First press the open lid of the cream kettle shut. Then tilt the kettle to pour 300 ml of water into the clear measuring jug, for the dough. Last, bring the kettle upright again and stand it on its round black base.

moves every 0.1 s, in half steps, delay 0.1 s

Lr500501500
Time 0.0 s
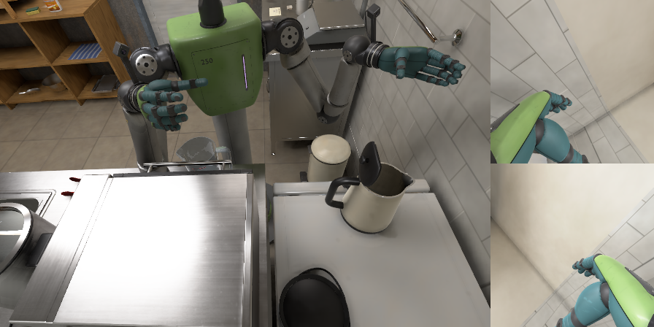C552 R469569346598484489484465408096t515488623i521606624m504606625r487607622l472604602e408669374 L593591377496488401400504503096t515512623i521394624m504394625r487393622l472396602e565680451

L498502499502502499500t500496501i500505501m500505500r500505500l500503502
L495504497505502496500
L493506496510504491500t500496501i500505501m500505500r500505500l500503502
L488508493513508488500t500493500i500506500m500505500r500505500l500504502
L485510492519512486500t500494500m500505500r500505500
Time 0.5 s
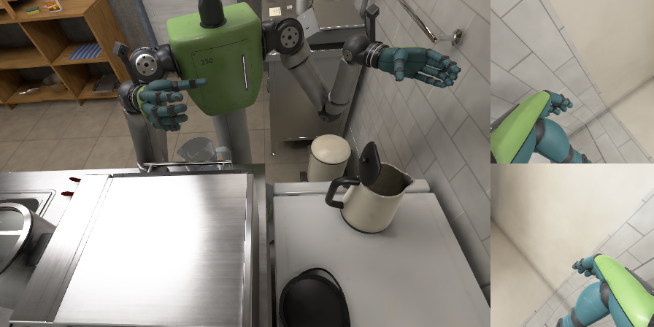C552 R469569346598484489484465408096t515488623i521606624m504606625r487607622l472604602e408669374 L591592377494493400400508506093t515508624i521400625m504399625r488399622l472399604e567679453

L482514489524514483500t500495500i500504500m500505500r500505500l500503501
L480514487525514480500t500495500i500504500m500505500r500505500l500501501
L477514486525514480500t500494500i500505500m500505500r500505500
L475514486525514480500m500505500r500505500l501504502
L473514487525514480500t500495500i500505500m500505500r500505500l500501500
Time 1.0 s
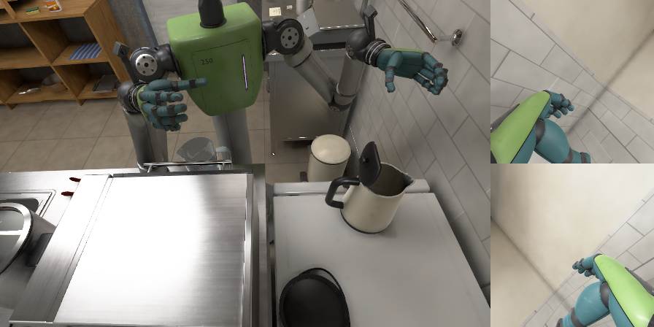C552 R469569346598484489484465408096t515488623i521606624m504606625r487607622l472604602e408669374 L585596373482517403405521522075t515498624i521409625m504407625r488407622l472402606e577673460

L473512485525514480500t500495500i500505500m500505500r500505500l500502501
L472510483525512480500t500495500i500505500m500505500r500505500l500505502
L470510484525512480500t500495500i500505500m500505500r500505500l500506502e548444507
L468510484526512482500t500495500i500505500m500505500r500505500
L468512482528512481500t500495500i500505500m500505500r500505500l500505501
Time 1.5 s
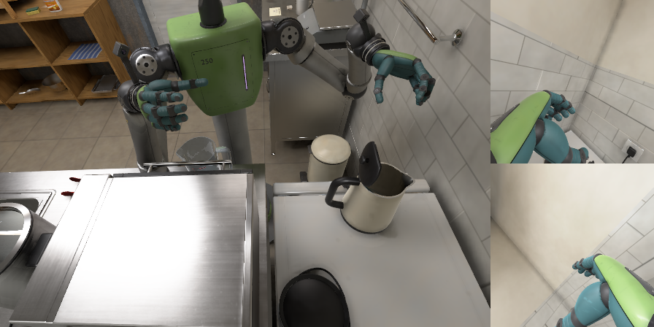C552 R469569346598484489484465408096t515488623i521606624m504606625r487607622l472604602e408669374 L577600370476543413413531539060t515491624i521416625m504415625r488415621l472410609e589661463

L465512481527512479500t500496500i500505500m500505500r500505500l500505500
L465512481525512480500t500496500i500505500m500505500r500505500
L465512479525512480500t500496500i500505500m500505500r500505500l500503500
L465514479526512482500t500496500i500505500m500505500r500505500l500504500
L465516479526512482500t500496500i500505500m500505500r500505500l500504500
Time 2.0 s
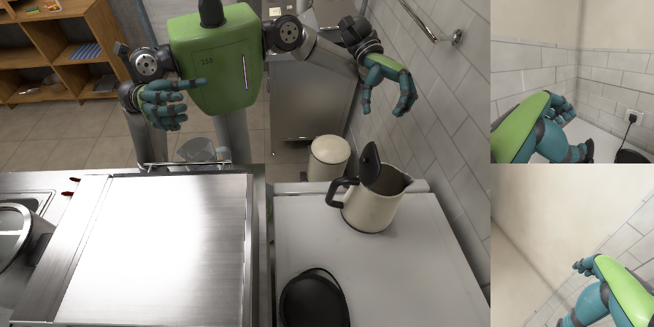C552 R469569346598484489484465408096t515488623i521606624m504606625r487607622l472604602e408669374 L568605365478567429424534556046t515485624i521424625m504423625r488423622l472417609e599645459

L464516477525512480500t500496500i500505500m500505500r500505500l500504500
L464516475525512480500t500496500i500505500m500505500r500505500l500504500
L464516475525512480500t500496500i500505500m500505500r500505500l500504500
L464518475525512478500t500496500i500505500m500505500r500505500l500504500
L464518475525512478500t500496500i500505500m500505500r500505500l500504500
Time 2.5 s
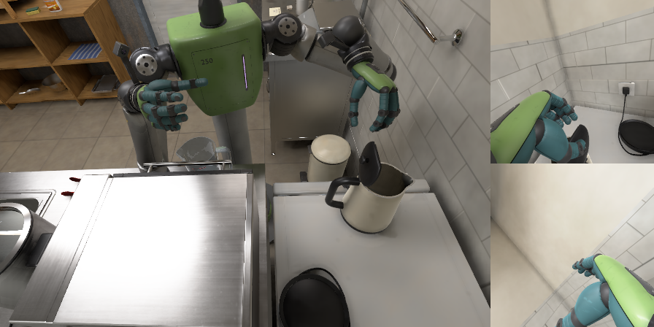C552 R469569346598484489484465408096t515488623i521606624m504606625r487607622l472604602e408669374 L559610359485585450438531572033t515479624i521431625m504430625r488430622l472424609e600636443

L464520477525512480500t500496500i500505500m500505500r500505500l500504500e486470439
L467530480520510484500t500496500i500505500m500505500r500505500l500504500e496468466
L472544489514506490500t500496500i500505500m500505500r500505500l500505500e499488488
L480546497507502494500t500496500i500506500m500505500r500505500l500505500e498508501
L485540500t499495500i500506500m500505500r500505500l500505500
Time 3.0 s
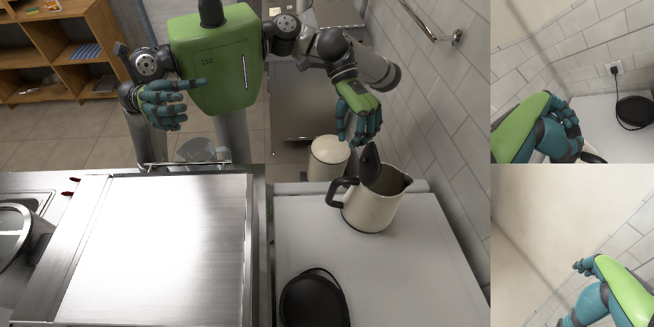C552 R469569346598484489484465408096t515488623i521606624m504606625r487607622l472604602e408669374 L550619355496594467448526582020t516473624i521439626m504438625r488438622l472430609e597630431

L492524500t499495500i500506500m500505500r500505500l500506500
Lt500495500i500506500m500505500r500505500l500506500
Lt500495500i500506500m500505500r500505500l500506500
Lt500495500m500505500r500505500l500506500
Lt500495500m500505500r500504500l500506500
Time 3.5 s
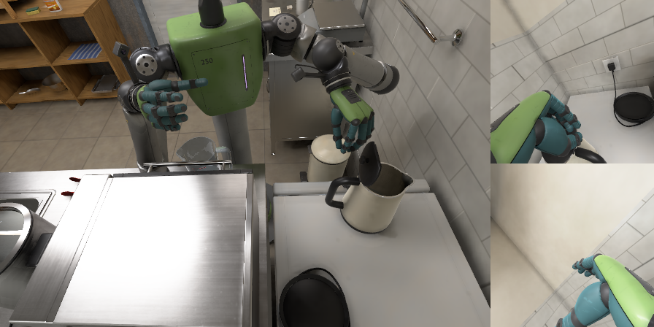C552 R469569346598484489484465408096t515488623i521606624m504606625r487607622l472604602e408669374 L549623355496594467448526582004t515466624i521448626m504446626r488446622l472439609e597632432

L510502499t500495500l501506500
L522502498t500495500l501505500
L540504495t500495500
L558508491t500494498i500503499m500501499
L572510491t501487495i500507497m500503498
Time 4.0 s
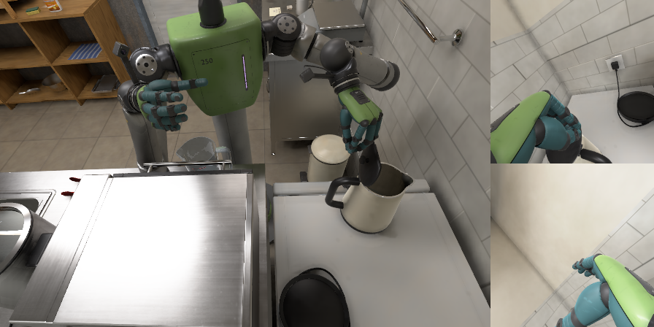C552 R469569346598484489484465408096t515488623i521606624m504606625r487607622l472604602e408669374 L555624354496595468448526582000t515460625i521449626m504450626r488449622l473447610e599632436

L579510492t501487495i499508497
L576516490t501491497i499506498m500502499
L572526491t501498499i499503499m500501500
L564536492m500501500
L557542494t501498499i500502499m500501500
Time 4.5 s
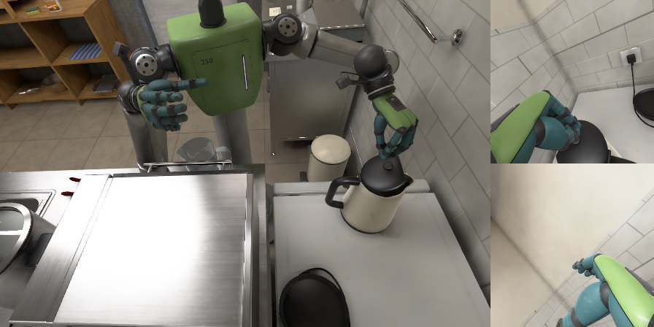C552 R469569346598484489484465408096t515488623i521606624m504606625r487607622l472604602e408669374 L575629352496595468449526582000t514459624i521450626m504451625r488449622l473447610e603631452

L541548496
L520552498
L508550498501500502500
L502542499
L500536500t501496499
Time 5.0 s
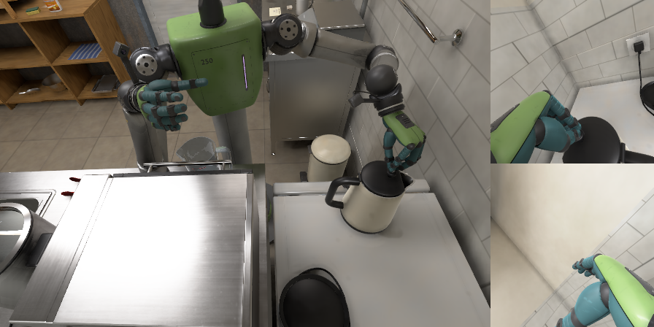C552 R469569346598484489484465408096t515488623i521606624m504606625r487607622l472604602e408669374 L583642351495595468448525582000t514460624i521451625m504451625r488449622l473447610e604633461

L498532501500500500500t501489496i500504498m500502499e501500512
L498538499t503476490i499511495m501506497
L498544499t505466481i498518490m501509495
L498546499i498518490
Lt506469482i497519490
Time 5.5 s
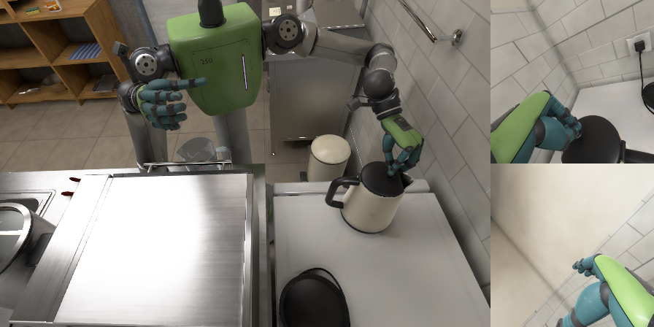C552 R469568347598484489484465408096t515488623i521606624m504606625r487607622l472604602e408669374 L583644351497594465449529581000t514454622i522450626m505451623r488449622l473447610e604632464

L496542501t506471483
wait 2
L496534501
L496522501
L496498501
L494470500
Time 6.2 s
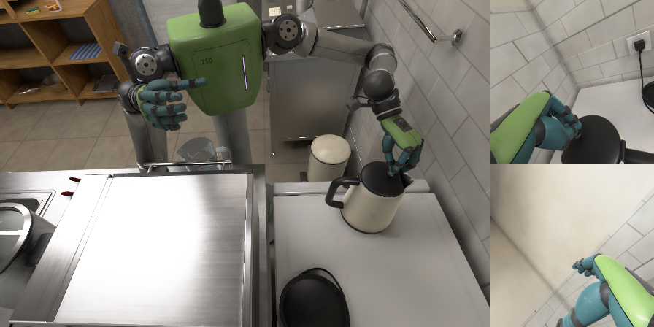C552 R469569347598484489484465408096t515488623i521606624m504606625r487607622l472604602e408669374 L583644351497594466449528581000t514453622i522449625m505450622r488449622l473447610e604632463

L472456496498506501500
L440460493493516498500
L416482489491524498500
L407498488491526498500
L403506489491526496500
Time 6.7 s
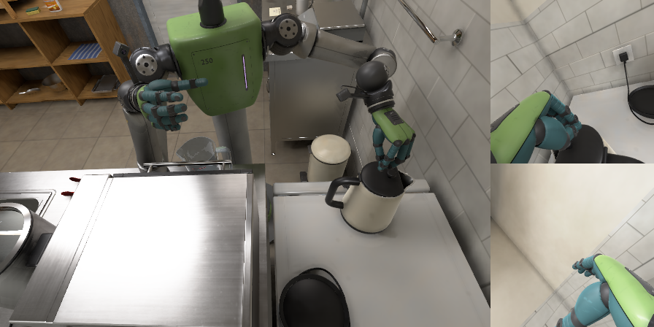C552 R469569346598484489484465408096t515488623i521606624m504606625r487607622l472604602e408669374 L572637350493593464457530586000t515453622i522449626m505451624r488449622l473447610e603634457

L401506489491526496500t505475486i497518491m500508496
L407514490491526498500t503483491i498513494m499505498
L418524489491524498500t501491495i499508496m499502499
L441542492494516500500t500500499i499503499m500500501e486526494
L472558498t500505501i498499501m500499501
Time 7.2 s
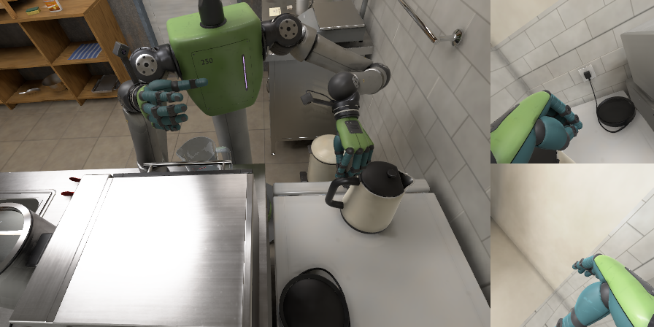C552 R469569346598484489484465408096t515488623i521606624m504606625r487607622l472604602e408669374 L547640346487590459479538590000t514452621i524451625m503451624r488449622l473447610e598642448

L494568500t500504501m500499501
L500570500
L504560513t500502500
L509546539
L517528560496496501500t500501500
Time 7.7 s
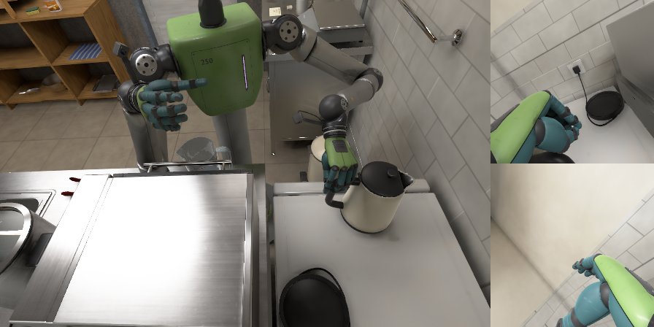C552 R469569346598484489484465408096t515488623i521606624m504606625r487607622l472604602e408669374 L543657347486590459482539590000t514457622i523449626m503450625r488449622l473447610e596649454

L523516570492492502500
L530510573489486505500i500501500
L533504563485480506500t501499500l498502499
L540500551481476508500i499501499m501501499
L548500544481476508500e504454572
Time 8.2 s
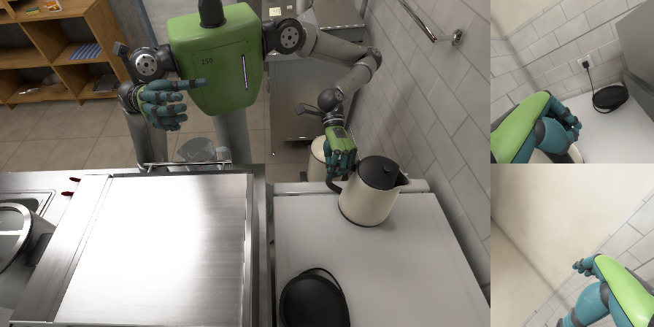C552 R469569346598484489484465408096t515488623i521606624m504606625r487607622l472604602e408669374 L549661364488586450473546585000t514458622i523450626m503450625r488449622l475446609e600641477

L555500540479476508500e506446563
L560500533479476508500t501499500e503450551
L562500526479476508500e498460544
L568498520481476506500
L572498512481474506500
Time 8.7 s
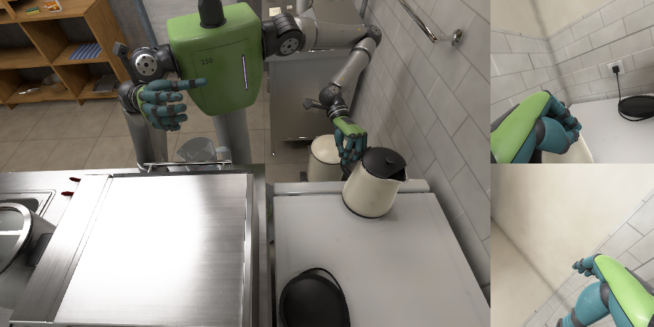C552 R469569346598484489484465408096t515488623i521606624m504606625r487607622l472604602e408669374 L563660373495574433454558567000t513459623i521451625m504450625r488450621l475447609e601629493

L577498507479474508500l498500500e476530540
L576498505479476508500i501499501e471540538
L572500504483478507500e470542532
L557500504487482506500t500499499e475538522
L544498502488486503500l499499500e481526514
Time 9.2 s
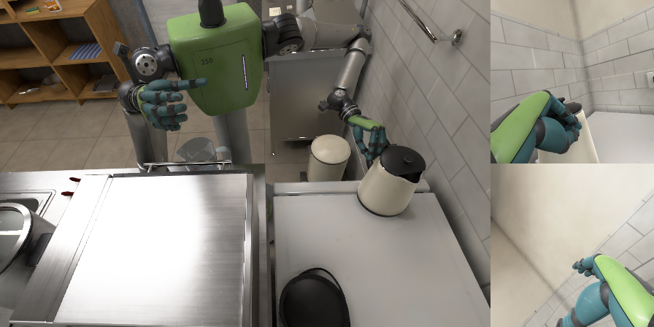C552 R469569346598484489484465408096t515488623i521606624m504606625r487607622l472604602e408669374 L581659375506562422439564546000t514458622i522450626m504451625r488452621l474447609e595634503

L527498500e490516507
Lt500499500e495508504
L506500498
Li499501500
hold
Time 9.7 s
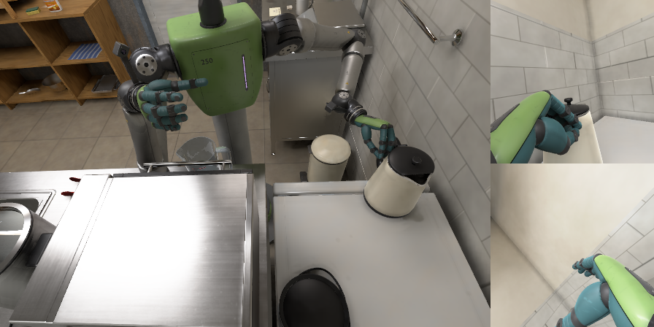C552 R469569346598484489484465408096t515488623i521606624m504606625r487607622l472604602e408669374 L587659376510558419435565539000t514458622i523449626m504451625r488450621l473446609e593638505

hold
L498494507t500507501i500494501m499492502r499494501l499495501
L492486515t499524503i501477503m499475503r498475503l497480503
L486476529499500502500t500538502i502460502m499464502r499464501l498466500e488488531
L485466542495498504500t500534500i499466499m499464499r501472500l500469498e476490547
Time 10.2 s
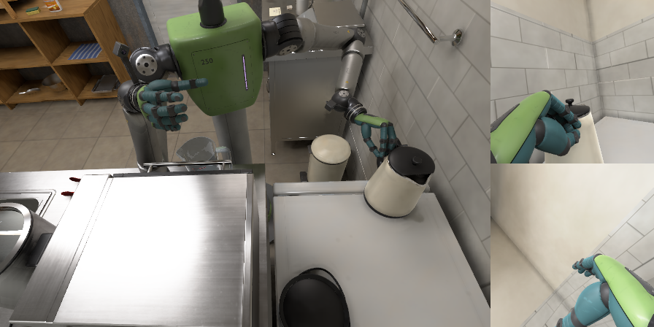C552 R469569346598484489484465408096t515488623i521606624m504606625r487607622l472604602e408669374 L586657377510558419435565539008t514466624i522442627m504444626r487442623l472440610e592637506

L498468549488496510500i498481497m501478498l501483497
L518476549480496518500t501508499i498493497r501491498l502494498
L531484547475494522500l501496499
L532492545475492522500r500495499l501498499
L524500541475490522500t501499501l500499500e414552542
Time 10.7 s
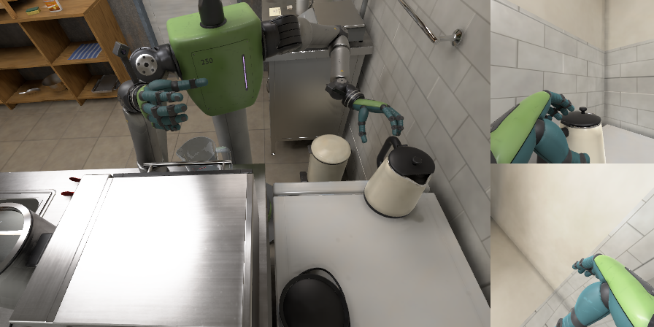C552 R469569346598484489484465408096t515488623i521606624m504606625r487607622l472604602e408669374 L588650389506548413426561528076t514499624i521408626m504408625r488410622l472409608e578642522

L520506540475488522500l500499500
L518514539475488522500t500499500i500501500
L515518535475488522500
L513524530475488522500
L512528526475488522500
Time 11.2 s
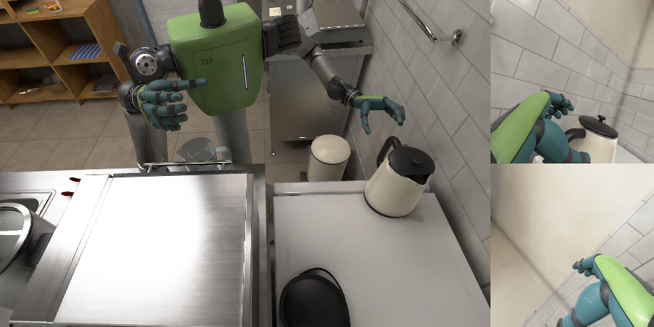C552 R469569346598484489484465408096t515488623i521606624m504606625r487607622l472604602e408669374 L594652400508528404413548507075t515498624i521408625m504408625r488408622l472407608e552658530

L510534520477490521500e386568467
L509538516478490523500e391562457
L510540512478490525500e407550454
L510542507478492525500
L509540504481494522500
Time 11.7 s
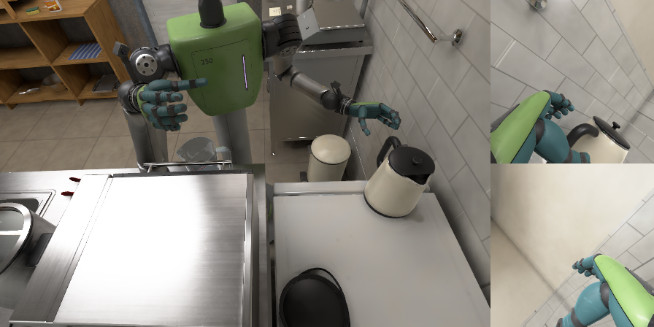C552 R469569346598484489484465408096t515488623i521606624m504606625r487607622l472604602e408669374 L597660405514509401405528489075t515498624i521408625m504408625r488408622l472406608e523675521

L508536500485494521500
L508526498490496515500
L506518498493498510500
L502510501495498506500
hold
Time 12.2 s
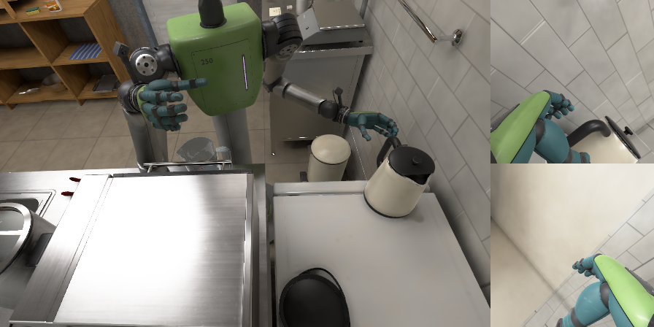C552 R469569346598484489484465408096t515488623i521606624m504606625r487607622l472604602e408669374 L599668405518499402402510482075t515498624i521408625m504408625r488408622l472406608e512681511

L500500500
hold
hold
L502500491
L504502478
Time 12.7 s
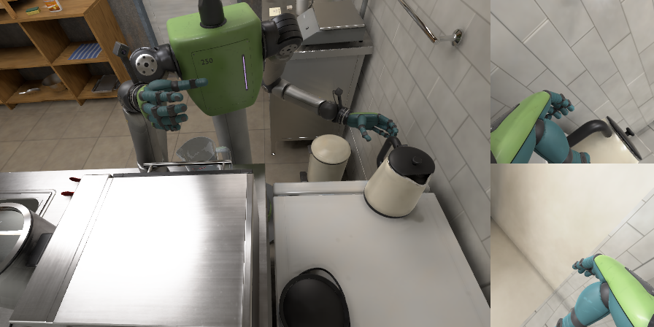C552 R469569346598484489484465408096t515488623i521606624m504606625r487607622l472604602e408669374 L599669405518498402402509482075t515498624i521408625m504408625r488408622l472406608e511682511

L509502458
L510502441
L510502435e554520463
L510504435e553518461
L509502445501502502500e539514463
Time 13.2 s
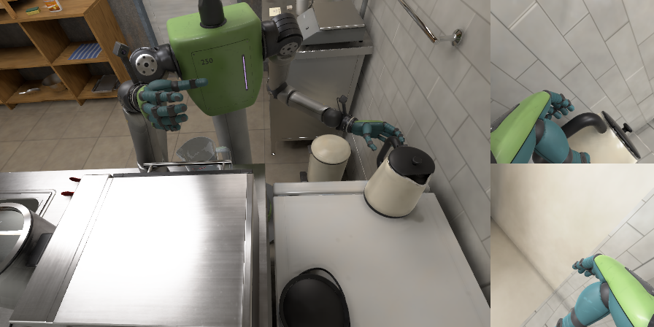C552 R469569346598484489484465408096t515488623i521606624m504606625r487607622l472604602e408669374 L601669393518498402402509482075t515498624i521408625m504408625r488408622l472406608e520686503

L505500461e523510472
L503500480e513504486
Le505502496
hold
hold
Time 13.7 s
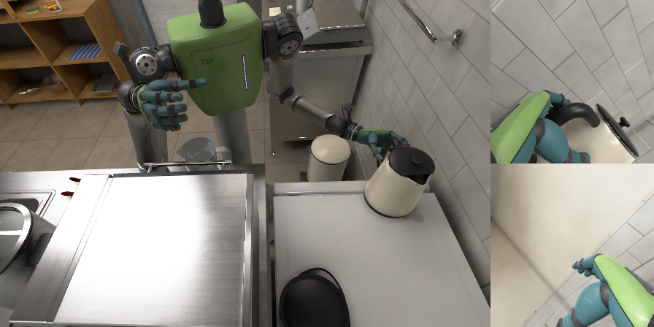C552 R469569346598484489484465408096t515488623i521606624m504606625r487607622l472604602e408669374 L602669384517499402402508482075t515498624i521408625m504408625r488408622l472407608e526689497

Lt502499501i500498500
Lt524488501i501486497m500493500r500497500
Lt549461491i503471490m500475499r499488498l498495498
Lt554436473i504461481m500458492r497469492l494487493
Lt529422457i504467480m500454482r496461485l490477484
Lt497432455r496465482l490477481
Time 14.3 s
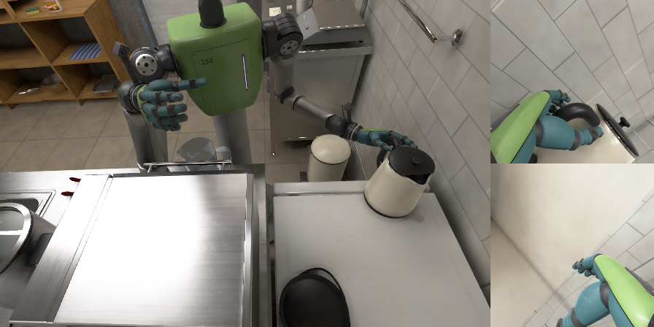C552 R469569346598484489484465408096t515488623i521606624m504606625r487607622l472604602e408669374 L602669384517499402402508482068t563465617i524381616m504383625r487394620l470402606e526688497

Lt476454471i501492492r498478484l493484485
Lt487483489i501500500l497492492
L502502499500500500500t496499501i499533517m500516510r500502501l499497497
Lt499514513i496580507m501570516r502542521l501515510
Lt490524522i494591468m501602481r505591505l509558513
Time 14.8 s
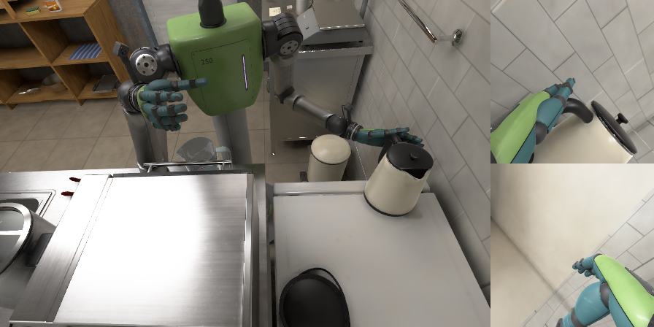C552 R469569346598484489484465408096t515488623i521606624m504606625r487607622l472604602e408669374 L602669384518499402402508482021t561399575i526369608m504356611r483358601l461380589e526688497

Lt478533525i496561447m501584447r507597460l516580483
Lt478522515m501539445r506561441l514562454
Lt478514510i500502476l510526456
Lt475511510i501496482m500499486r500499482l503502476
Lt474510511i501496487m500498490r500498491l501498486
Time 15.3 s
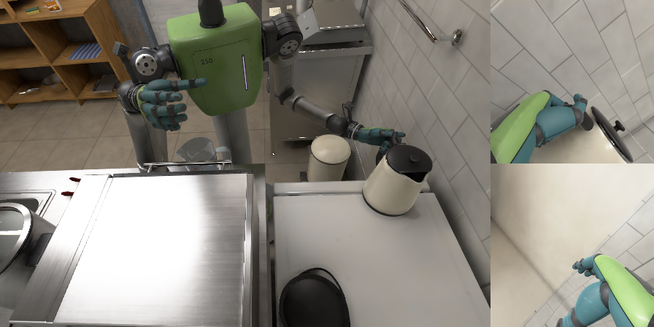C552 R469569346598484489484465408096t515488623i521606624m504606625r487607622l472604602e408669374 L602667384517495402402508482000t555425591i520461575m505462574r491465568l477464569e525689495

L499518502t475512511i501496487m500497490r499497492l501498486
L499510504t475511511i501495488m500497491r500497493l501497487
L499494504t474508509i501495490m500497492r500497494l501497489
L499474504t477504506i501494493m501495494r500495496l501494490
L499460502i501493494r500494498l501494490e584474544
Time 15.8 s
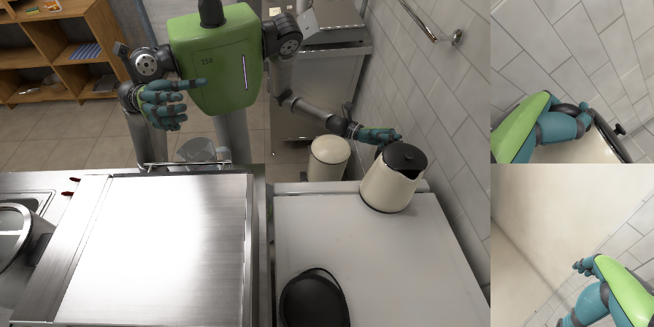C552 R469569346598484489484465408096t515488623i521606624m504606625r487607622l472604602e408669374 L602666384518494402402509481000t555441599i520462564m505463564r490465557l476464558e524689495

L498450501t479498503m501493496l502495491e589472541
L498444501t479495501i502493494r499493500e577476528
L498450499t477492500m500492498r499493501l501494493
L498468501t477492499m500492498
Lt476491498i502493495m500491498r499492501l502493493
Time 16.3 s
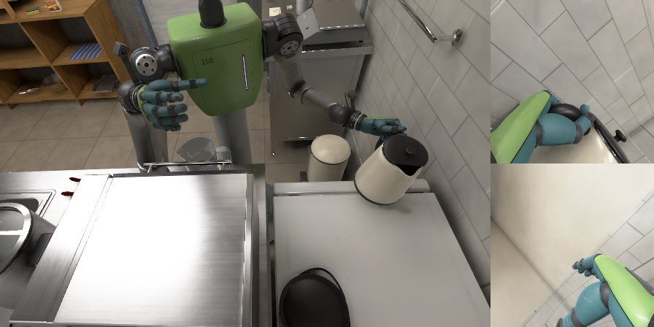C552 R469569346598484489484465408096t515488623i521606624m504606625r487607622l472604602e408669374 L602656384518500402402509482000t554443601i520461564m506463562r490465555l477465554e540684501

L500490500t475493499m500492497r499492501
Lt475489497i502493495m500491497r499492502
Lt474490497
Lt474488495r499492502l501493494
Lt473487494i501493494m500491498r499492501
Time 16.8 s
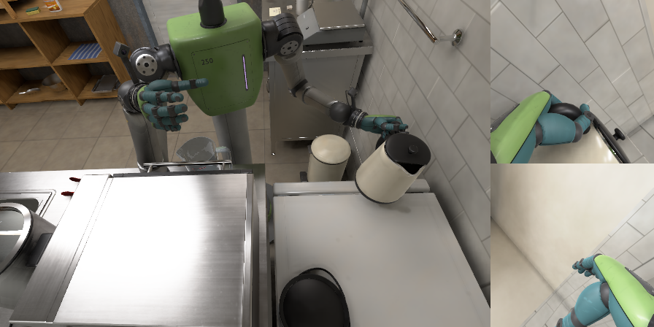C552 R469569346598484489484465408096t515488623i521606624m504606625r487607622l472604602e408669374 L602654384518500402402509482000t554442602i521460565m505462562r490464556l478464555e541684502

R498500501 L498494501t473488494l502493494
R490506501499500502500 L491492498498504501500t472487493m500490498r499492501
R479514500496498507500 L482488495499508498500t472487492
R465526502492496515500 L468484491501516496500t471486491m500490498r499491502
R452536501487496520500 L456480486502522493500t471485490e536476525
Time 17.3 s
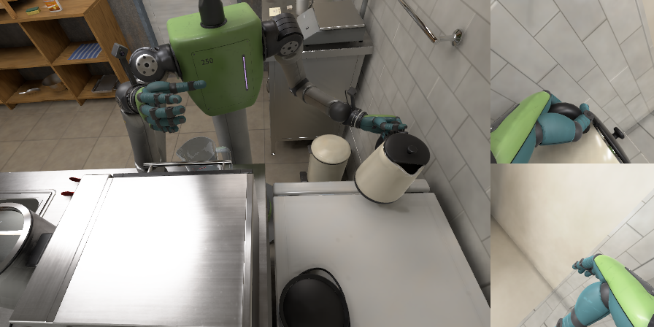C552 R467570346599487490486464408096t515488623i521606624m504606625r487607622l472604602e404670375 L601653383515500401402511485000t554441601i520460565m505461563r490464556l478464555e543683503

R438544503484494525500 L445476483504528493500t471485489i501492494e550468527
R428552504484492530500 L438474479504532491500t470484488i501493494m500490498e559462524
R423554508484492530500e386498575 L435472477504534491500t470483487r498491502
R418558513482492530500e407502581 L435472477505534490500t471483486
R421558523482492530500e434508582 L437472477507534488500t471482485
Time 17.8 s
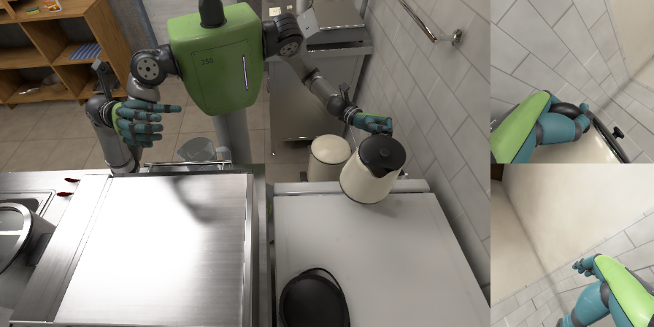C552 R451584347599510496501450413096t515488623i521606624m504606625r487607622l472604602e374670389 L585649378489506401403520511000t554440601i520459565m505461563r490463558l478464555e557674509

R423558529484494530500e460514576 L437474477507532488500t471482484m500491499l501494493
R425558536485494527500 L439472478507532488500t471481483i502494493r499491500
R426560545486494523500 L438470479507534490500t471481482
R432560553489494520500 L440470480509534489500t471480481r499491499l500494493
R438562558490496517500 L440470480509532487500t471480480i501494493
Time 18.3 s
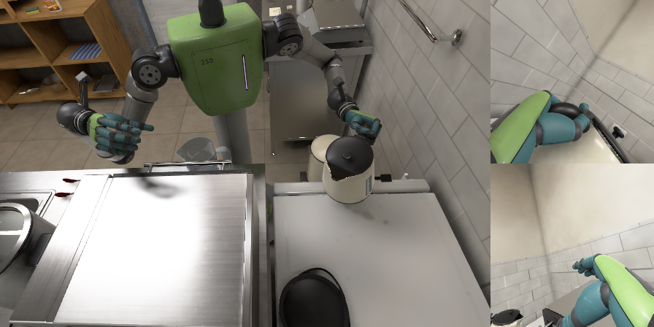C552 R430600356594534498520440422096t515488623i521606624m504606625r487607622l472604602e364675410 L567643372461516409414528542000t554440601i521459565m506460564r490463559l478464555e577659508

R443564562492498515500 L440470480509532487500
R450568565493498512500 L438468481509534487500t471480480l500494494e577406450
R456574563493500512500 L437468483511534486500e573396443
R461576559495502512500 L437470485511532486500t472480479r499491498e560398441
R471570550495502512500 L447472489509526489500m500491498e543418448
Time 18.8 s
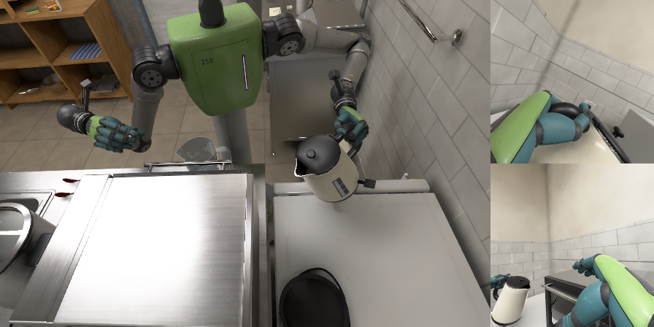C552 R415618372589546495528437427096t515488623i521606624m504606625r487607622l472604602e373684433 L549636367438530427435533569000t554440600i521459565m506460564r490463559l477464555e598636496

R480560537496500509500 L458476491508520491500i501494492e527444459
R484554530496502507500 L462478492506518492500e518462463
R485556527496502507500 L460476493505520490500e514474463
R487558527496502509500 L457474494505520490500e512484461
R486560525496504509500e534496561 L453472497507520490500e509492458
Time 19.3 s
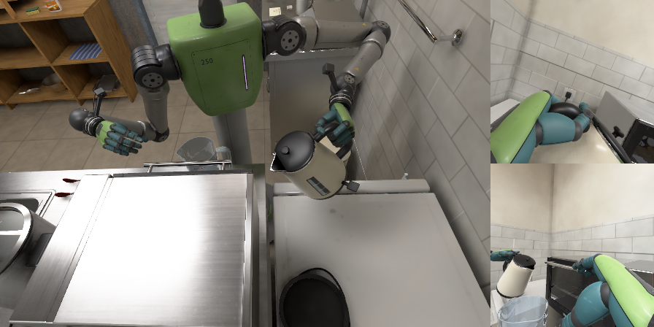C552 R409635382584553491532436430096t515488623i521606624m504606625r487607622l472604602e387689450 L536631365428541444454532583000t554440600i521459565m506460564r490463559l477464555e605623484

R484568525495506512500e524480589 L446468499509522487500l500495493e506506448
R483584528494506514500e525472601 L432462501510526485500e503518430
R483590528492506515500e528466596 L416460504510530485500
R486582523493506512500e528470575 L407458509512532484500
R489566520495504512500e517472560 L404456514511530482500r500491498
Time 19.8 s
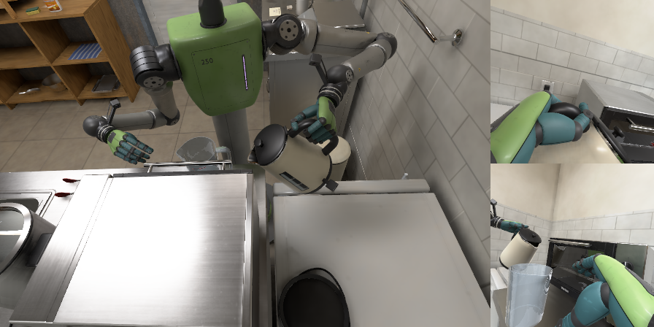C552 R405655389578561484535436432096t515488623i521606624m504606625r487607622l472604602e396684472 L519625365423553464476529593000t554439600i521459565m505460564r490463559l477464555e606627467

R491548513496504509500e502472549 L404454515511528482500
R494528508497502505500e494476535 L407456517510524483500
R497512505 L406458519510522483500i501494492
L411462518510520483500
R500500500 L422464517510518485500r499492498
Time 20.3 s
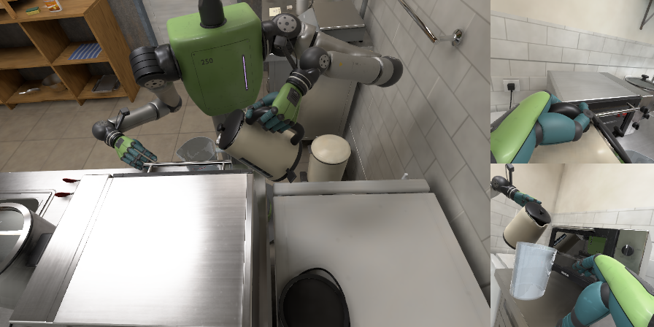C552 R403666392573565480538436433096t515488623i521606624m504606625r487607622l472604602e397678483 L492615370425566489503521598000t554439600i521459565m505460564r491463559l477464555e599628433

L438470516507514488500i501495491
L457478510505510490500
L476484505
Lr499492498
L501492502
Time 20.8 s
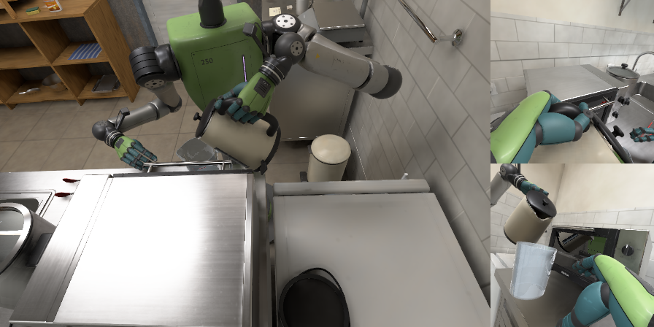C552 R403666392573565480538436433096t515488623i521606624m504606625r487607622l472604602e397678483 L477610374430571501516514598000t554439600i520459565m505460564r491463558l476464555e588621413

L502494501501500496500
L502494499
hold
hold
hold
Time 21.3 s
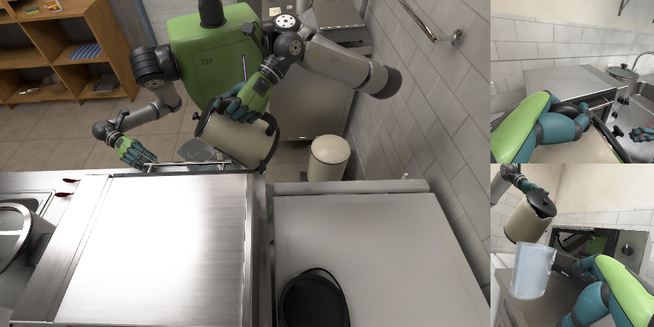C552 R403666392573565480538436433096t515488623i521606624m504606625r487607622l472604602e397678483 L477610374430571501516515598000t554439600i520459565m505460564r490463558l476464555e588621413

L495510506502502487500
L488526510503504476500r499492498
L482524509500504473500
L479510506496500472500
L477500507494500473500
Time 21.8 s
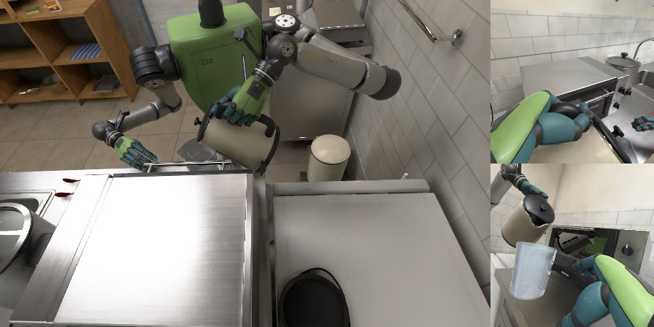C552 R403666392573565480538436433096t515488623i521606624m504606625r487607622l472604602e397678483 L475615375438579503520512597000t554439600i520459565m505460564r490463558l476464555e586619409

L477494507494500473500
L477492507494500473500l501494493
L474492505494500473500
L473490506494502473500
L475486507494502473500
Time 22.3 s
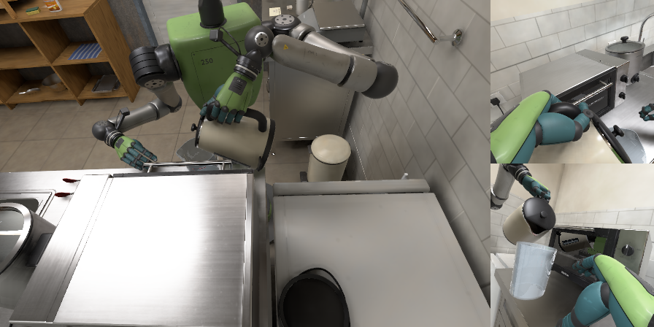C552 R403666392573565480538436433096t515488623i521606624m504606625r487607622l472604602e397678483 L468616377456590498522513597000t554439600i520459565m505460564r490463558l477464555e576608399

L485488506496500480500
hold
Lr499491498
L502492499
hold
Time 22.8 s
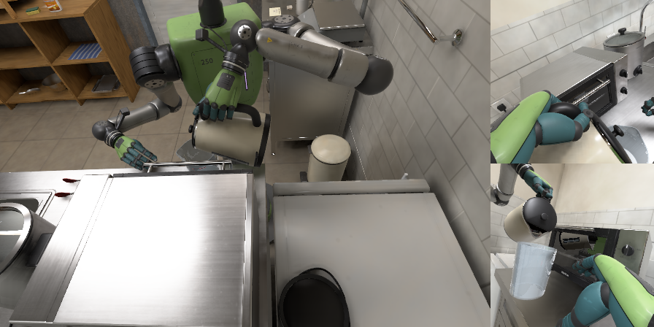C552 R403666392573565480538436433096t515488623i521606624m504606625r487607622l472604602e397678483 L465615378465593495524514596000t554439600i520459565m505460564r490463558l477464555e569601394

hold
hold
hold
Li500495491
hold
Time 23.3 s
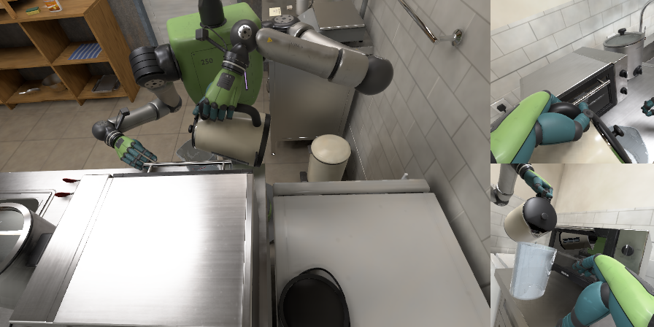C552 R403666392573565480538436433096t515488623i521606624m504606625r487607622l472604602e397678483 L465615378465593495524514596000t554439600i520459565m505460564r490463558l477464555e569601394

L502494501500500492500
L502496501497500488500
L499494502497500488500
L495490504499500488500i501495490
L495490504499500488500
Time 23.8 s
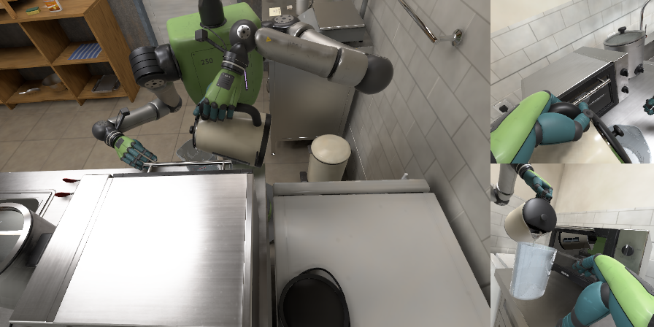C552 R403666392573565480538436433096t515488623i521606624m504606625r487607622l472604602e397678483 L465615378467594494524515596000t554439600i520459565m505460564r490463558l477464555e569600394

L494490502499500488500
L494490502499500488500
L494490502499500488500
L495490504499500488500
L495490504499500488500i501495491
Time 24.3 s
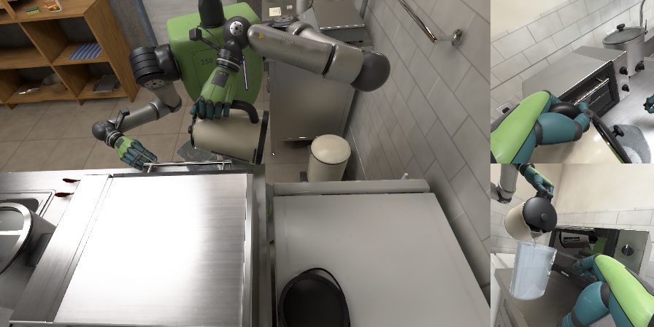C552 R403666392573565480538436433096t515488623i521606624m504606625r487607622l472604602e397678483 L463615378471596492525515596000t554439600i520459565m505460564r490463558l477464555e565597392

L492490502499500488500
L494490502
L498492501500500492500
hold
hold
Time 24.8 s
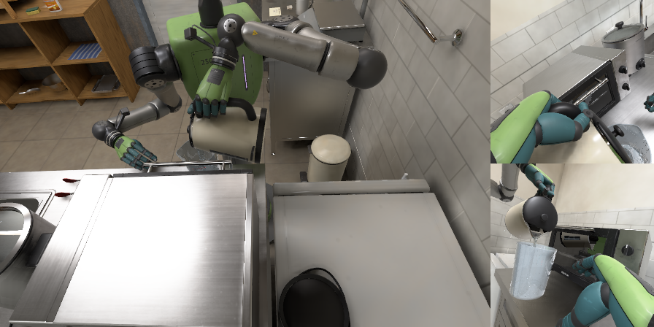C552 R403666392573565480538436433096t515488623i521606624m504606625r487607622l472604602e397678483 L462614379475596491526515595000t554439600i520459565m505460564r490463558l477464555e562594391

hold
Ll501495492
hold
Li502495490
hold
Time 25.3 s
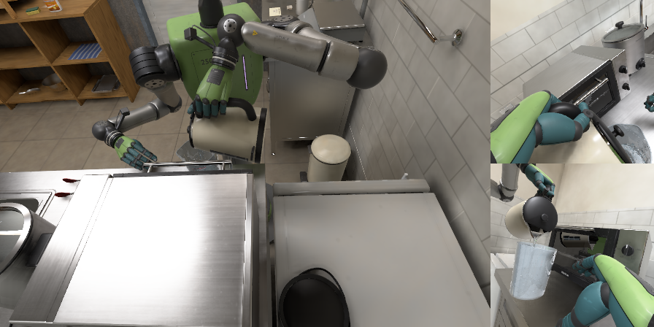C552 R403666392573565480538436433096t515488623i521606624m504606625r487607622l472604602e397678483 L462614379475596491526515595000t554439600i520459565m505460564r490463558l477464555e562594391

L501492502500500492500
L501494502
L498494501500500492500t473480480l501494493
L498494501499500490500t471480480i501495491
L496492501
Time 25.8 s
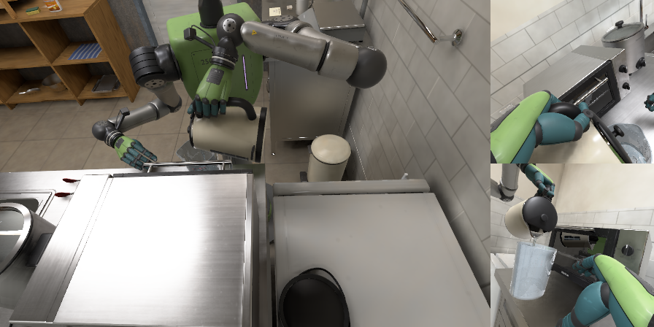C552 R403666392573565480538436433096t515488623i521606624m504606625r487607622l472604602e397678483 L462614379476597491526515595000t554439600i521459564m505460564r490463558l477464555e562593391

L497492503t472480480
L499492502500500492500
L499492502497500490500t471480479
Lt472480480
Li500495491
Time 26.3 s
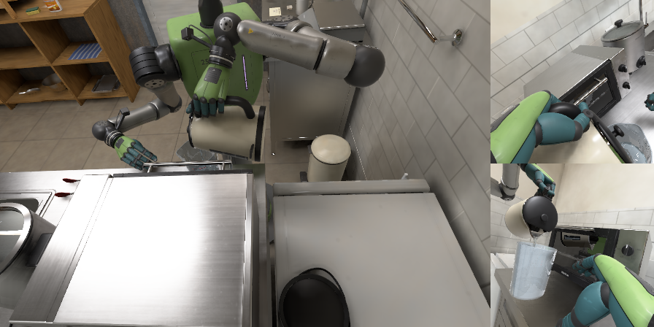C552 R403666392573565480538436433096t515488623i521606624m504606625r487607622l472604602e397678483 L461614379478597490526516595000t554439600i521459565m505460564r490463558l477464555e560591390

L500494500t471480479
hold
Lt472480480
hold
Lt471480479
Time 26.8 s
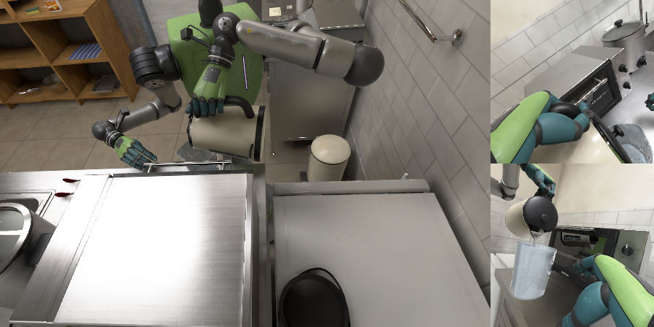C552 R403666392573565480538436433096t515488623i521606624m504606625r487607622l472604602e397678483 L461614379479597490526516595000t554439600i520459565m505460564r490463558l477464555e560591390

Lt472480480
Ll501494494
Lt471480479
L500496500500502492500i501495490
L500498500t472480480
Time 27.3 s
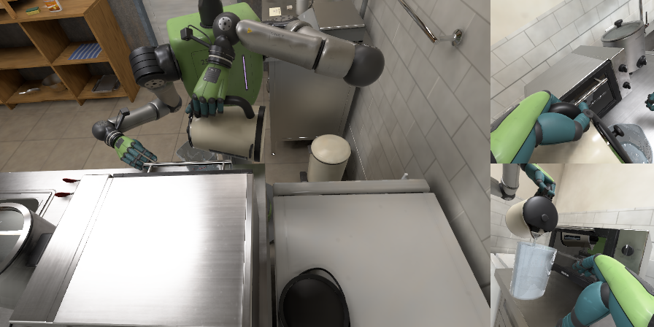C552 R403666392573565480538436433096t515488623i521606624m504606625r487607622l472604602e397678483 L461614379479597490526516595000t554439600i520459565m505460564r490463558l477464555e560591390

hold
L499494502500500492500t471480479l500495493
Lt472480480
hold
Lt471480479
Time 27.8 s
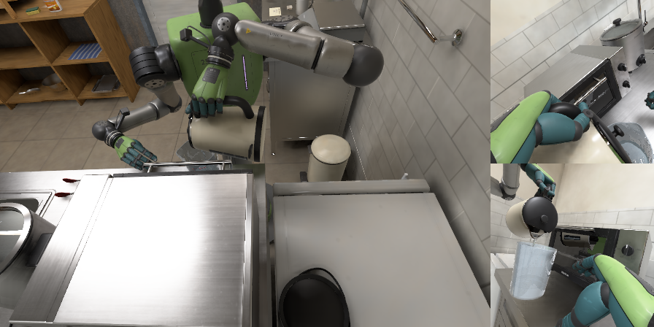C552 R403666392573565480538436433096t515488623i521606624m504606625r487607622l472604602e397678483 L461614379480597489527516595000t554439600i520459564m505460564r490463558l476464555e559591390

hold
Lt472480480
hold
Lt471480479l501494493
Lt472480480
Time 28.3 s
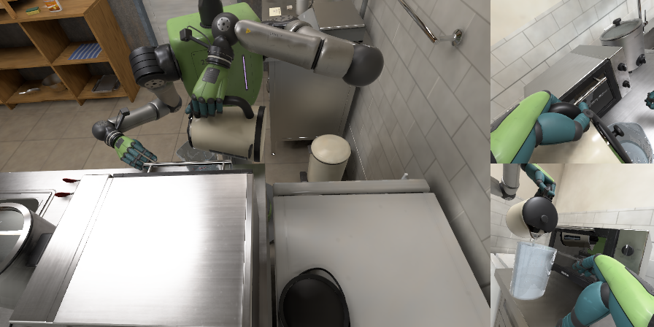C552 R403666392573565480538436433096t515488623i521606624m504606625r487607622l472604602e397678483 L461614379480597490527516595000t554439600i520459564m505460564r490463558l476464555e559591390

hold
Lt471480479i502495491
L498494501500500492500
L494492502499500490500t472480480
L492492502499500488500
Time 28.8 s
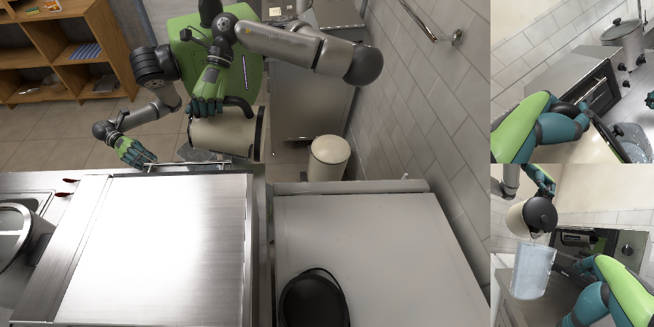C552 R403666392573565480538436433096t515488623i521606624m504606625r487607622l472604602e397678483 L461614379481598489527516595000t554439600i521459565m505460564r490463558l477464555e559590389

Lt471480479
L499492502500500492500t472480480i501495491
L499492502500502492500
Lt471480479
L498494501498500492500r499491499
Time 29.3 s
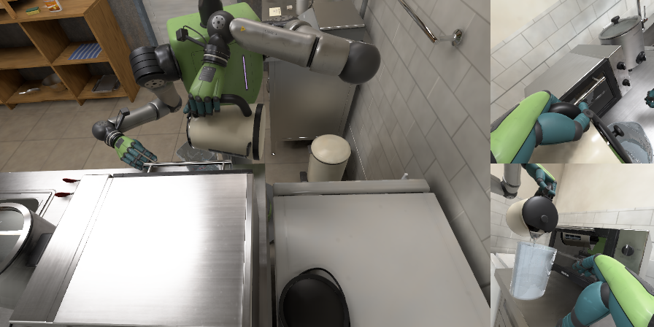C552 R403666392573565480538436433096t515488623i521606624m504606625r487607622l472604602e397678483 L459613380484598489528515595000t554439600i521459565m505460564r490463558l477464555e556588389

Lt472480480
L498494501
L498494501500500492500t471480479i500495490
Lt472480480l501494492
L499494502
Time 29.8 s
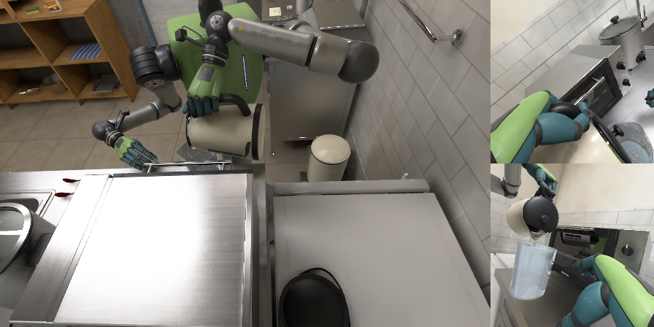C552 R403666392573565480538436433096t515488623i521606624m504606625r487607622l472604602e397678483 L459613380485598488529516594000t554439600i521459564m505460564r490463559l477464555e555587388

L506496500501500498500t471480479
L524502495505498511500r499491498e540520515
L540510488509498524500t472480480
L547514488512498528500i501495491
L543512490512498528500t471480479
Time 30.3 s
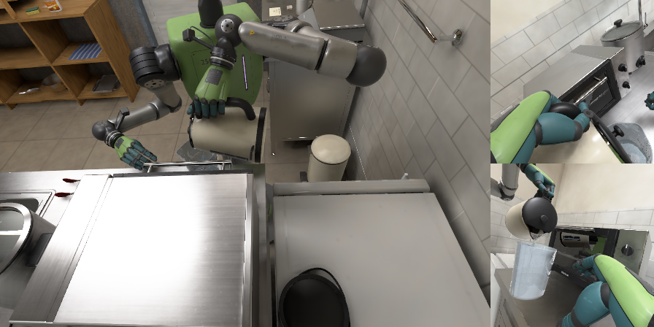C552 R403666392573565480538436433096t515488623i521606624m504606625r487607622l472604602e397678483 L463615379474596491526516595000t554439600i520459564m505460564r490463559l477464555e564594391

L541504490510498528500t472480480
L541498490510498528500
L537492491510500528500r500491498
L533490492508500529500t471480479
L534488494508500529500
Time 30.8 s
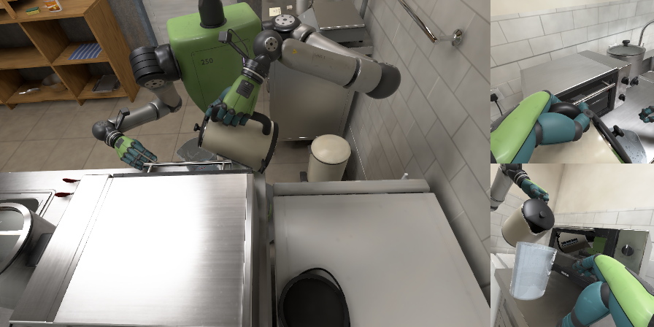C552 R403666392573565480538436433096t515488623i521606624m504606625r487607622l472604602e397678483 L473617376446584500521513597000t554439600i520459565m505460564r490463559l477464555e583615405

L528490496509500524500t472480479
L516492497505500511500l501494493
Lr499491498
Lt473480480
hold
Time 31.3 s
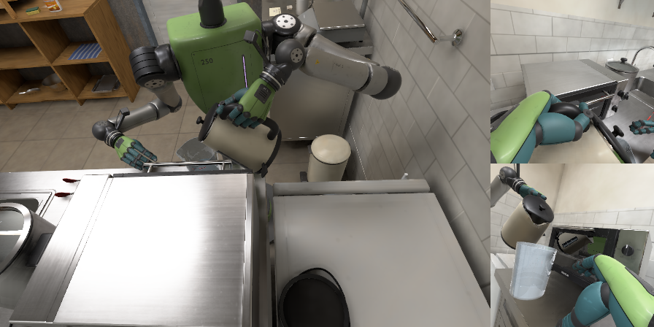C552 R403666392573565480538436433096t515488623i521606624m504606625r487607622l472604602e397678483 L478615375431572504518512598000t554439600i520459565m505460564r491463558l477464555e590623416

hold
Lt471480479
Lr498491498
Lt472480479
L500496500
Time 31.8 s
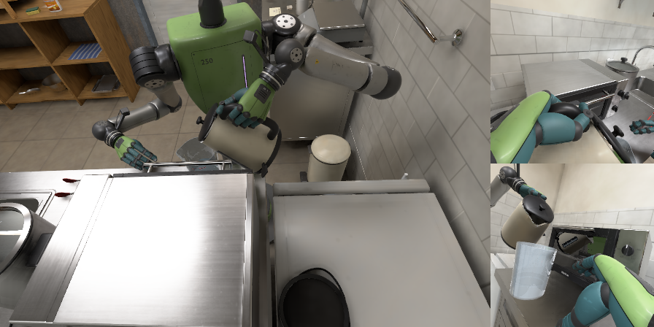C552 R403666392573565480538436433096t515488623i521606624m504606625r487607622l472604602e397678483 L478615375431573504518512598000t554439600i520459565m505460564r490463558l477464555e589623415

L492498502499500488500
L482500503495498476500l500494493
L474502505493498471500
L473502506493500469500
L473500508493502469500r500491498
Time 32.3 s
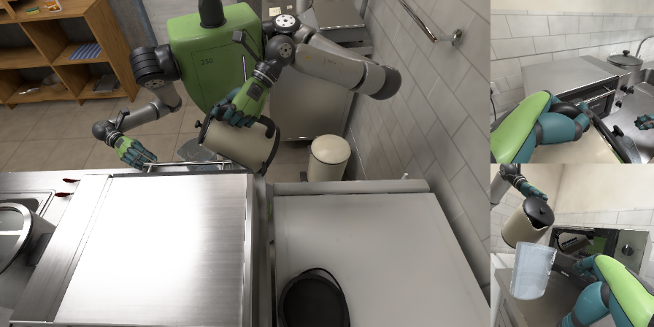C552 R403666392573565480538436433096t515488623i521606624m504606625r487607622l472604602e397678483 L474616375441580501519513597000t554439600i520459565m505460564r490463558l477464555e585618409

L473496506493500469500
L471494508492500467500
L469490509492502467500i501495490
L467484510493502469500
L467480510491502469500l501494494
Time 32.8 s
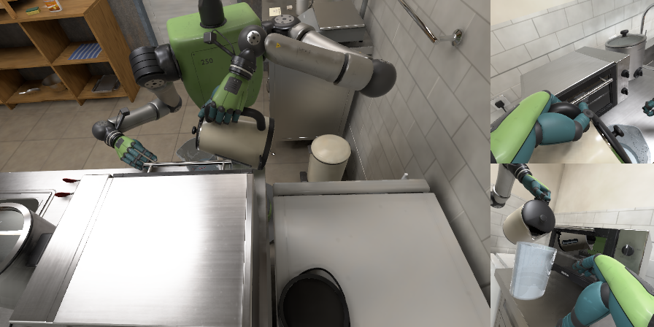C552 R403666392573565480538436433096t515488623i521606624m504606625r487607622l472604602e397678483 L467617377463593495523514596000t554439600i520459565m505460564r490463558l477464555e572604396

L471480508492502471500
L475482507495500474500
L481486506496500478500
L485488504494502481500
L488490503496502485500
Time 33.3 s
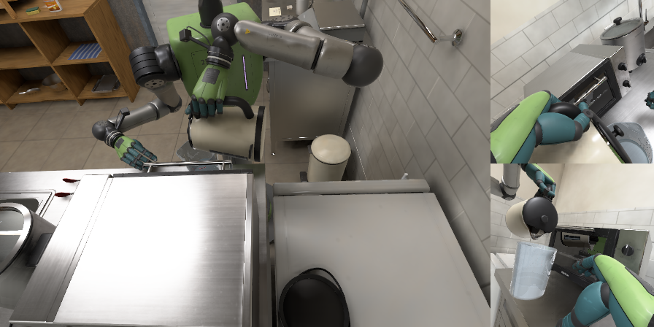C552 R403666392573565480538436433096t515488623i521606624m504606625r487607622l472604602e397678483 L460614379482598490527515595000t554439600i520459564m505460564r490463558l477464555e558590389

L492492502499500488500r499492498e479468498
L494494502499500490500e487466504
L497494503e489464505
L497492503e491472505
L500492500
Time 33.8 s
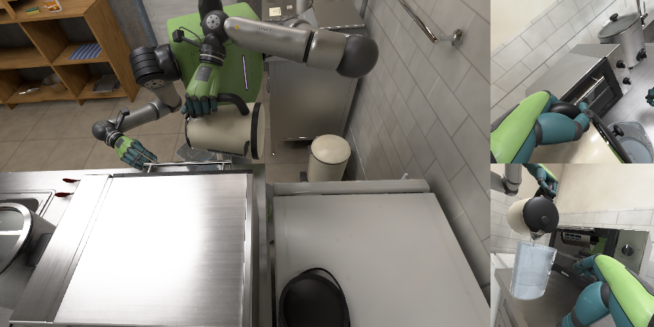C552 R403666392573565480538436433096t515488623i521606624m504606625r487607622l472604602e397678483 L458614380487598488529516594000t554439600i520459564m505460564r490463558l477464555e554584389

L515500496504500505500m500490499
L537508491508498521500
L549514488510496528500
L547516488512498528500l501495493
L543508490511498530500
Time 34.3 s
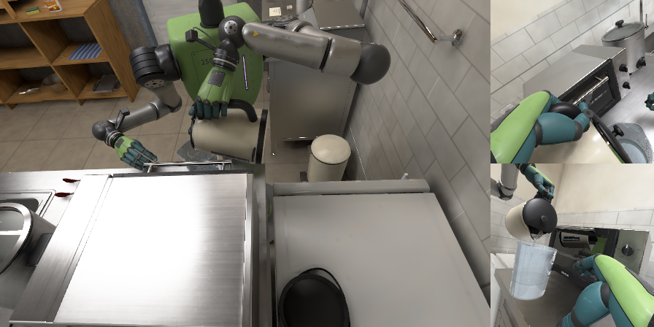C552 R403666392573565480538436433096t515488623i521606624m504606625r487607622l472604602e397678483 L464616378473596492525515596000t554439600i520459564m505460564r490463558l477464555e566594393

L543500490511498530500m500491498
L539494491510500528500
L537492491511500530500
L536490494509500531500r499491498
L532490495508500529500
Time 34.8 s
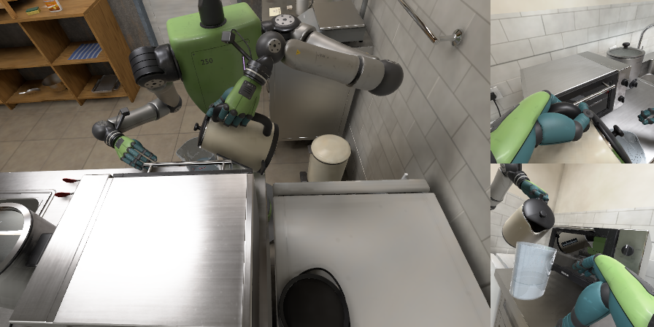C552 R403666392573565480538436433096t515488623i521606624m504606625r487607622l472604602e397678483 L474617375443582501520513597000t554439600i520459564m505460564r490463558l477464555e585614408

L520490496508500519500
L508494498
hold
Li502495491
hold
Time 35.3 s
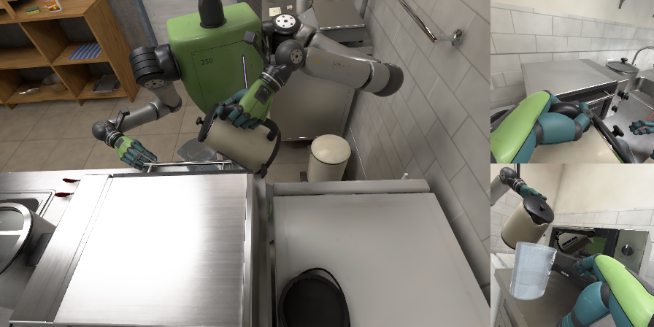C552 R403666392573565480538436433096t515488623i521606624m504606625r487607622l472604602e397678483 L477615375431572504518512598000t554439600i520459564m505460564r490463558l477464555e591621416

hold
Li501495491
hold
L506496500m500491497
L516498497500498500500
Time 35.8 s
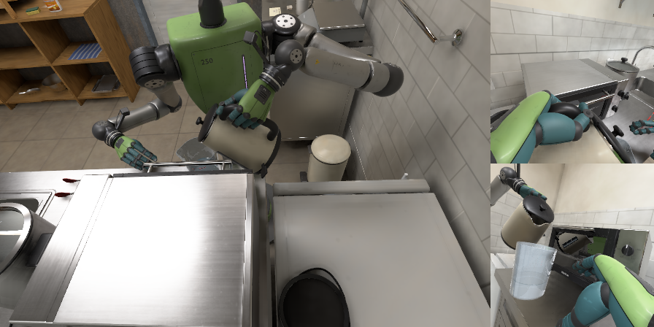C552 R403666392573565480538436433096t515488623i521606624m504606625r487607622l472604602e397678483 L477615375431572504518512598000t554439600i521459565m505460564r490463558l477464555e590621416

L534500494499494502500
L554504491497492505500
L571506487498492509500
L587510483498490513500l500494493e548508607
L596512478496486516500m500491498
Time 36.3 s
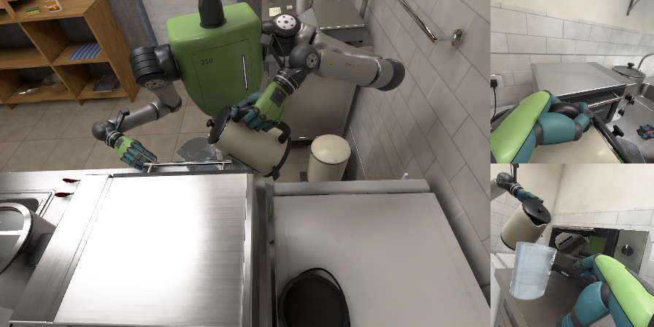C552 R403666392573565480538436433096t515488623i521606624m504606625r487607622l472604602e397678483 L488617373427568499512514598000t554439600i521459565m505460564r490463558l477464555e597625429

L597512474496486516500
L593514469496486516500i501495491
L591514463496484516500
L589516455495484518500i500495491
L580516447493484519500
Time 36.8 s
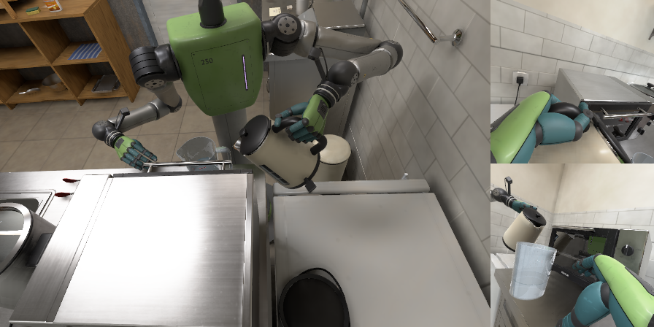C552 R403666392573565480538436433096t515488623i521606624m504606625r487607622l472604602e397678483 L513621364417554486496519598000t554439600i521459565m505460564r490463558l476464555e605626457

L571520437493482519500
L567522430493480519500
L557520425493482519500l501494494e490528480
L545520420493482519500i501495491
L535520413494482521500t472480479
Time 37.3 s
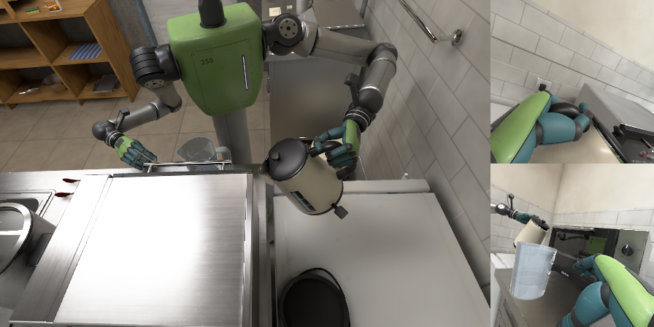C552 R403666392573565480538436433096t515488623i521606624m504606625r487607622l472604602e397678483 L533627346412537469477523594000t554440600i520459565m505461564r490463558l477464555e604631460

L527524409494480521500
L521522408494480521500
L515520408491480519500
L510518405492482521500r498491498e451554431
L505520405492480521500e437564429
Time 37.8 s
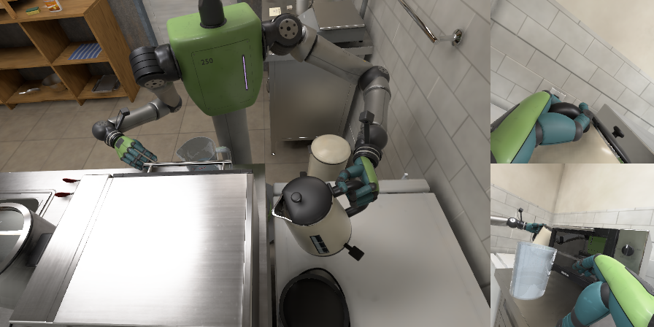C552 R403666392573565480538436433096t515488623i521606624m504606625r487607622l472604602e397678483 L540634321414518452457524587000t554440600i520459565m505460564r490463558l477464555e597644445

L503522403492478523500e429562429
L500520402491478526500r499491498e417560424
L499518402491480526500
L495522406493478525500
L493526419494480523500i501495491
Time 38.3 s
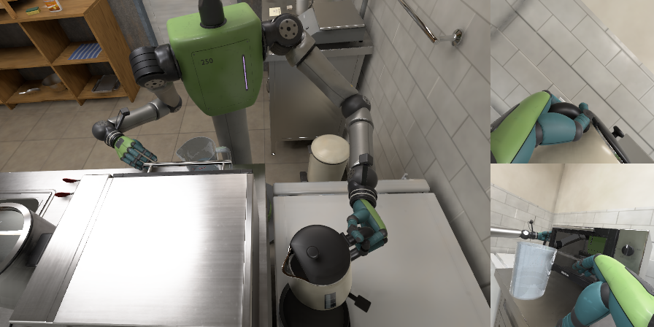C552 R403666392573565480538436433096t515488623i521606624m504606625r487607622l472604602e397678483 L541641295423498437437519576000t554440600i520459565m505461564r490463558l477464555e579657426

L492540450496488516500r500491498
L497540476496494509500
L500534492
L495522497t472480480
hold
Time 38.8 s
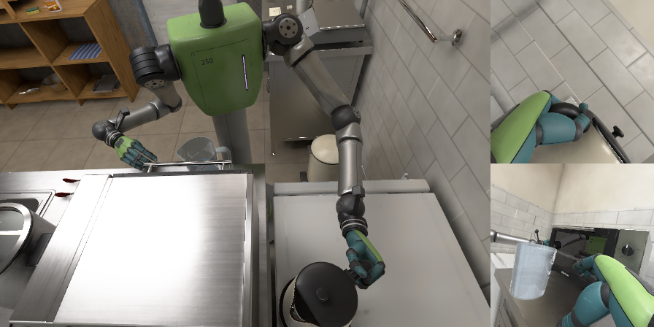C552 R403666392573565480538436433096t515488623i521606624m504606625r487607622l472604602e397678483 L541652283430488429428514568000t554440600i520459565m505461564r490463558l477464555e570658416

hold
hold
hold
hold
L504506505
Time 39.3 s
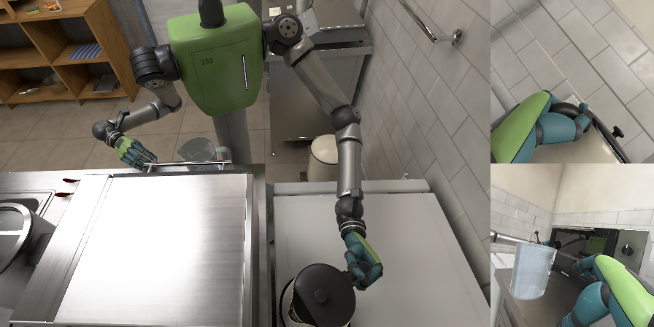C552 R403666392573565480538436433096t515488623i521606624m504606625r487607622l472604602e397678483 L541653283430488429428514568000t554440600i520459565m505461564r490463558l477464555e570658416

L507516510
L510524512
L507524508r499491499
L504522505
L501518502
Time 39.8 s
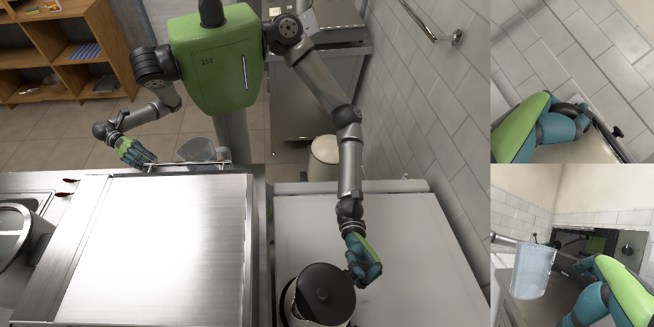C552 R403666392573565480538436433096t515488623i521606624m504606625r487607622l472604602e397678483 L542658285430488429428514568000t554440600i520459565m505461564r490463558l477464555e571658417

L498514501m500490499
L498512501
L500514500
hold
hold
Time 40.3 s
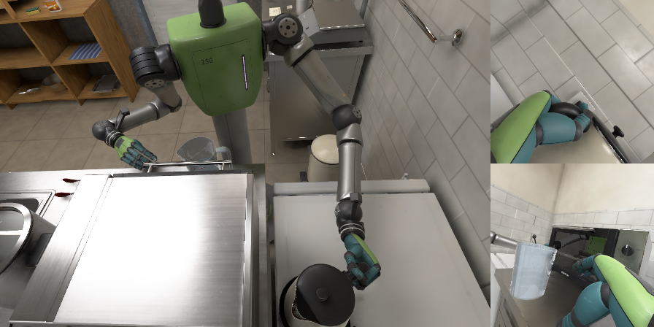C552 R403666392573565480538436433096t515488623i521606624m504606625r487607622l472604602e397678483 L543661285430487429428514568000t554440600i520459565m505460564r490463558l477464555e571658416

hold
Lt485497502i500499500m500499500r500499500l501499500
Lt484504509i500501510m500500505r500500501
Lt480531523i501482541m500491527r499500515l501500505
Lt468567521i504441551m499460548r497478546l499493530
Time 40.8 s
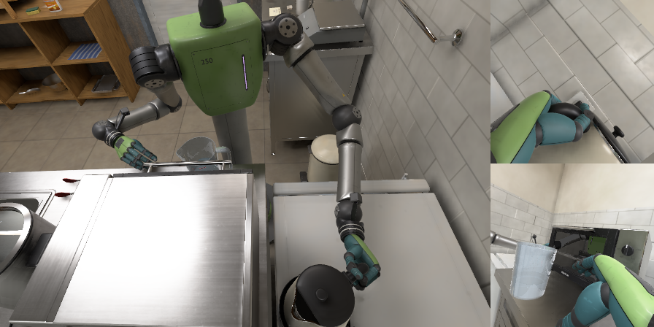C552 R403666392573565480538436433096t515488623i521606624m504606625r487607622l472604602e397678483 L543661285430487429428514568000t555442602i520461567m505462566r491464559l477465557e570658416

Lt464583503i502414533m498425542r494432553l495459547
Lt468565488i500425504m499418516r498410529l493418527
Lt483538481i498462489r500425500l495421501
Lt494515487i499487493l496452483
Lt499505495m500493496r501488493
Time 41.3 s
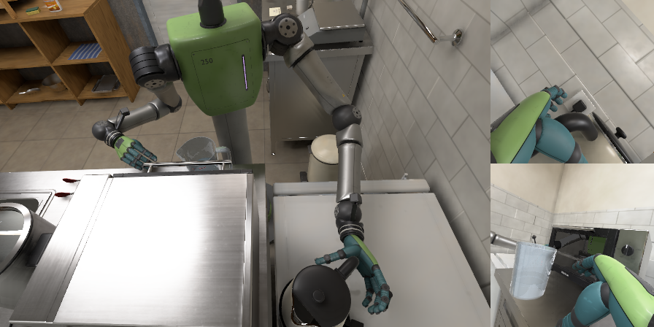C552 R403666392573565480538436433096t515488623i521606624m504606625r487607622l472604602e397678483 L542662285430487430428514568096t517532611i522375610m504377612r487381611l471393599e570658416

Lt500501499l499494493
L503502503i500499499
L509500510t501499499
L521500521t500499499l499496496
L532498532t499499500
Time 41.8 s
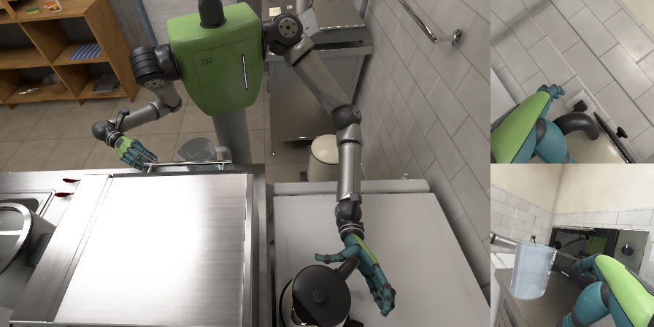C552 R403666392573565480538436433096t515488623i521606624m504606625r487607622l472604602e397678483 L543662286431487429428513568096t517537606i521370607m504370608r488369604l470378587e571658417

L541498542t498500500
L548498549
L553492553
L554484555
L551476554
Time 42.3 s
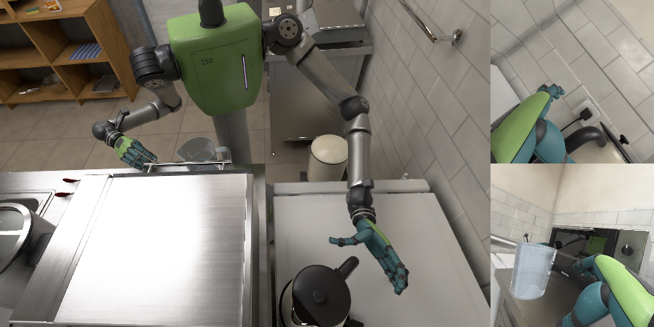C552 R403666392573565480538436433096t515488623i521606624m504606625r487607622l472604602e397678483 L555661298431487429428513568096t515536606i521370607m504370608r488369604l469375583e581657429

L545474547
L538476539
L526480526
L517488516
L506496507
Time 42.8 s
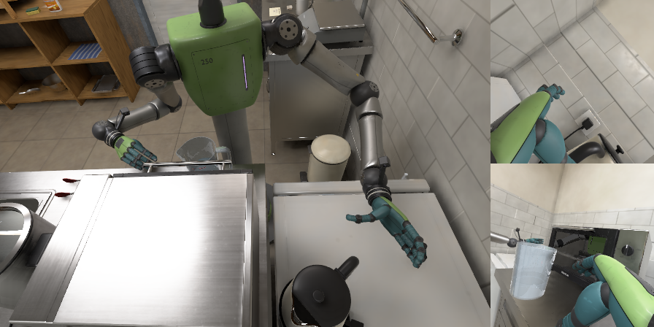C552 R403666392573565480538436433096t515488623i521606624m504606625r487607622l472604602e397678483 L566655309431487429428513568096t515536606i521370607m504370608r488369604l469375583e591652441

hold
L500500500
hold
hold
hold
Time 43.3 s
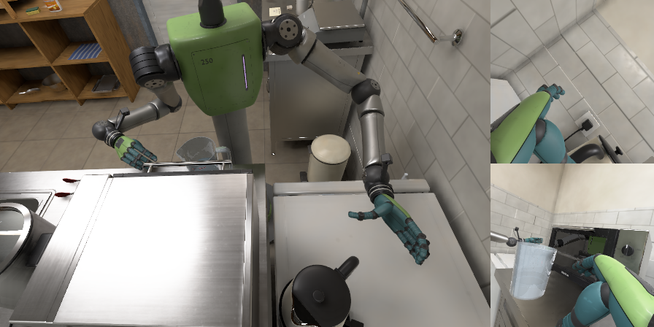C552 R403666392573565480538436433096t515488623i521606624m504606625r487607622l472604602e397678483 L567654310430487429428513568096t515536606i521370607m504370608r488369604l469375583e591651442

hold
hold
hold
hold
hold
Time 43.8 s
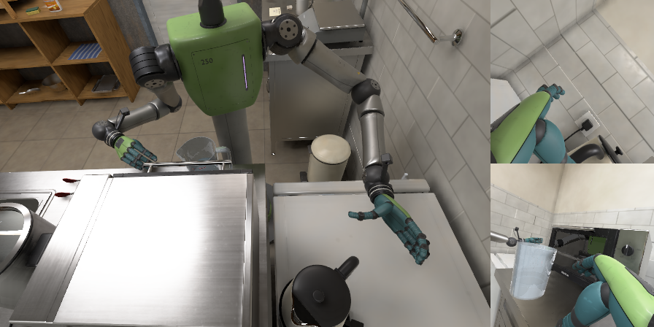C552 R403666392573565480538436433096t515488623i521606624m504606625r487607622l472604602e397678483 L567654310430487429428514568096t515536606i521370607m504370608r488369604l469375583e591651442

hold
hold
hold
hold
hold
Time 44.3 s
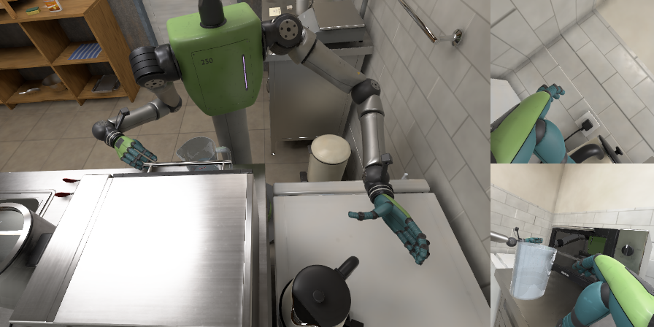C552 R403666392573565480538436433096t515488623i521606624m504606625r487607622l472604602e397678483 L567654310430487429428514568096t515536606i521370607m504370608r488369604l469375583e591651442

hold
hold
hold
hold
hold
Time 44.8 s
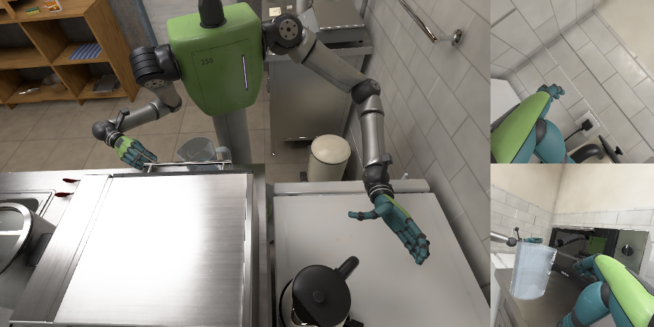C552 R403666392573565480538436433096t515488623i521606624m504606625r487607622l472604602e397678483 L567654310430487429428514568096t515536606i521370607m504370608r488369604l469375583e591651442

done
